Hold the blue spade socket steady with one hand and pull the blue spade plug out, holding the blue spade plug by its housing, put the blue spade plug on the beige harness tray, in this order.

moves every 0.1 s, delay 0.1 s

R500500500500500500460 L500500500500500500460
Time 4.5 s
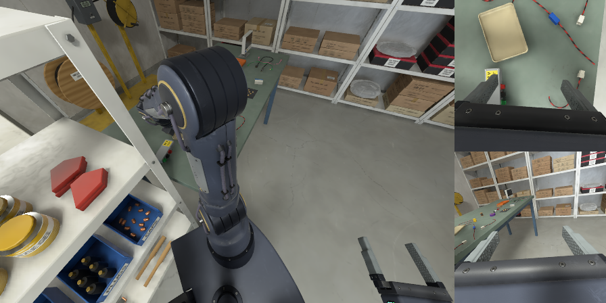C553 R593614263509507599599508491110e570539175 L445625366509590542593508463110e486531292

R492500508499495499460 L501502506501499500460
R480500522498488497460 L504505516503497500460
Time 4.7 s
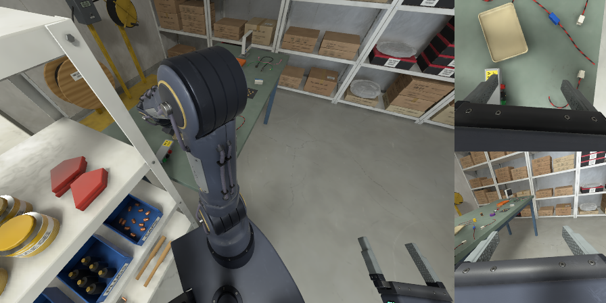C553 R593614263508507599599508491110e571540175 L445625366509590543593508463109e485531292

R470501534497482496500 L506508525505495500460
R462502542496478495460 L508511530506493500460
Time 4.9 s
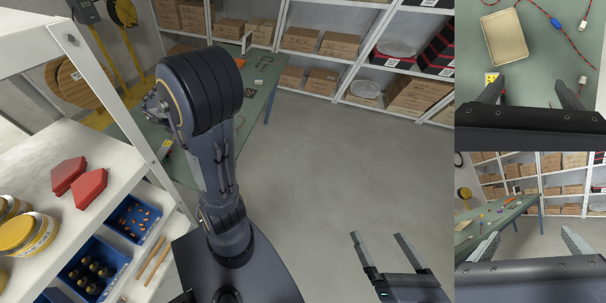C553 R587614269497509600600505502099e572540177 L446627370508589545594509466080e484532294

R459502545495476494460 L510512533507492499461
R456502547495474493460 L512513534507491499500
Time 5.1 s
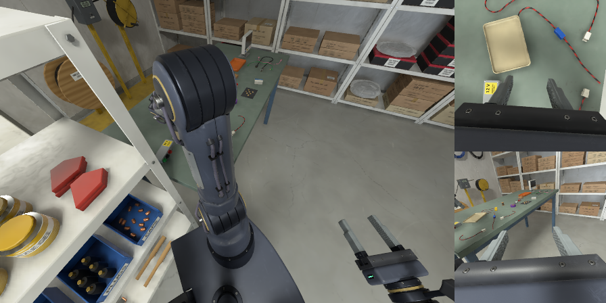C553 R579615279481513597598502519070e576541181 L448629377505587550595510472051e482532296

R457503547495474494471 L513513532507491499500
R456503547495473494500 L516513532507490498500
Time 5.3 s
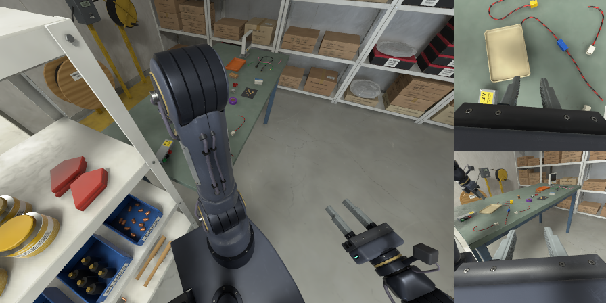C553 R569615289463517591593498538041e579542188 L451632385503584554597510479034e480533300

R458502545495474494500 L518513530507489498500
R457502546495473493500 L520514529507488498500
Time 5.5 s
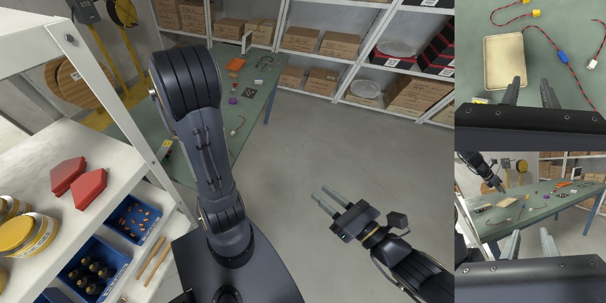C553 R560616299447522582583496556034e583544197 L454635391500581558599510487034e478534303

R458503545495474493500 L521515526507488497500
R458503544495474494500 L522515523507487497500
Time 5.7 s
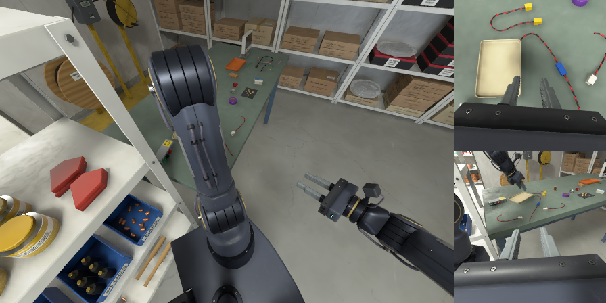C553 R551617309433529568570494571034e585546208 L459639398496578562600509496034e476536308

R459502543495474494500e484518565 L524516519506486497500e502510525
R460502543495474493500 L528516516505485497500
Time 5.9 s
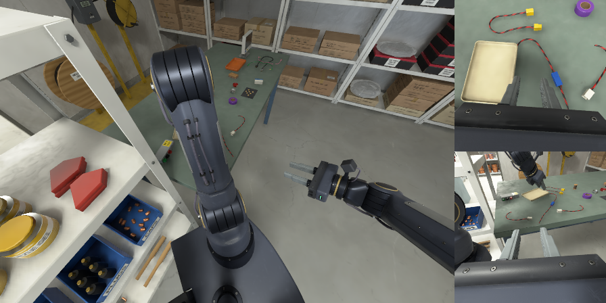C553 R542617318422534553554495584034e584550221 L463643403491576565600506507034e474538312

R463502540496476494500 L528515511505486498500
R467501537496478495500 L524515505504486498500
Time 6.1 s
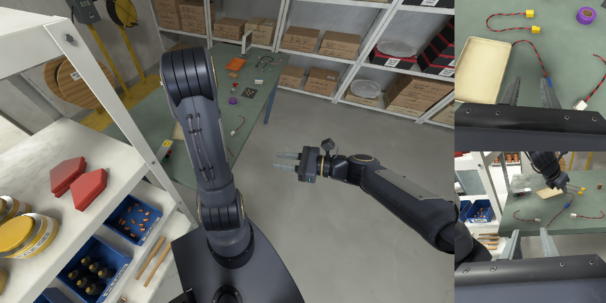C553 R533618327415540535537496593034e579554235 L470646406485574566598504518034e476540318

R471500533497480495500 L522513501503487498500
R475500528498483496500 L519511499503489499500
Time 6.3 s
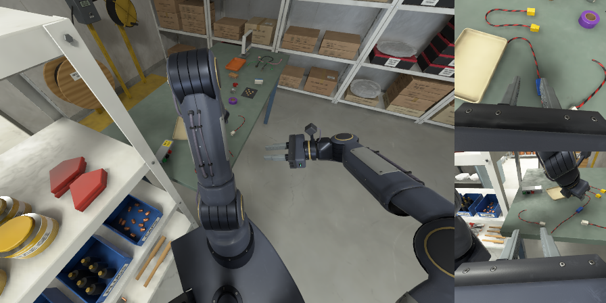C553 R526619335412544520521498598034e573562248 L474650407479572566596502528034e477543323

R479500524498486497500 L517510498502491499500
R486499515499491498500 L511506497501494499500
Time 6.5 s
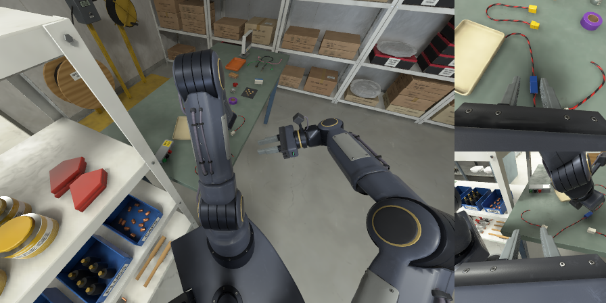C553 R521619341412547508509500600034e567570258 L478652407475571566594501535034e479545326

R494499506 L505502498
hold
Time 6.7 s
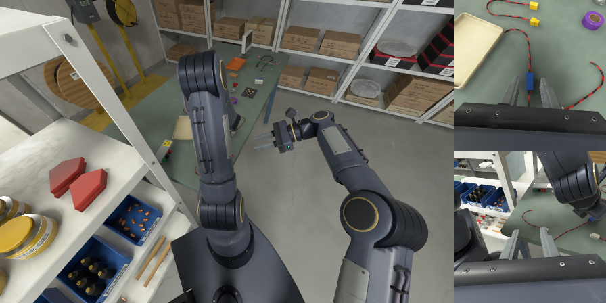C553 R519619344413549502503501600034e563578264 L481654406473571565592500539034e480546328

hold
hold
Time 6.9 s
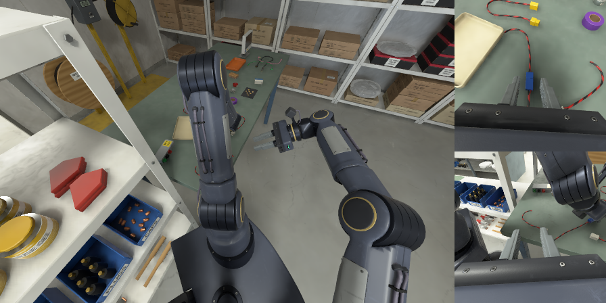C553 R519619344412548502503500600034e563579265 L481654407473571565592500539034e480546329

hold
R499499498
R499498497 L499498498
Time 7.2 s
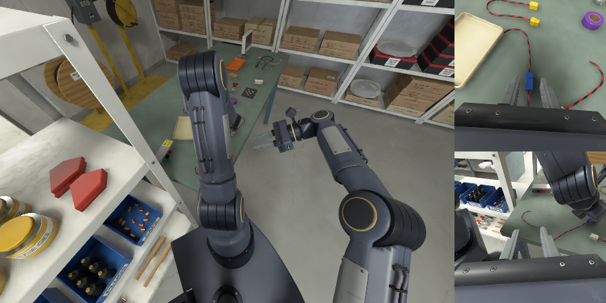C553 R519619344412548503503500600034e563579265 L481654407473571565592500539034e480546329

hold
hold
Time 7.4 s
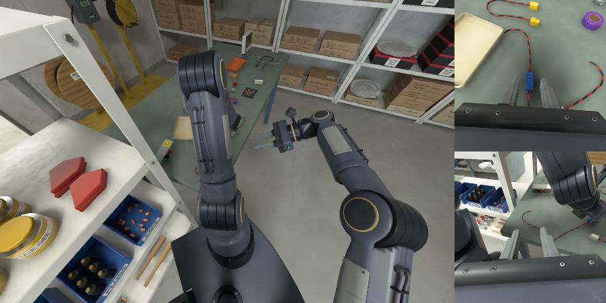C553 R519619344412548503503500600034e563578265 L481654406473571565592500539034e480546329

hold
L499506499500499500500
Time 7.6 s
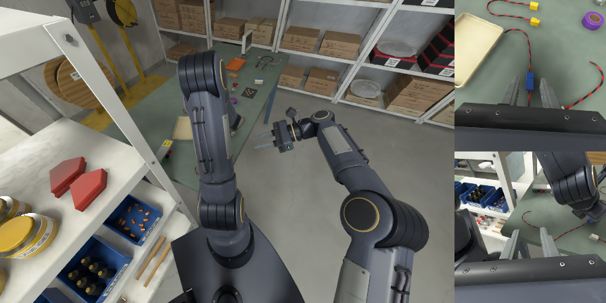C553 R519619344412548503503500600034e563578264 L481654406473571565592500539034e480546329

L498513500499497500500
L498517501499497500500
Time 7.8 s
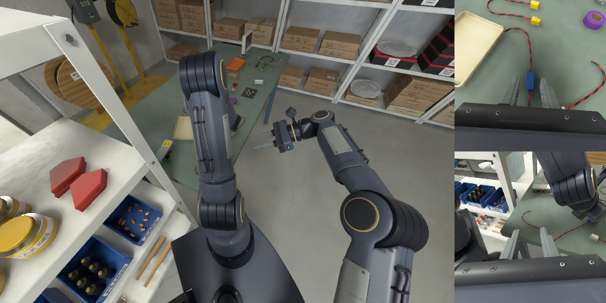C553 R519619344412548503503500600034e563578265 L480656407472571565592500540034e480546329

L499516502500498500500
L498514502
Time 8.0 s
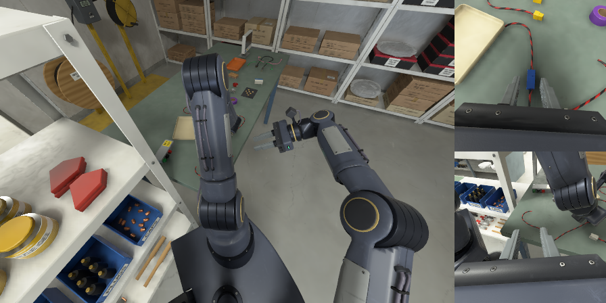C553 R519619344412548503503500600034e563578264 L480659407471572563591500542034e481549333

L498511501
L499505500
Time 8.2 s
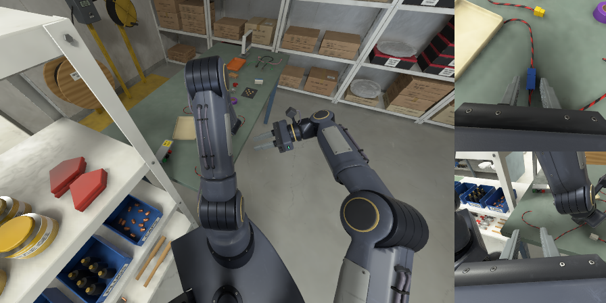C553 R519619344412548503503500600034e563578264 L480662408470572563591500542034e481551336

hold
hold
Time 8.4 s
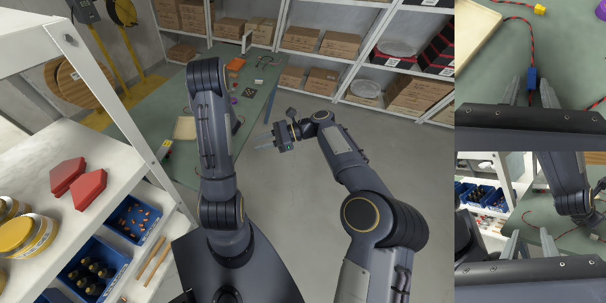C553 R519619344412548503503500600034e563578264 L480663408470571563591500542034e481552337

L499499499500500500466
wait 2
L500499498
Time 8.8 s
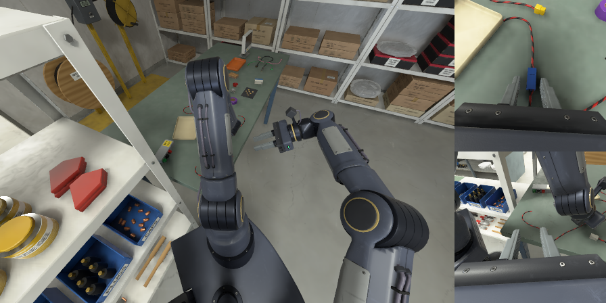C553 R519619344412548503503500600034e563578264 L480664408470572563591500542034e481552337

hold
hold
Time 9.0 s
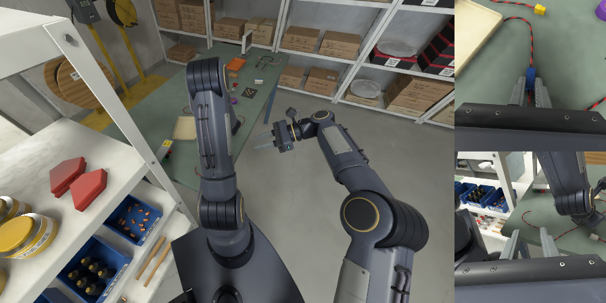C553 R519619344412548503503500600034e563578264 L480664408470572563591500542015e481552337

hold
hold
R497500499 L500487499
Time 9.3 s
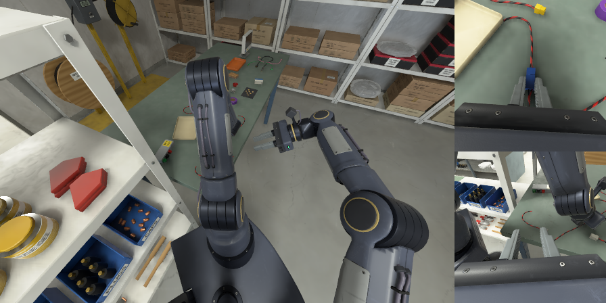C553 R519619344412548503503500600034e563578264 L480664408470572563591500542015e481552337

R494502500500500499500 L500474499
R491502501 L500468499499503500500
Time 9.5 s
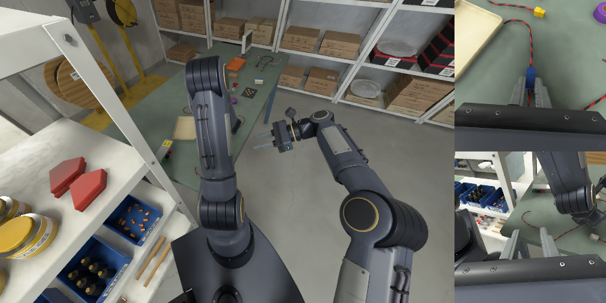C553 R518619344412548503503500600034e563578264 L480660408470572563591500542015e481551335

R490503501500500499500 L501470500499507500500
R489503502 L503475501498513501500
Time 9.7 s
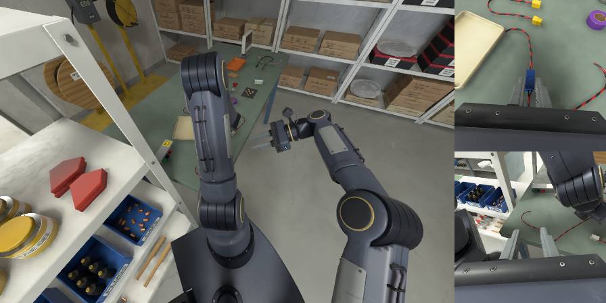C553 R516620345413549503503500600034e561579265 L480654408472572564592501539016e481547330

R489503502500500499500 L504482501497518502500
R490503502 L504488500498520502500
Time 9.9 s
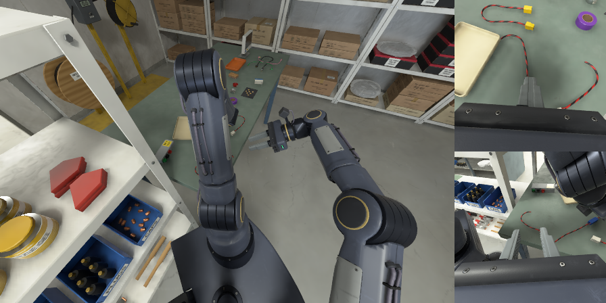C553 R514621345413549503503500600034e560579266 L481649409479573565596502529000e480544326

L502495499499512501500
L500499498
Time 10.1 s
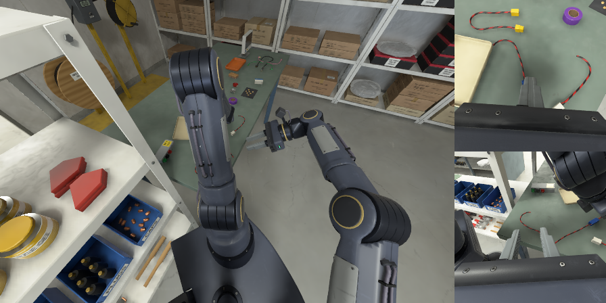C553 R512622346413550503503500600034e559580267 L482647409487574566599504515000e479542322

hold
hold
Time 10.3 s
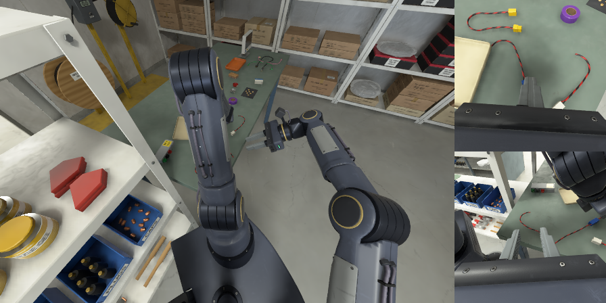C553 R512622346413550503503500600034e559580267 L482647409487574566599504514000e478542322

L499503496501495499534
L499508494502491499500
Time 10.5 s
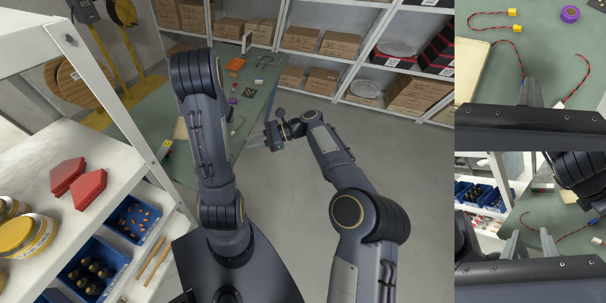C553 R512621346413550503503500600034e559580267 L482647409487574566599504515000e478542322

L499512492502487499500
L499512491502486498500
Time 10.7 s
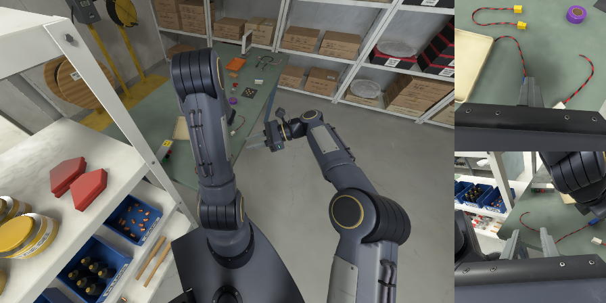C553 R512621346413550503503500600034e559580267 L481650407482573566597503523001e479543324

L499512491502487498500
L500510492502489499500
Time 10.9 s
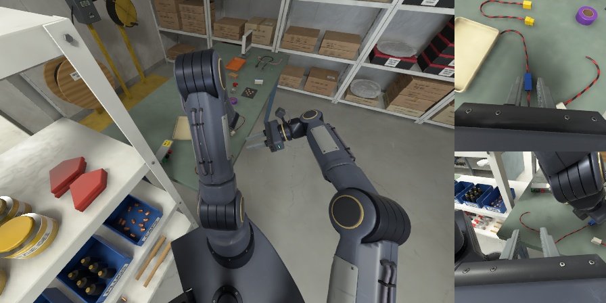C553 R512621346413550503503500600034e559580267 L481653406476572565594501534030e479544326

L500506495501493500500
hold
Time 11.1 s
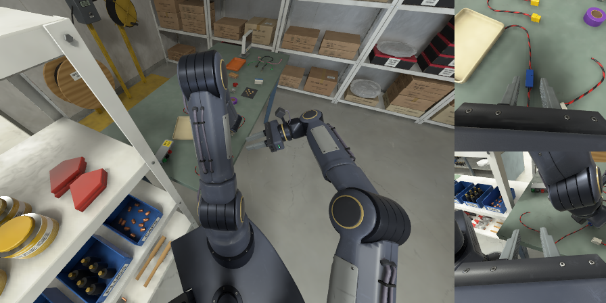C553 R512621346413550503503500600034e559580267 L482655404472572564592500540034e480546328

hold
hold
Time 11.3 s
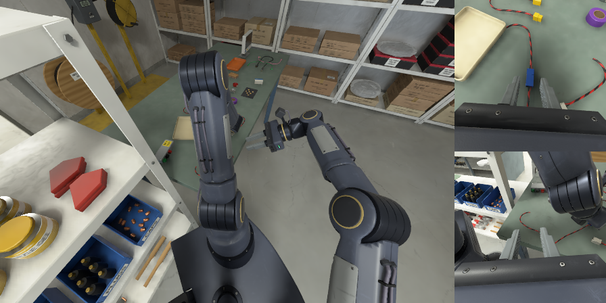C553 R512621346413550503503500600034e559580267 L481655404471572563591500541034e481546329

L498505501500500499500
L497511503
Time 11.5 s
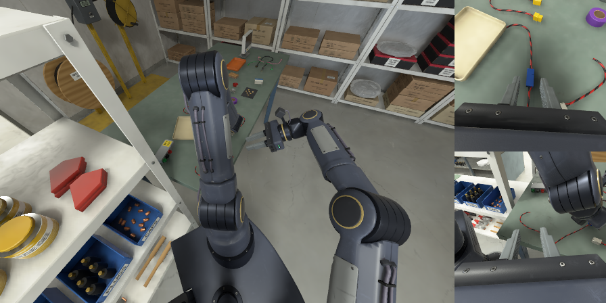C553 R512621346413550503503500600034e559580267 L481655404471572563591500541034e481546329

L496514504
L497513503
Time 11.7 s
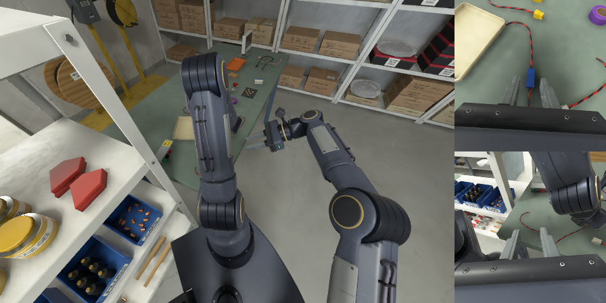C553 R512621346413550503503500600034e559580267 L481658405472572563591500541034e481548331

L498511502500499500500
L499509502
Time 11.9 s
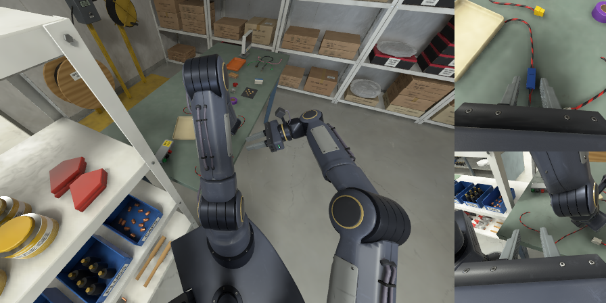C553 R512621346413550503503500600034e559580267 L480661406472572563591500541034e481550334

L499505501
hold
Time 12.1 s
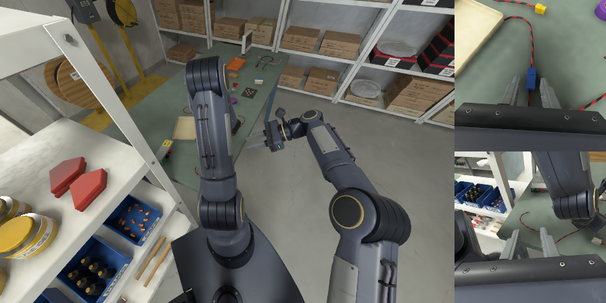C553 R512621346413550503503500600034e559580267 L480663407471572563591500542034e481551336

hold
L500498498500500500466
hold
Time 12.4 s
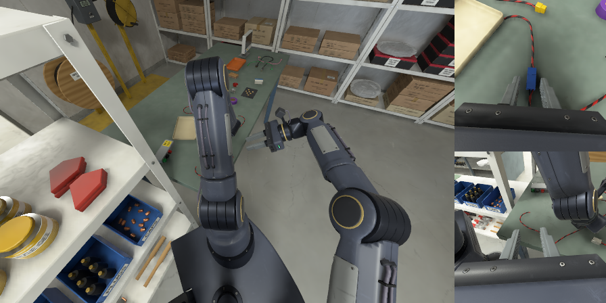C553 R512621346413550503503500600034e559580266 L480664407471572563591500542034e481552336

hold
hold
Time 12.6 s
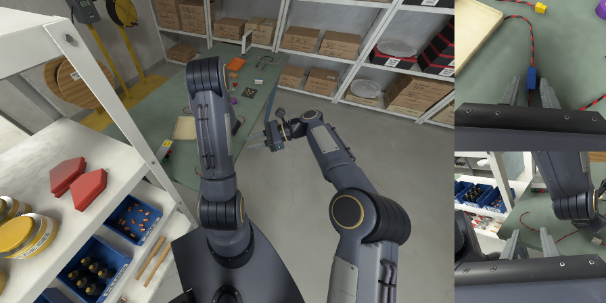C553 R512621346413550503503500600034e559580267 L480663407471572563591500542030e481552336

hold
hold
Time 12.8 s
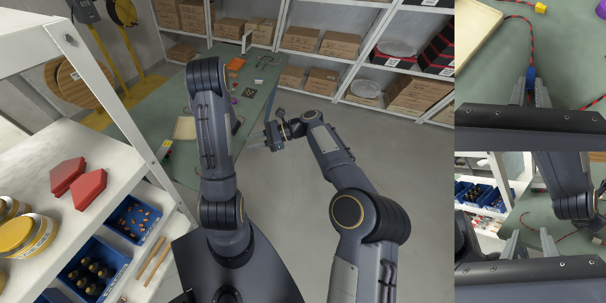C553 R512621346413550503503500600034e559580267 L480663407471572563591500542015e481552336

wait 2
R497500499 L499487499
R495501500 L499475499500501500500
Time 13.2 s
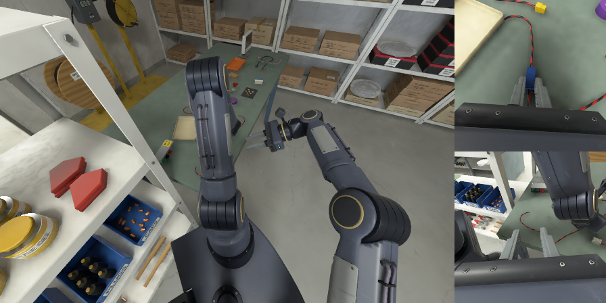C553 R512621346413550503503500600034e559580267 L480663407471572563591500542015e481552336

R493501500500500499500 L500469499500504500500
R492502500 L502470500499507500500
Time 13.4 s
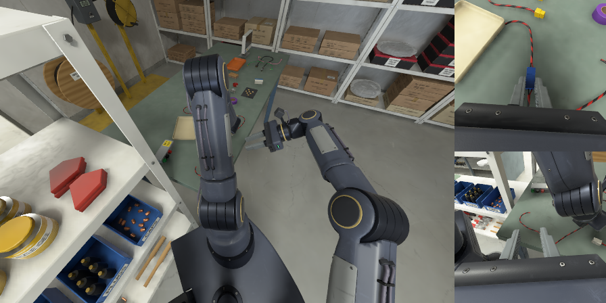C553 R511622346413550503503500600034e558580267 L480659407471572563591500542015e481549332

R492502500 L503475501498512501500
R493502501 L504481501498518502500
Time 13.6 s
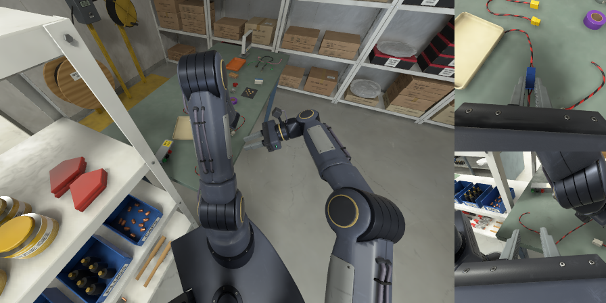C553 R509622347414551503503501600034e557581267 L480652407474573564593500537015e480545327

R492502501 L505488499497523502500
R491503501500500499500 L506492497496527503500
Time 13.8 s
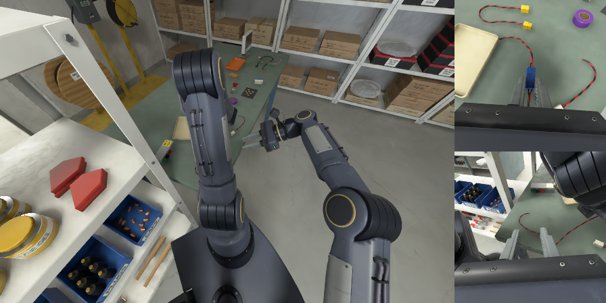C553 R508623347414551503503501600034e556581268 L481648408481574565597502525015e479543323

R492503501 L505492494497528503500
R493502501501500499500 L505490490497528503500
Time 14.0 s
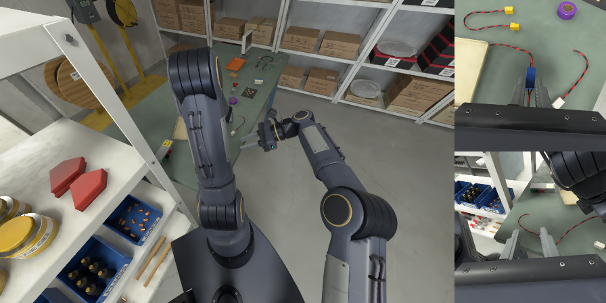C553 R506624348414551502503501600034e555582268 L482647407493575565600505505015e478541320

R492502501501501499500 L505488485497529503500
R492502500 L506487482497529504500
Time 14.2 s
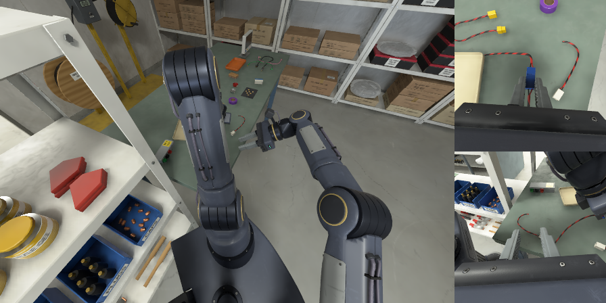C553 R505625348414552503503500600034e554582269 L483645406505577564598507484015e477540317

R492502501 L504486478497528504500
R492502501500500499500 L503486475497528503500
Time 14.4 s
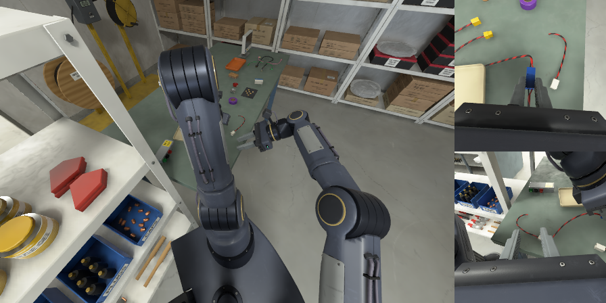C553 R503625349415552503504500600034e553582269 L485642402516578560592510463015e477538314

R492502501 L502487471497528503500
R492502501 L500489467497528502500
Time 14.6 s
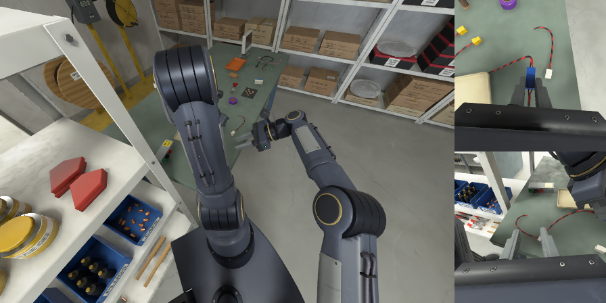C553 R501626349415553503504500600034e552583270 L486639396528581552579511440015e476536308

R492502501 L500492464497528502500
R492502501500500499500 L499494461497528501500
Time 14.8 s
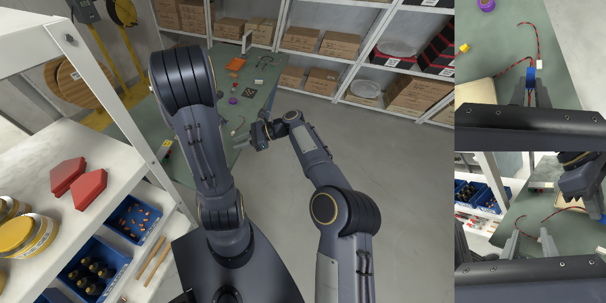C553 R500626350415553503504500600034e551584270 L486637390535582546568511428015e476536306

R492502501 L498495457496528500500
R491503500 L496496453495529499500
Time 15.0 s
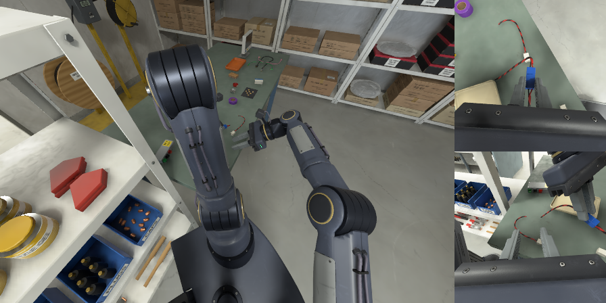C553 R498627350415553503504500600034e550585271 L486636382542583536552511415015e476535304

R492502500 L496498452495528499500
R493502501500501499500 L495498452495526498500
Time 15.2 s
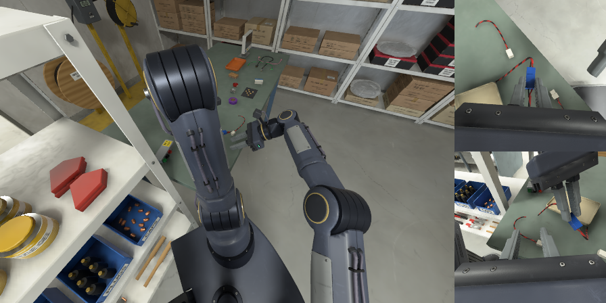C553 R496628351416554503504500600034e549585271 L485635372549584523533507406015e476534302

R494501501 L494498455495523497500
R494501500 L495498462496519497500
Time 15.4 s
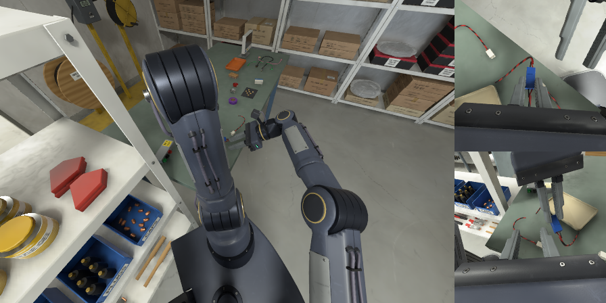C553 R495628351416554503504501600034e548586271 L484635362553584511514504401015e477534301

L497499477497511498500
hold
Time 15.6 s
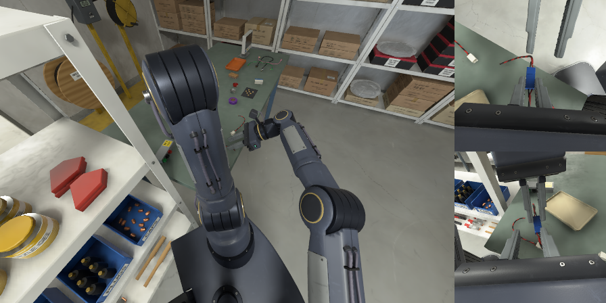C553 R494629352416554504505501600034e547586272 L483634354556583500499501400015e477534301

hold
L500499499500500500500
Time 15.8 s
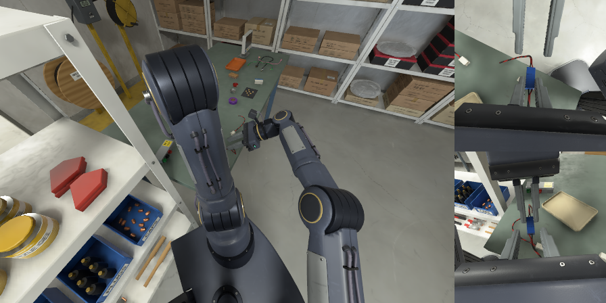C553 R493629352416554504505500600034e547586272 L483634352556583497496500400015e477534301

L500499499
R499500499
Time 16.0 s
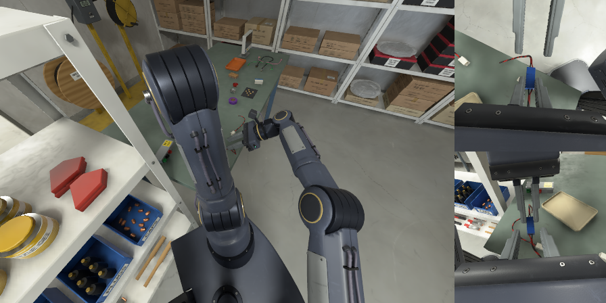C553 R493629352416554504505500600034e547586272 L483634352556583497496499400015e477534301

R496504499
R493508499
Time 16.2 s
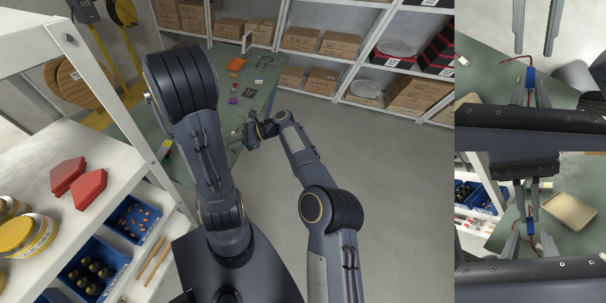C553 R493629352416554504505500600034e547587272 L483634352556583497496500400015e477534301

R491510499
R490511499500499499500
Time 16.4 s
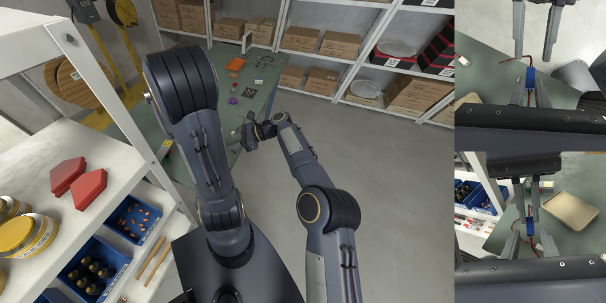C553 R492631352416554504505500600034e546587272 L483634352556583497496500400015e477534301

R490510499
R492509499
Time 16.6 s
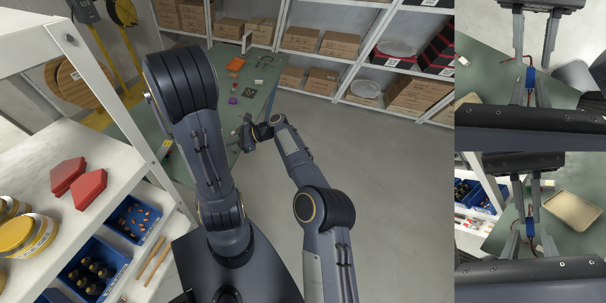C553 R489634352417555503504501600034e545589273 L483634352556583497496500400015e477534301

R495505498
R498501498
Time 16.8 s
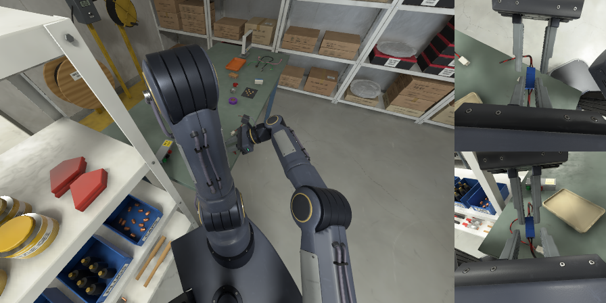C553 R488636352417555503504501600034e544590273 L483634352556583497496500400015e477534301

hold
R500499499501500500466
hold
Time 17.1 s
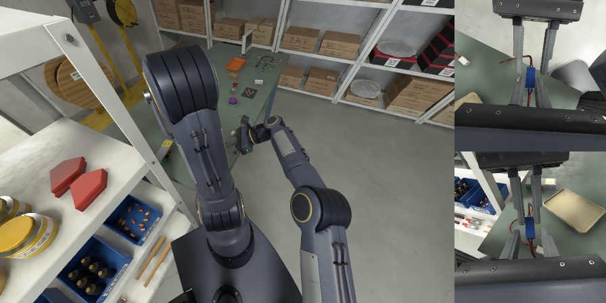C553 R488636352417555503504500600034e544590273 L483634352556583497496500400015e477534301

hold
hold
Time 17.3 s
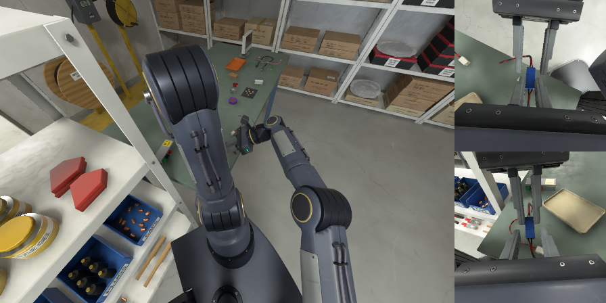C553 R488636352417555503504500600034e544590273 L483634352556583497496500400015e477534301

hold
hold
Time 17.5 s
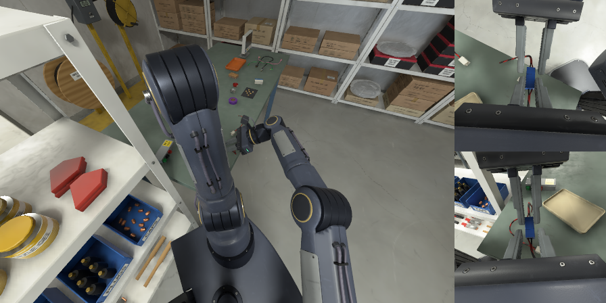C553 R488636352417555503504500600019e544590273 L483634352556583497496500400015e477534301

hold
hold
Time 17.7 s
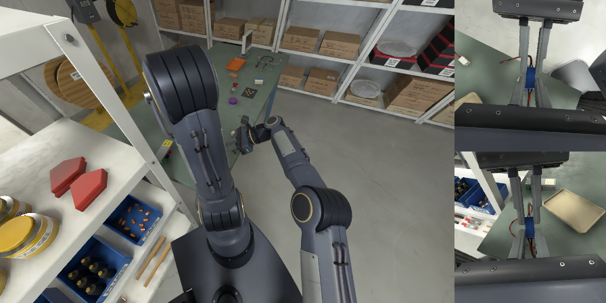C553 R488636352417555503504500600015e544590273 L483634352556583497496500400015e477534301

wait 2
L496498499500504500500
L493498499499506500500
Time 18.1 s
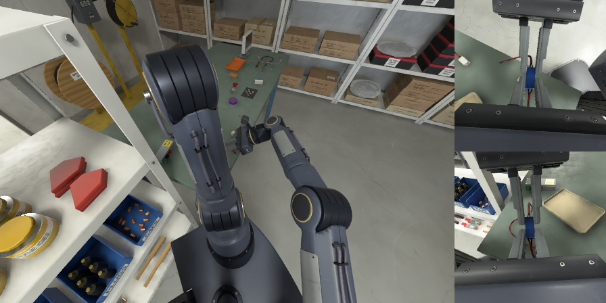C553 R488636352417555503504500600015e544590273 L483634352556583497495500400015e477534301

L492498499501495500500
L492498499503486501500
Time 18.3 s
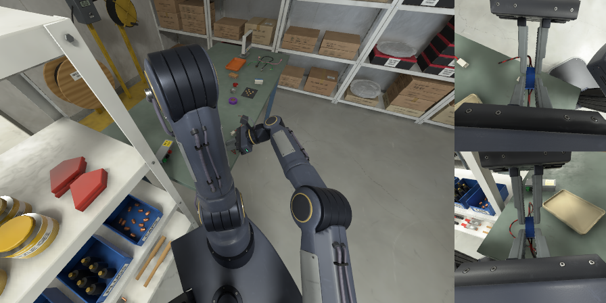C553 R487636352416555503504500600015e543589273 L482634352557582495492499400015e477535303

L493498499501499501500
L494498501498515501500
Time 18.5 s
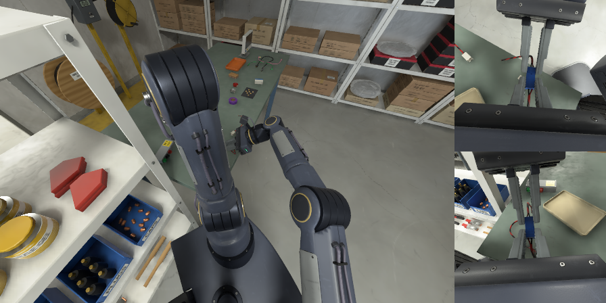C553 R486635352416554503503500600015e543590273 L481634352557582502502501400015e477534300

L494499501499503502500
L494499499503486502500
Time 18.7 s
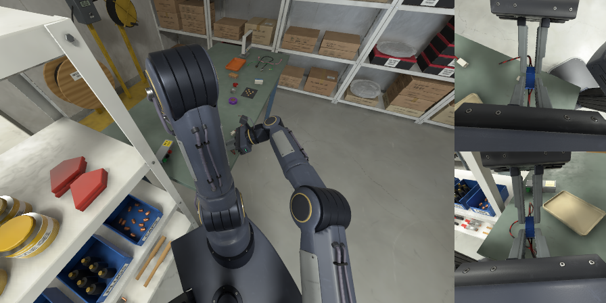C553 R486636352416554504504500600015e543590273 L481634352557582493490498401015e476535304

R506499497500500499500 L495497498502496502500
L495497500498513502500
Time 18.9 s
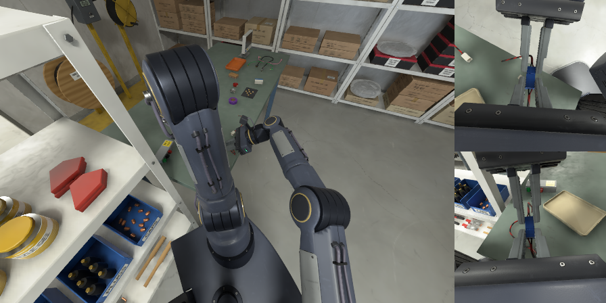C553 R486636352416554503503500600015e543590273 L481634352557582501501501400015e477534301

L495499501499503501500
L494499499503486501500
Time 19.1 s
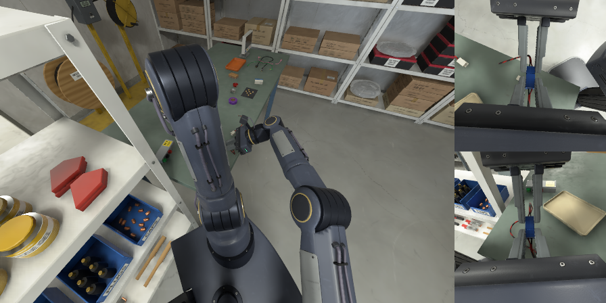C553 R486635352416554503504500600015e543590273 L481634352557582493490498401015e476535303

L494498498502496502500
L494498500498513502500
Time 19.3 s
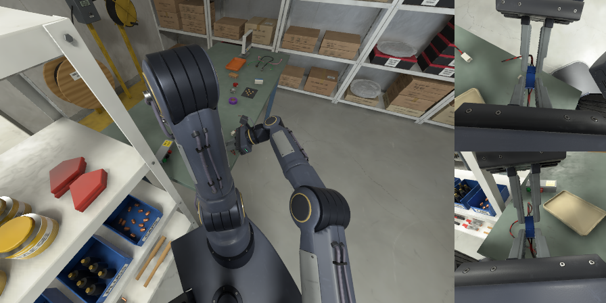C553 R486635352416554502503500600015e543590273 L481634352557582501501501400015e477534301

L495499501499503501500
L495499500503486501500
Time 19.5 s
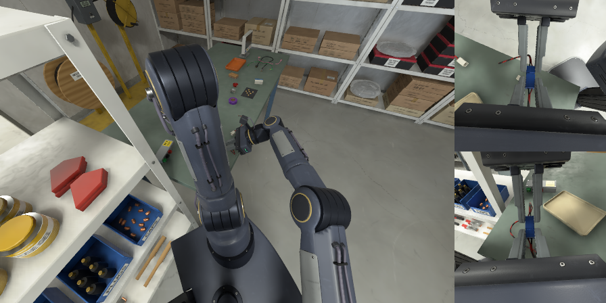C553 R486636352416554503504500600015e543590273 L481634352557582492489498401015e476535304

L494497498502496502500
L494497500498513502500
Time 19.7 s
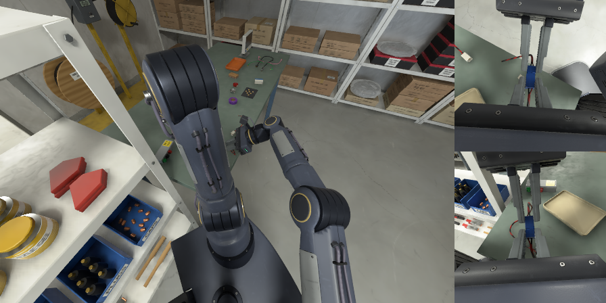C553 R486636352416554503503500600015e543590273 L481634352558582501501501400015e477534301

L495499501499503501500
L495499499503486501500
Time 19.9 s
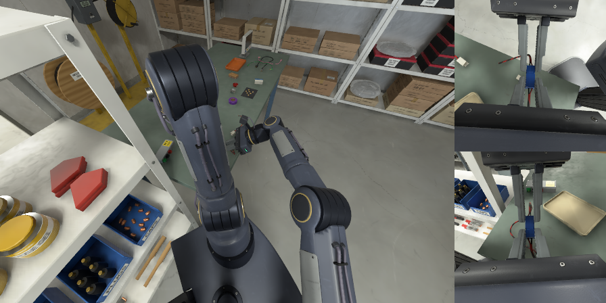C553 R486635352416554503504500600015e543590273 L481634352557582492490498401015e476535304

L494498498502496502500
L494498500498513502500
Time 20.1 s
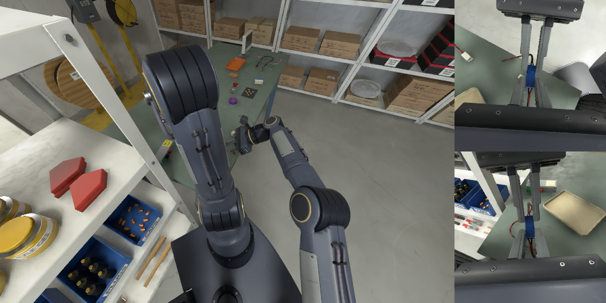C553 R486635352416554502503500600015e543590273 L481634352557582501501501400015e477534301

L495499502499503502500
L495499500503486501500
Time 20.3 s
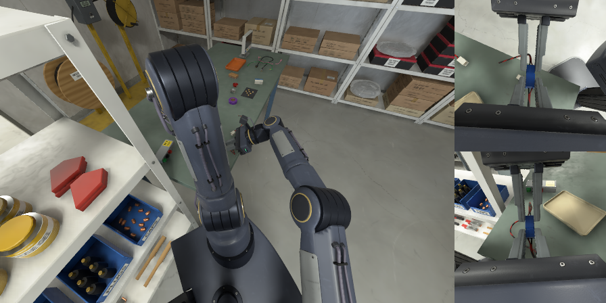C553 R486636352416554503504500600015e543590273 L480634352557582492490498401015e476535304

L494497498502496501500
L494497500499513502500
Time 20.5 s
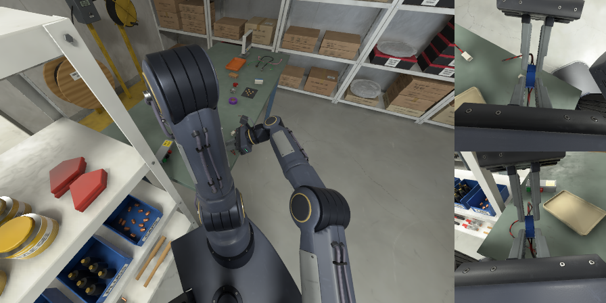C553 R486636352416554503503500600015e543590273 L480634352558582501501500400015e477534301

L494499501500503502500
L494499499503485501500
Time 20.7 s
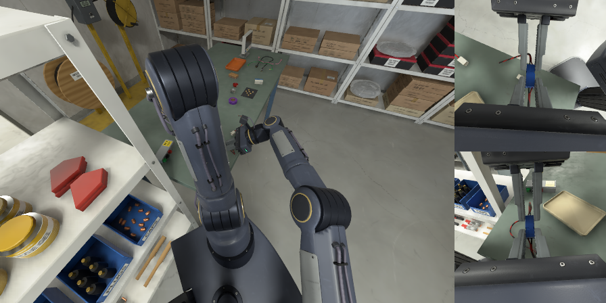C553 R486635352416554503504500600015e543590273 L480634352557582493490499401015e476535304

L494498498502489501500
L494497500499504502500
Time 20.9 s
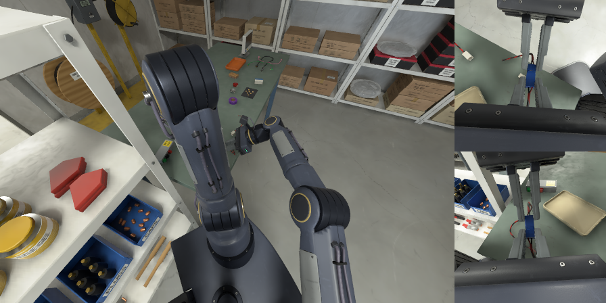C553 R486636352416554502503500600015e543590273 L480634352558582502503501400015e477534301

L494499502499507502500
R506501499
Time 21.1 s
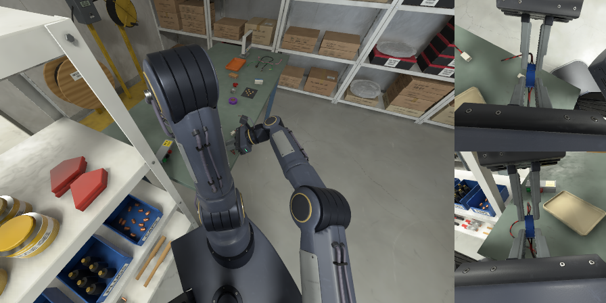C553 R486635352416554503504500600015e543590273 L480634352557582497497499400015e477534302

L494498499
hold
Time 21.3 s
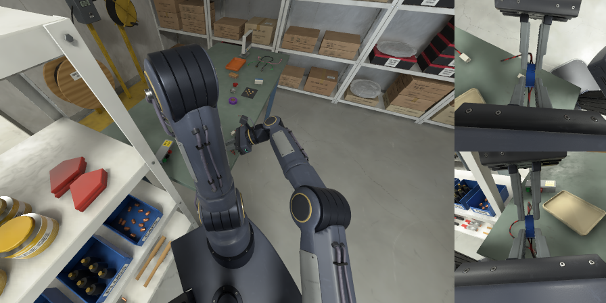C553 R486636352416554503504500600015e543590273 L480634352558582497496499400015e476535303

hold
L495498500502493502500
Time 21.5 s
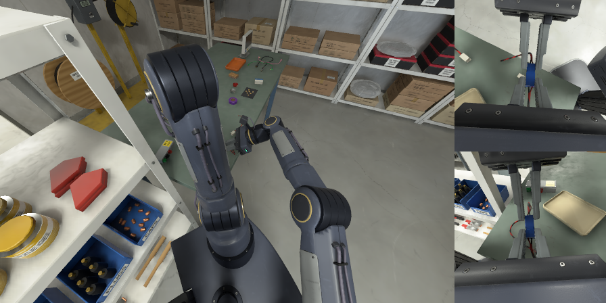C553 R486636352416554503504500600015e543590273 L480634352557582497496499400015e476535303

L495498499502490502500
L495498499500504501500
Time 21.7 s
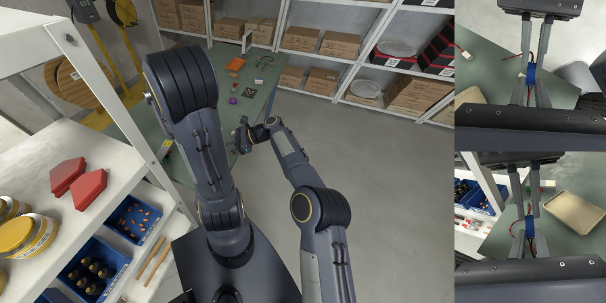C553 R487636352416554503503500600015e543590273 L479634352557582501501501400015e477534301

L495499501497517501500
L496499501499504501500
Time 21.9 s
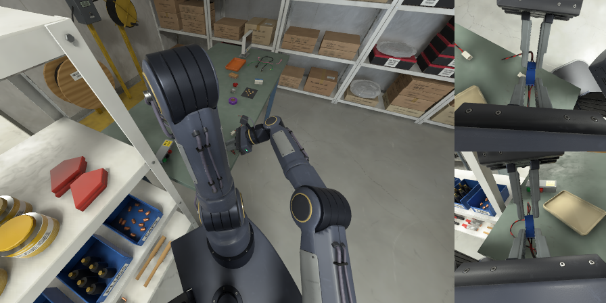C553 R487636352416554503504500600015e543590274 L479634352557582496495499400015e477534302

L496498499503486501500
L496497498502496501500
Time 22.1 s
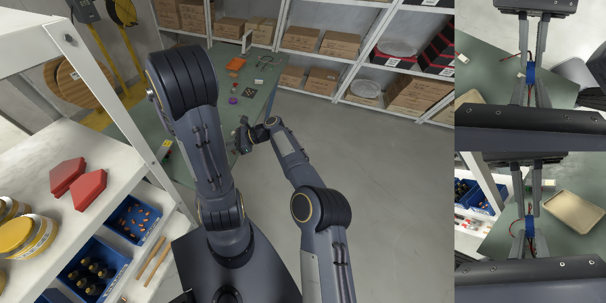C553 R487636352416554503503500600015e544590273 L479634352557582497496499400015e476535303

L496498500498514501500
L496500502498510501500
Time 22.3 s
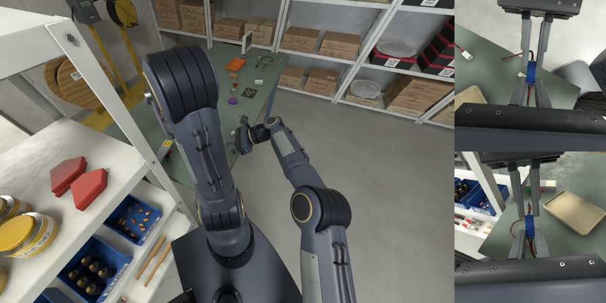C553 R487635352416554503504500600015e543590274 L479633353557582497495500400015e477534302

L496499500501496501500
L497497497502492501500
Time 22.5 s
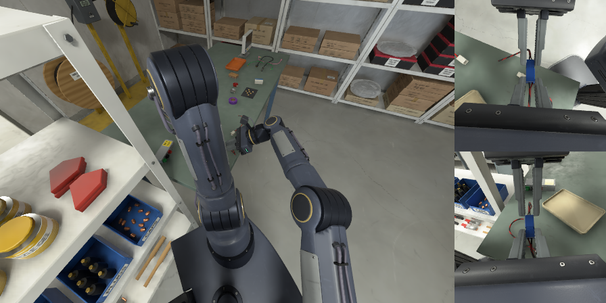C553 R488636352417555503504500600015e544590273 L478634353556582493491498400003e476535305

hold
L499500499
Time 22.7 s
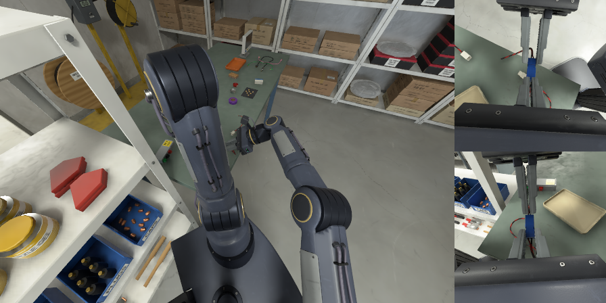C553 R488636352416555503503500600015e544590273 L478633353556583497496500400002e476535303

hold
hold
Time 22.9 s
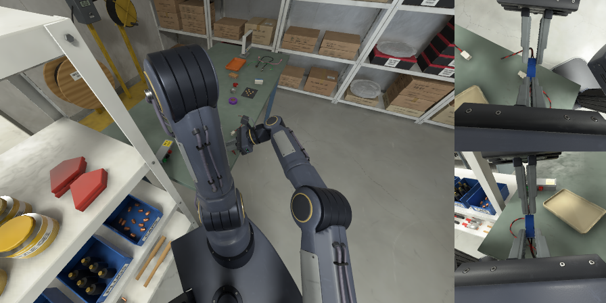C553 R488636352416555503504500600015e544590273 L478633352556583497496499400002e476535302

hold
hold
L499499499500500500526
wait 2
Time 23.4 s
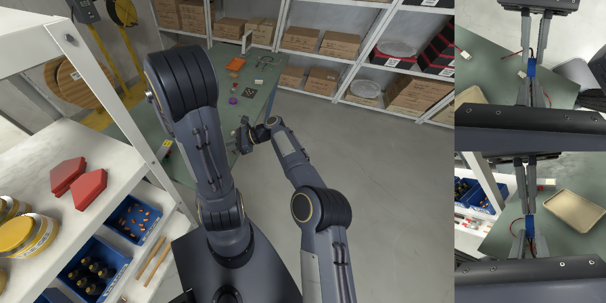C553 R488636352416555503504500600015e544590273 L478633353556582497496499400002e476535303

hold
hold
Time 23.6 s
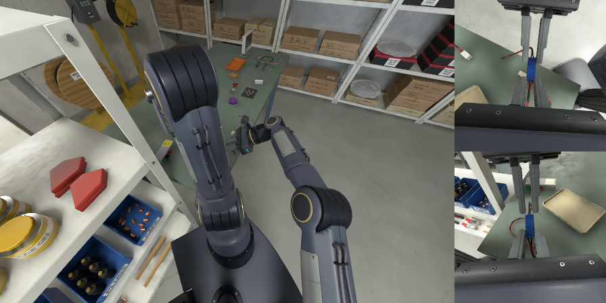C553 R488636352417555503504500600015e544590273 L478633353556583497496499400019e476535303

hold
hold
L504501498
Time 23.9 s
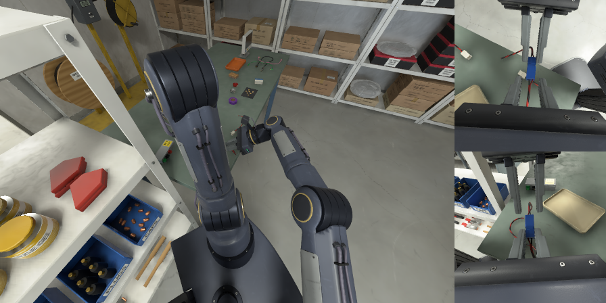C553 R488636352417555503504500600015e544590273 L478633353556583497496499400028e476535303

L509503498
L512504498
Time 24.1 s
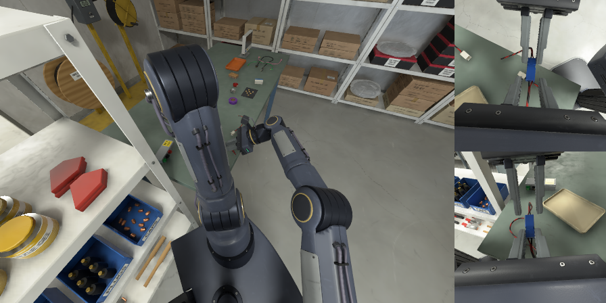C553 R488636352417555503504500600015e544590273 L479634352556583497496499400028e476535303

L511503498501500500500
L507502498
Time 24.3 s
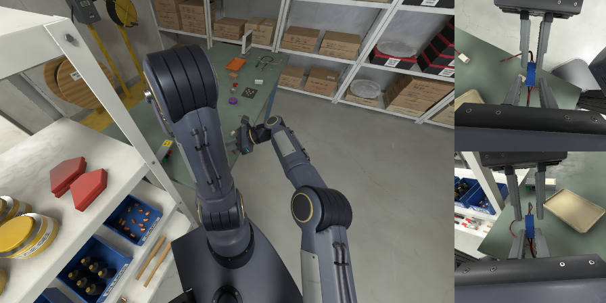C553 R488636352417555503504500600015e544590273 L482635352556583497496499400028e476534302

hold
L500499499
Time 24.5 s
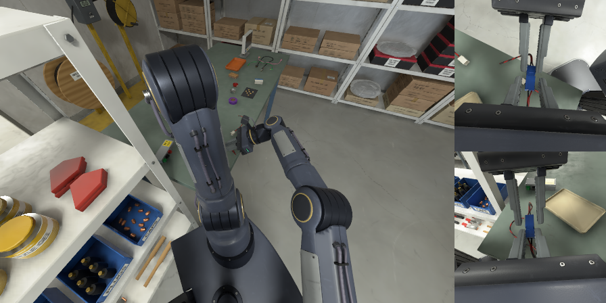C553 R488636352417555503504500600015e544590273 L483635352556583498496500400028e476534302

L500499499500500500472
hold
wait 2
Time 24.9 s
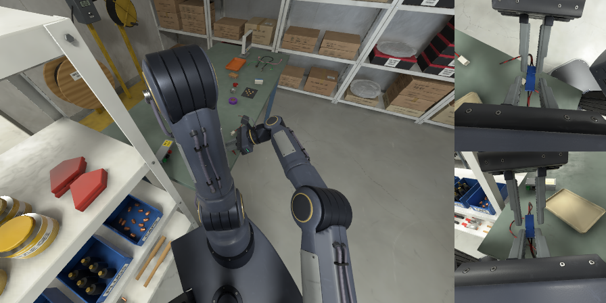C553 R488636352417555503504500600015e544590273 L483635352556583497496500400028e476534302

hold
hold
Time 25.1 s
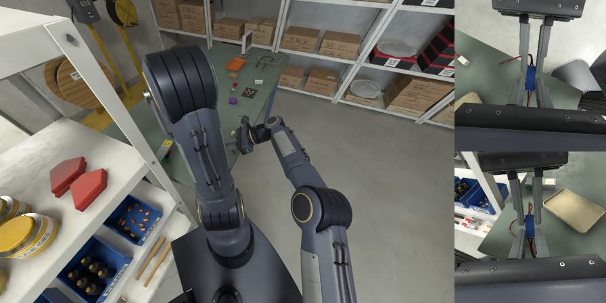C553 R488636352417555503504500600015e544590273 L483635352556583497496500400016e476534302

hold
hold
L496498499499504500500
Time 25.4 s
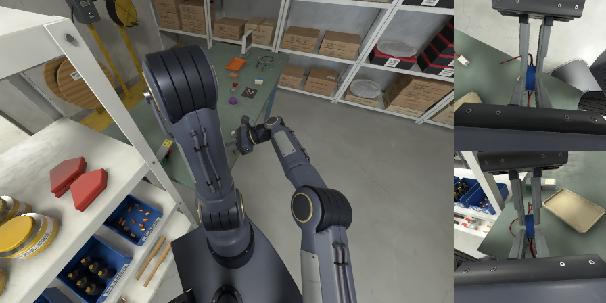C553 R488636352417555503504500600015e544590273 L483635352556583497496500400015e476534302

L493498499499505500500
L492498500501495500500
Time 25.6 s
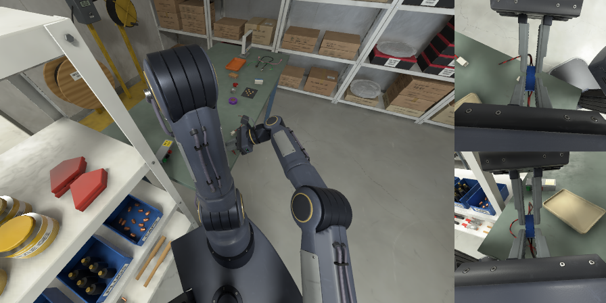C553 R487636352416555503504500600015e544590273 L482635352556582495492499400015e476535303

L492498499503486501500
L493498499501499501500
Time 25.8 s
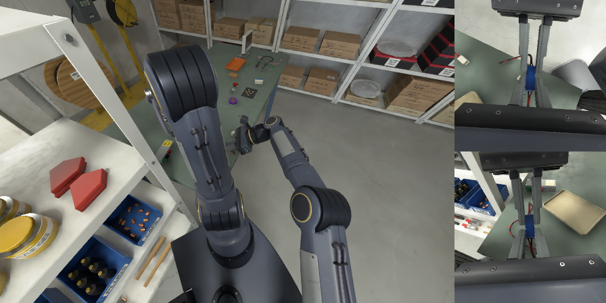C553 R487636352416554503503500600015e543590273 L482635352557582498497500400015e476535303

L493498500498514501500
L494499501499503501500
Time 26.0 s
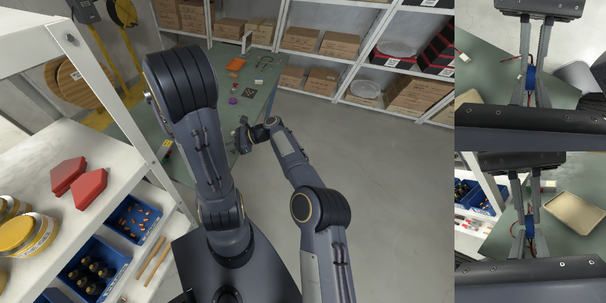C553 R486635352416554503504500600015e543590274 L481635352557582497495500400015e476534302

L495499500502486501500
L498497498501496500500
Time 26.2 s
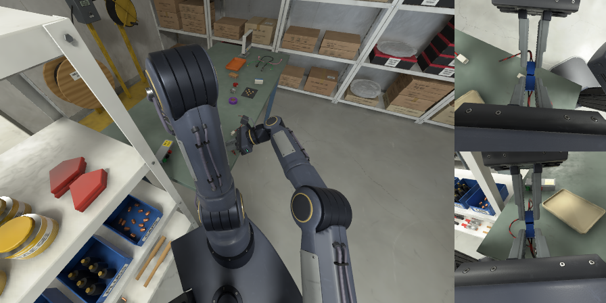C553 R488636352416555503504500600015e544590273 L480635352557582497496499400015e476535304

L499498498498514501500
L499500500500504500500
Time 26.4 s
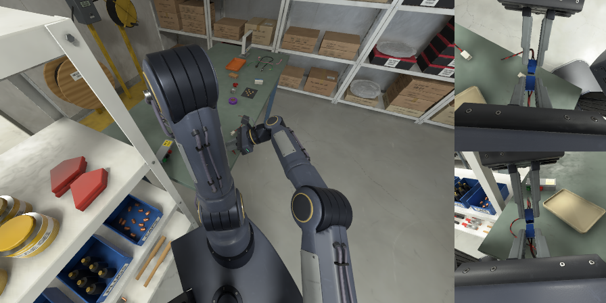C553 R488636352416555503504500600015e544590274 L479635353556583497495500400015e476534302

L499500499503486500500
L499498497501496500500
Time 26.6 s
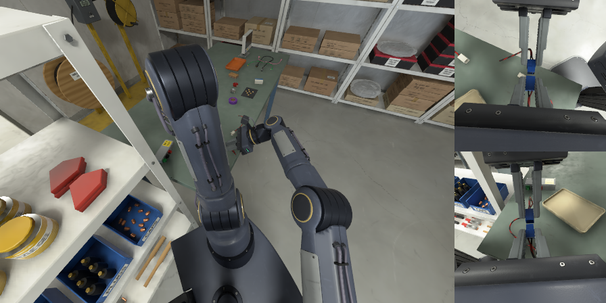C553 R488636352417555503504500600015e544590273 L479635352556583498496500400015e476535303

L499499498498514500500
L499501501499504500500
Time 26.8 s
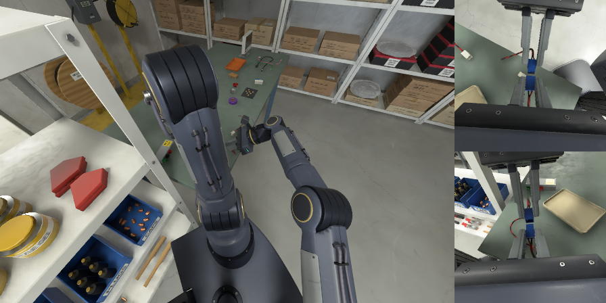C553 R488636352417555503504500600015e544590274 L479635353556583497495500400015e476534302

L499500499502485500500
L499498497502490500500
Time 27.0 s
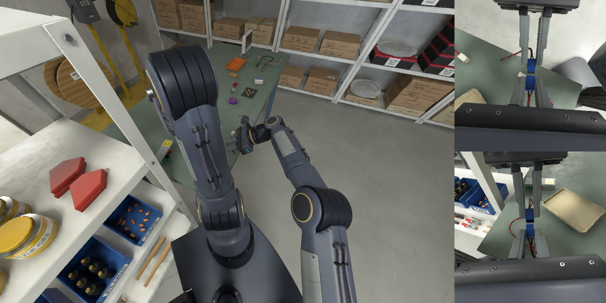C553 R488636352417555503504500600015e544590273 L479635352556583498496500400015e476535304

L499498498500505500500
L499499500498508500500
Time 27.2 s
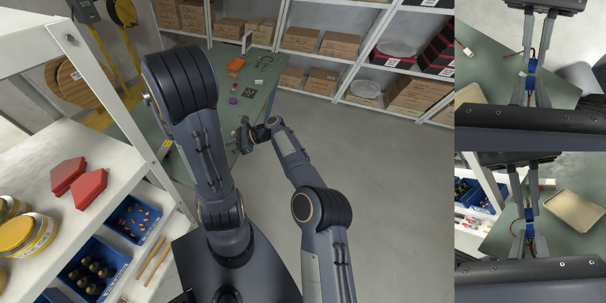C553 R488636352417555503504500600015e544590274 L479635353556583501501501400015e476534301

hold
L500499498
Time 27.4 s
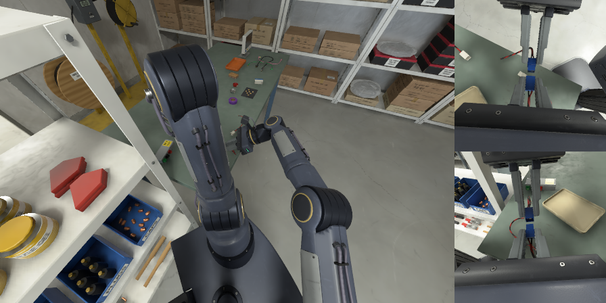C553 R488636352417555503504500600015e544590273 L479635352556583497496499400015e476535303

hold
hold
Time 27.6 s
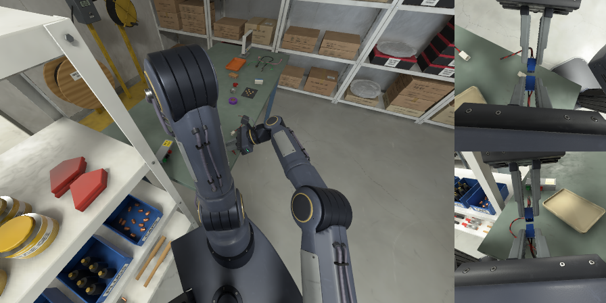C553 R488636352417555503504500600015e544590273 L479635352556583497496499400015e476535303

hold
L492502506501495499500
L484505514502490498500
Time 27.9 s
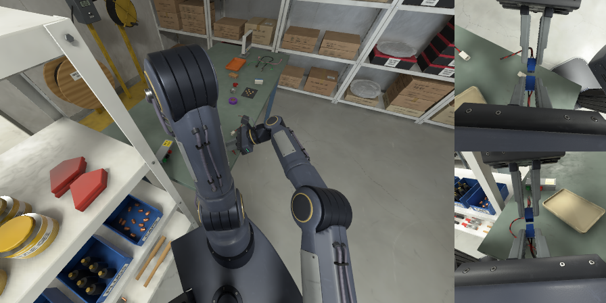C553 R488636352417555503504500600015e544590273 L479635352556583497496499400015e476535303

L479509523502484498500
L478512529502479497500
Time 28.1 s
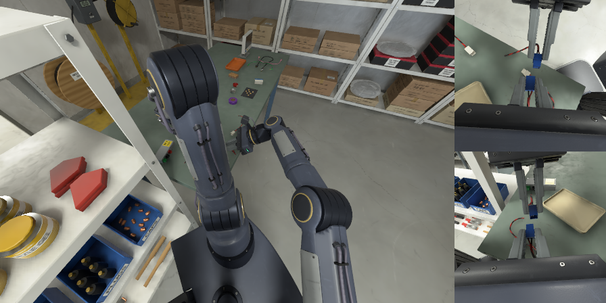C553 R488636352417555503504500600015e544590273 L475636356558582502503500400015e476536307

L478516535502474496500
L479518537503473496500e492514527
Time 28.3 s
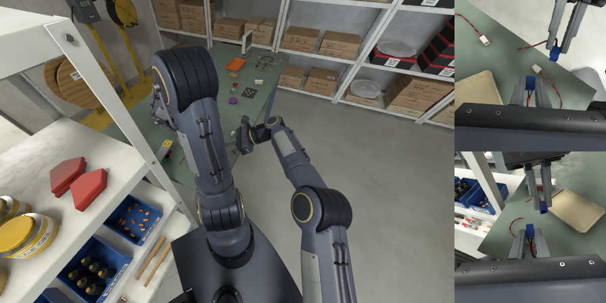C553 R488636352417555503504500600015e544590273 L471639362558580512518501402015e476538313

L478518539503471496500
L477518539503471496500
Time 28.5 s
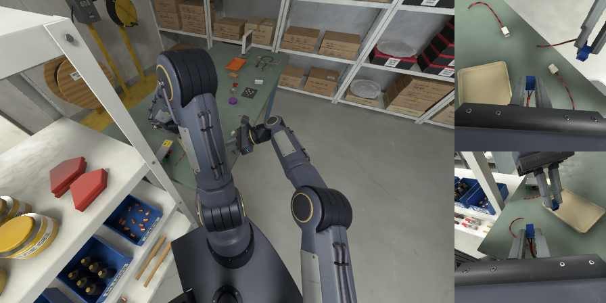C553 R488636352417555503504500600015e544590273 L466643370557578524537502407015e474541318

L477518538503471496500
L479518535503473497500
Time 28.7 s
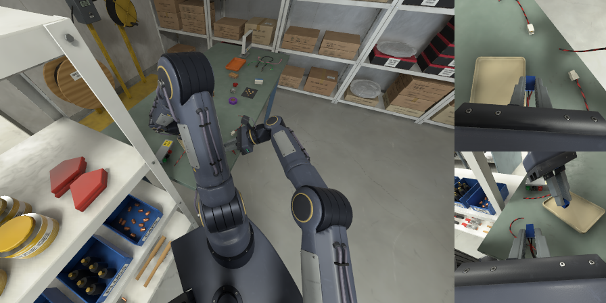C553 R488636352417555503504500600015e544589273 L461647379553576537556502417015e472544324

L483518530502478497500
L487518525502482498500
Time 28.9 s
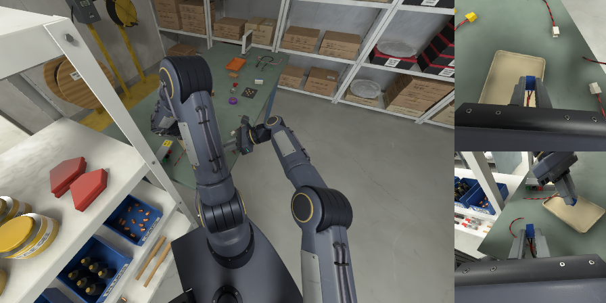C553 R488636352417555503504500600015e544589273 L457651386546574549571502430015e471548328

L493518518501488499500
L499518511501494499500
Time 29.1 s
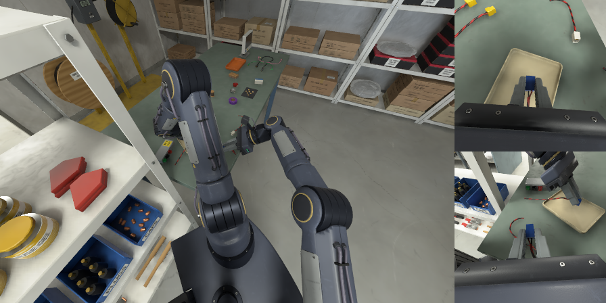C553 R488636352417555503504500600015e544589273 L454655392541573555580501440015e470551332

L502516507
L502513503
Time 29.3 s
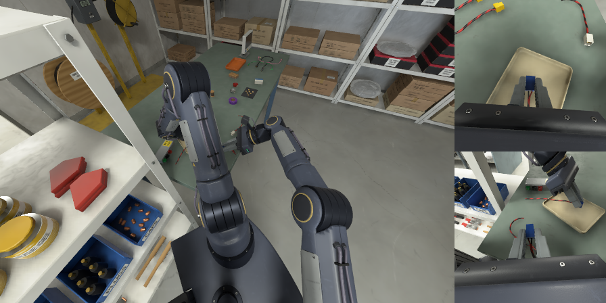C553 R488636352417555503504500600015e544589273 L453659395539572558583500444015e469554335

L502506501
L501501500
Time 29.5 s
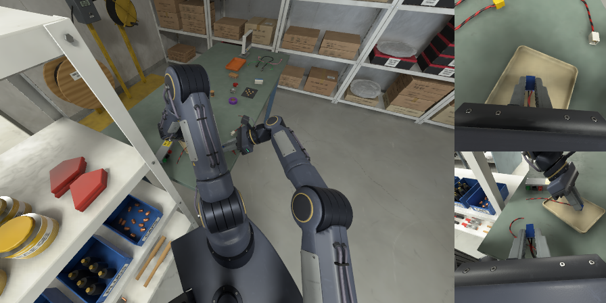C553 R488636352417555503504500600015e544589273 L454662396538572558583500444015e468556337

hold
hold
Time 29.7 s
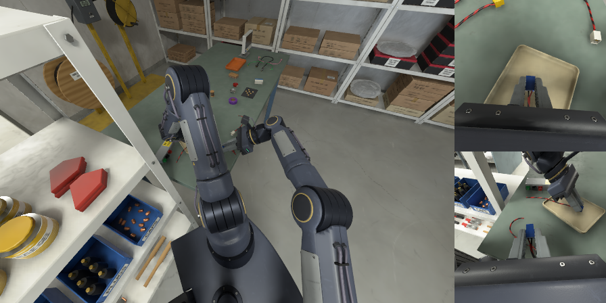C553 R488636352417555503504500600015e544589273 L454663396538572558583500444015e468556337

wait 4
L500498498500500500513
hold
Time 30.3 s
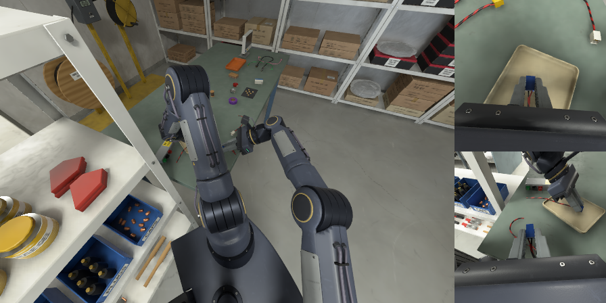C553 R488636352417555503504500600015e544589273 L454663396538572558583500444015e468556337

L500499499
hold
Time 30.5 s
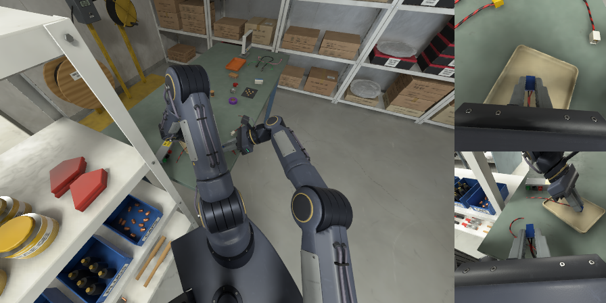C553 R488636352417555503504500600015e544589273 L454663396538572558583500444023e469556337

hold
hold
L500494498
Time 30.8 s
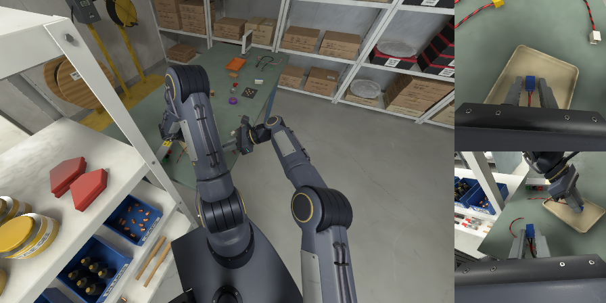C553 R488636352417555503504500600015e544589273 L454663396538572558583500444028e469556337

L501487498
L504482494500503500500
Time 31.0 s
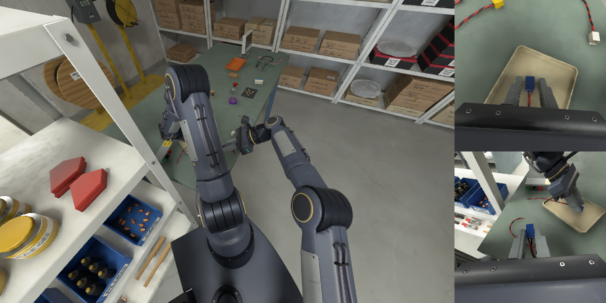C553 R488636352417555503504500600015e544590273 L454661396538572558583500444028e469556337

L509483489500507500500
L515487483501512499500
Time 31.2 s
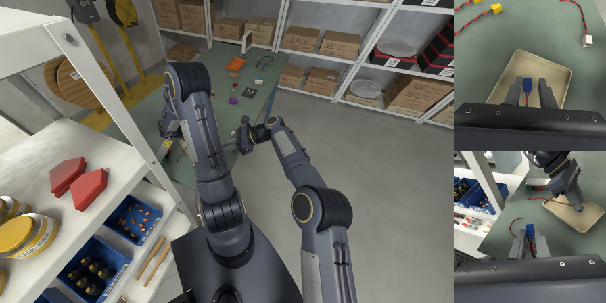C553 R488636352417555503504500600015e544589273 L455658395540572557581501442028e470553335

L520494477501517499500
L521499475501519499500
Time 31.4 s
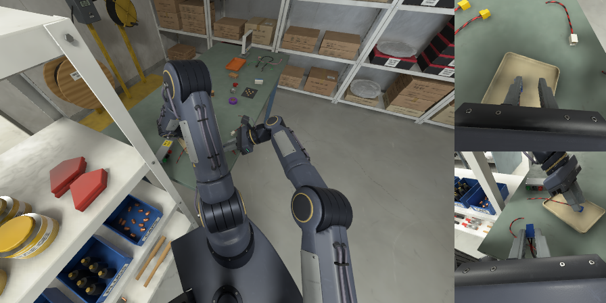C553 R488636352417555503504500600015e544590273 L459656391546571553575501434028e470551332

L521501476500518499500
L515501482500513499500
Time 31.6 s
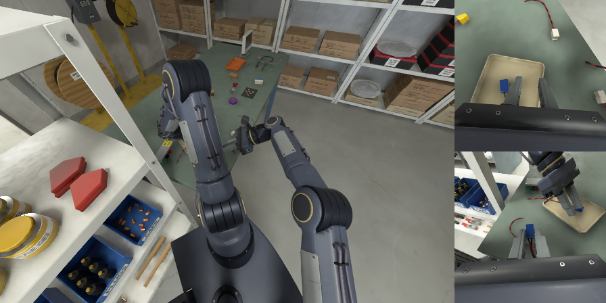C553 R488636352417555503504500600015e544590273 L464656386553571546565501424028e470551332

L508500490
hold
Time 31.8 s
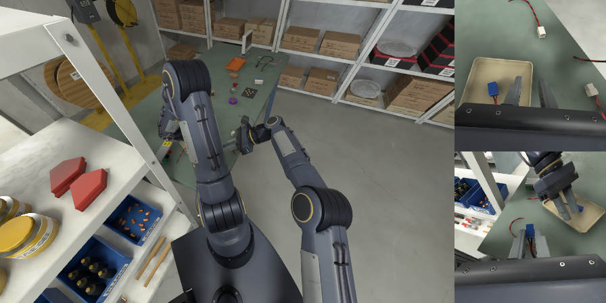C553 R488636352417555503504500600015e544590273 L467656383557570542559500419028e470551332

L500499499500500500500
hold
L499502499
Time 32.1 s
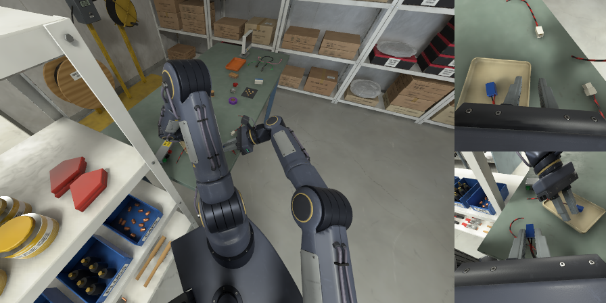C553 R488636352417555503504500600015e544590273 L467656383557571542558500419028e470551332

L499505499
L499508499
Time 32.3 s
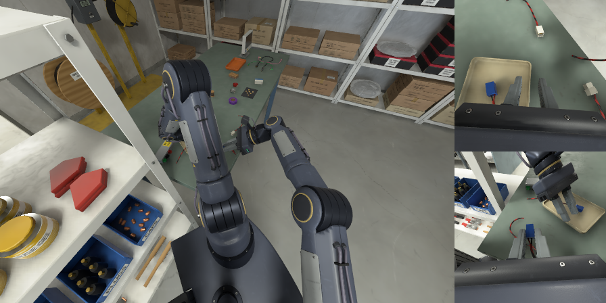C553 R488636352417555503504500600015e544590273 L467657383557571542558500419028e470551332

L499511499
L499511499500500501500
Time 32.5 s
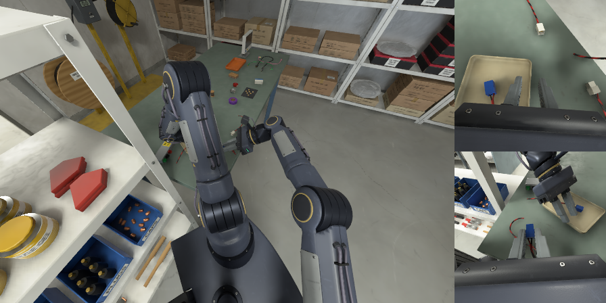C553 R488636352417555503504500600015e544590273 L467659383557571541558500419028e470552333

L500510499
L500506499500500500500
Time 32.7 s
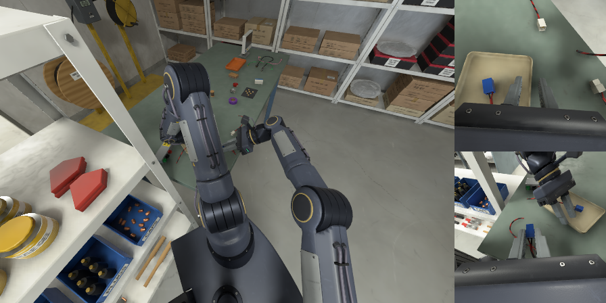C553 R488636352417555503504500600015e544590273 L466662383557571541558500419028e469554335

hold
hold
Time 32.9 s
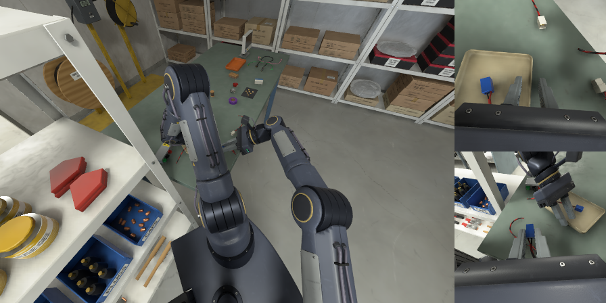C553 R488636352417555503504500600015e544589273 L467663383557571541559500419028e469555336

hold
L500499499500500500472
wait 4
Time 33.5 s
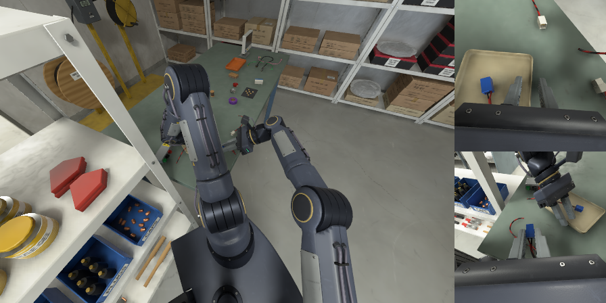C553 R488636352417555503504500600015e544590273 L467663383557571541558500419028e469555336

hold
hold
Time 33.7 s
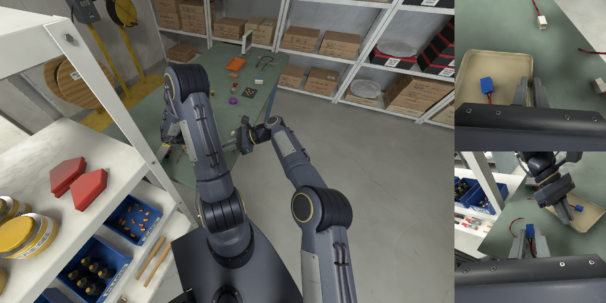C553 R488636352417555503504500600015e544590273 L467663383557571541558500419003e469555336

hold
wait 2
L500499507500495500500
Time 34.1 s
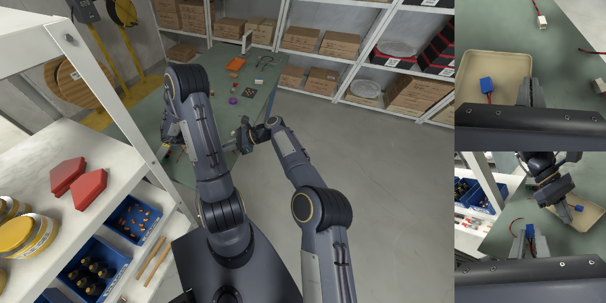C553 R488636352417555503504500600015e544590273 L467663383557571541559500419002e469555336

L500499515500490500500
L500498521500487500500
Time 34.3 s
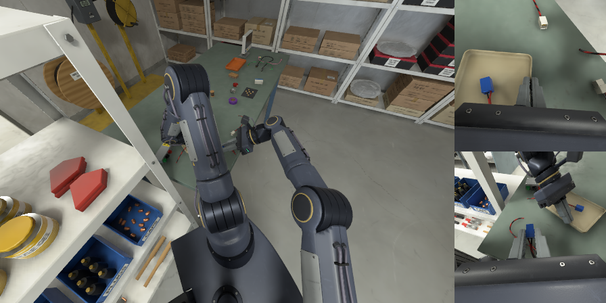C553 R488636352417555503504500600015e544590273 L467663384556571543561500421002e469555336

R499500500500501500500 L498498524500485500500
R497507508500508498500 L497498527501483500500
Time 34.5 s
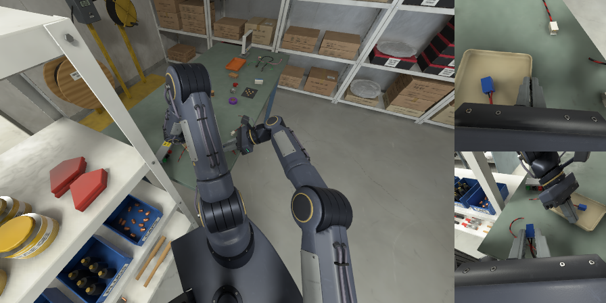C553 R488636352417555503504500600015e544590273 L467663389552571547568500426002e470554336

R494515518499516496500 L496499526501482500500
R491521526498522495500 L495498525501482500500
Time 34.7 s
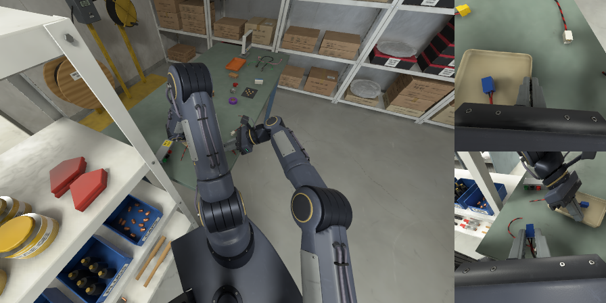C553 R487637354417556507508500600015e544589273 L466663395546571554576500435002e471554336

R491524530498525495500 L492498524500482500500
R491526532499527494500 L490498523500482500500
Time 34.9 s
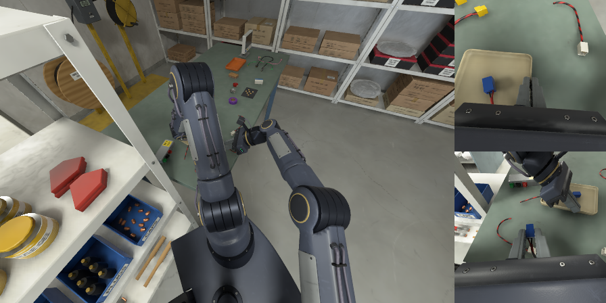C553 R485642359421559518524502597015e541588273 L465663401538571559584500446002e472554337

R492527532499528493500 L489499522501483501500
R492526528499525494500 L487499521501483501500
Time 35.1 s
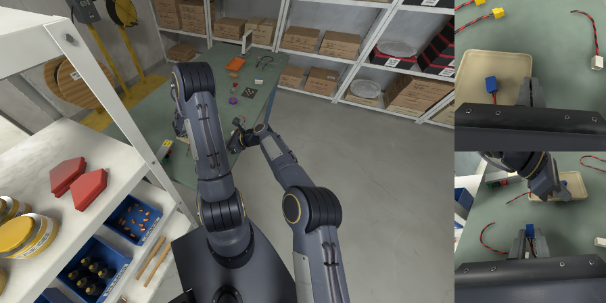C553 R483649368431563535547501588015e534589273 L462663407527571565592500461002e473555337

R493523523499520496500 L485499520500483500500
R494522517500514497500 L484498519500483500500
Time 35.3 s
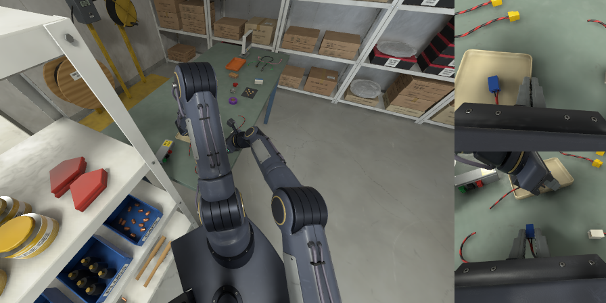C553 R482653373439566544558500581015e531591273 L460663411521571567595500470002e474555338

R496519510500508498500 L484498517500483500500
R497516505500504499500 L484499514501485500500
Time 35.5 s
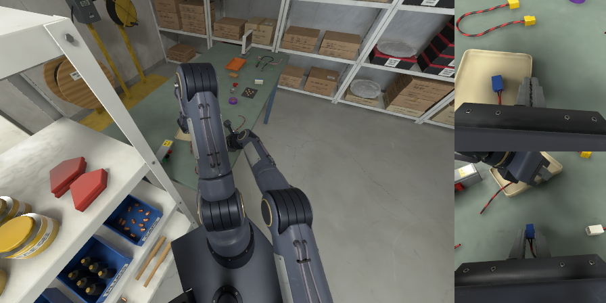C553 R481658377445567550567500574015e526595274 L457663415512571569598500482002e475556339

R498512502 L487499511501488501500
R498507500 L492499506
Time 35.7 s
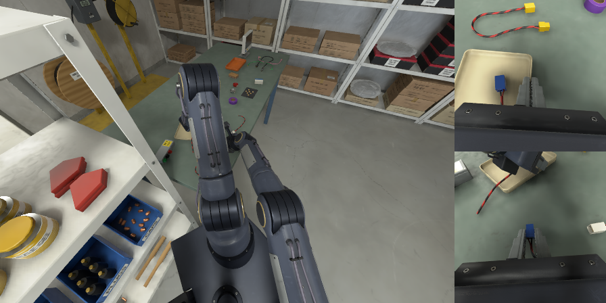C553 R480662378447568551569499572015e524599274 L453663419504571570600500494002e475556340

L497499501500498500500
hold
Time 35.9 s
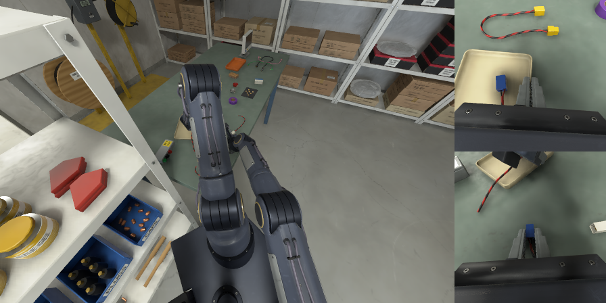C553 R479664379448568551569499572015e524601275 L451663420500571571600501500002e476557341

hold
hold
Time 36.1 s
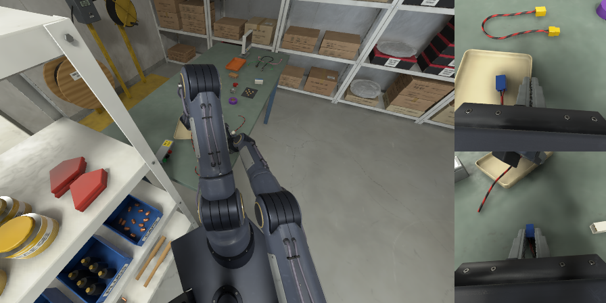C553 R479664379448568551569499572015e524601275 L451663420500571571600500500002e476557341

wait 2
R500500497
hold
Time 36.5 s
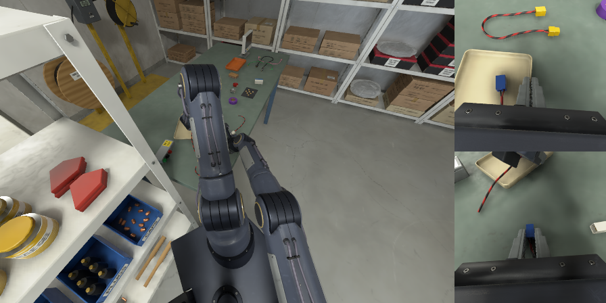C553 R479664379448568551569499572015e524601275 L451663420500571571600500500002e476557341

hold
hold
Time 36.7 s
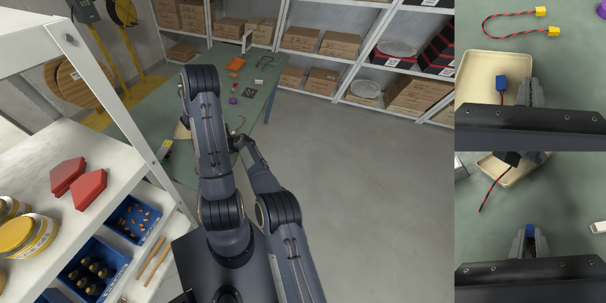C553 R479664379447568551569499572015e524601275 L451663420500571571600500500002e476557341

R500500498500500500513 L500498499500500500518
hold
hold
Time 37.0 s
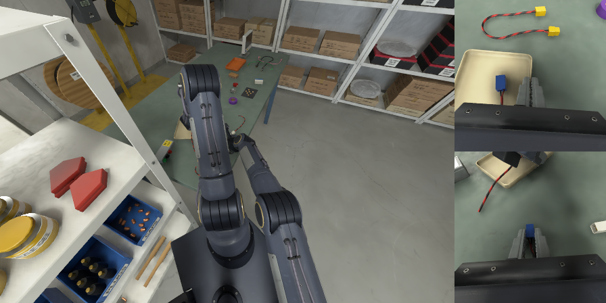C553 R479664379447568551569499572015e524601275 L451663420500571570600500500002e476557341

hold
hold
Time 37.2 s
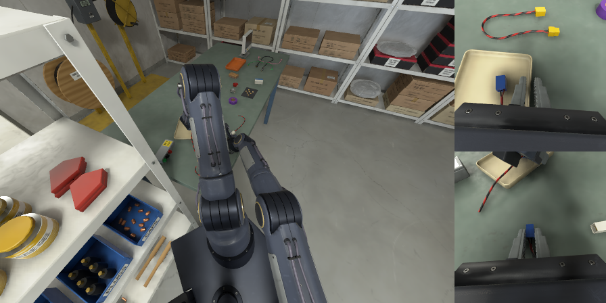C553 R479664379447568551569499572017e524601275 L451663420500571570600500500020e476557341

hold
R502494497500500500506 L499495497500500500514
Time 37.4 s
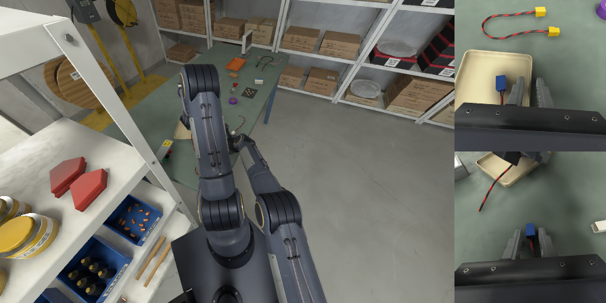C553 R479664379447568551569499572028e524601275 L451663420500571570600500500020e476557340

R505486493 L498487494
R509479490 L498478491
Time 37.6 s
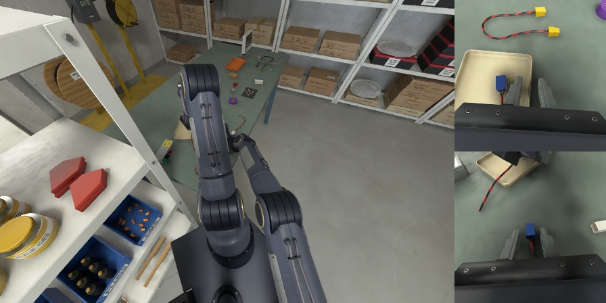C553 R480664378447568551569499572034e524600274 L451662420500571570600500500034e476556340

R511474487 L497473489
R512472486 L496471489
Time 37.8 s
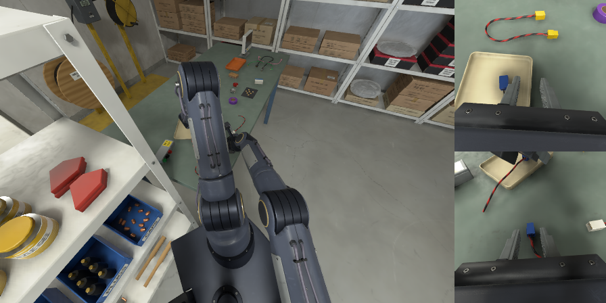C553 R482660377447568551569499572034e526594273 L451658419500571570600500500034e476553336

R511472487 L496471489
R511475488 L497473489
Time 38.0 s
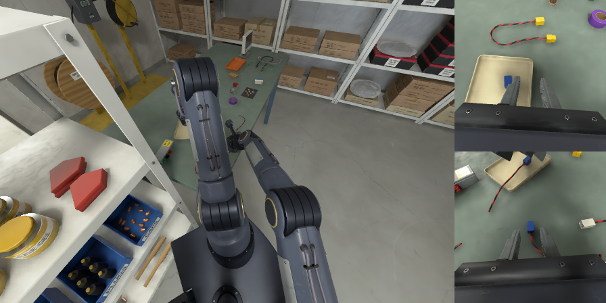C553 R484654374447568551569499572034e528586271 L450652417500571570600500500034e475549332

R509478489 L497477490
R507484492 L498483494
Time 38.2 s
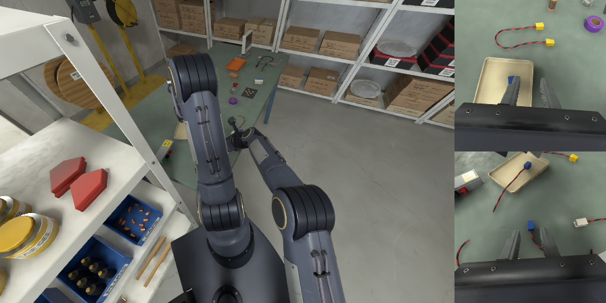C553 R487648372447568551569499572034e530580269 L449646414500571570600500500034e475546327

R503492495 L499491497
hold
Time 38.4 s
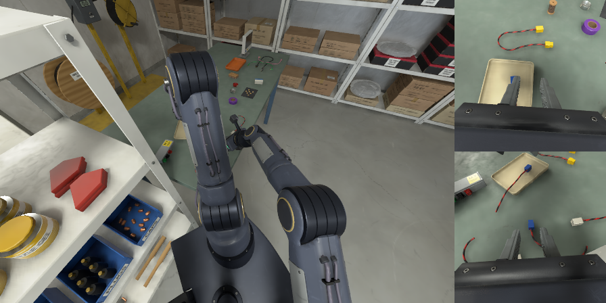C553 R488644370447568551569499572034e531576268 L449642413500571570600500500034e475544324

hold
hold
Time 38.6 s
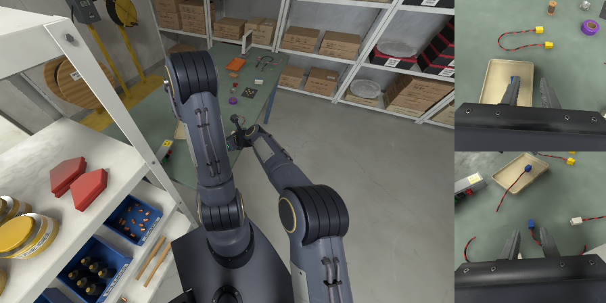C553 R488644370447568551569499572034e532576267 L449642413500571570600500500034e476543323

hold
hold
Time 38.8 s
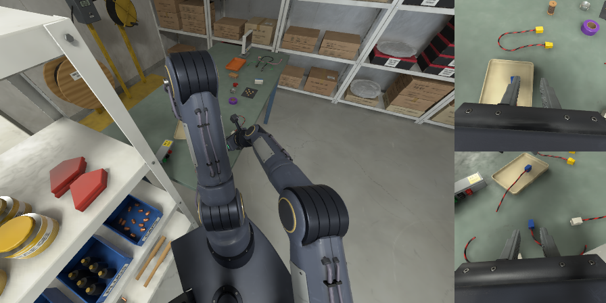C553 R488644370447568551569499572034e532576267 L449642413500571570600500500034e476543323

hold
hold
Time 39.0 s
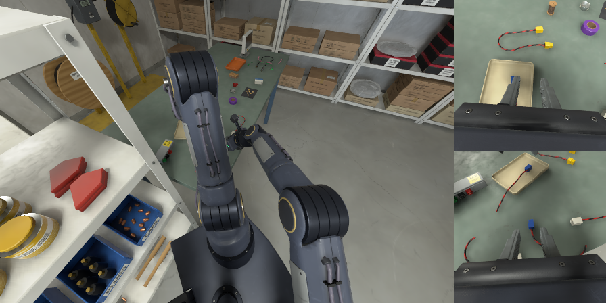C553 R488644370447568551569499572034e532576267 L449642413500571570600500500034e476543323

hold
hold
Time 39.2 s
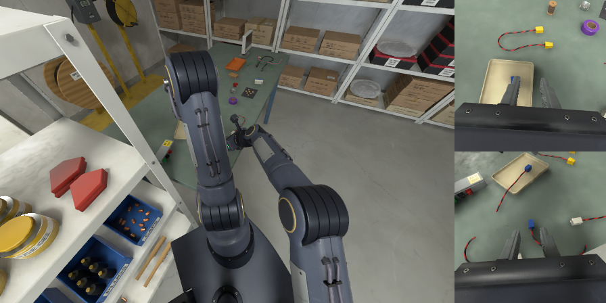C553 R488644370447568551569499572034e532576267 L449642413500571570600500500034e476543323

done
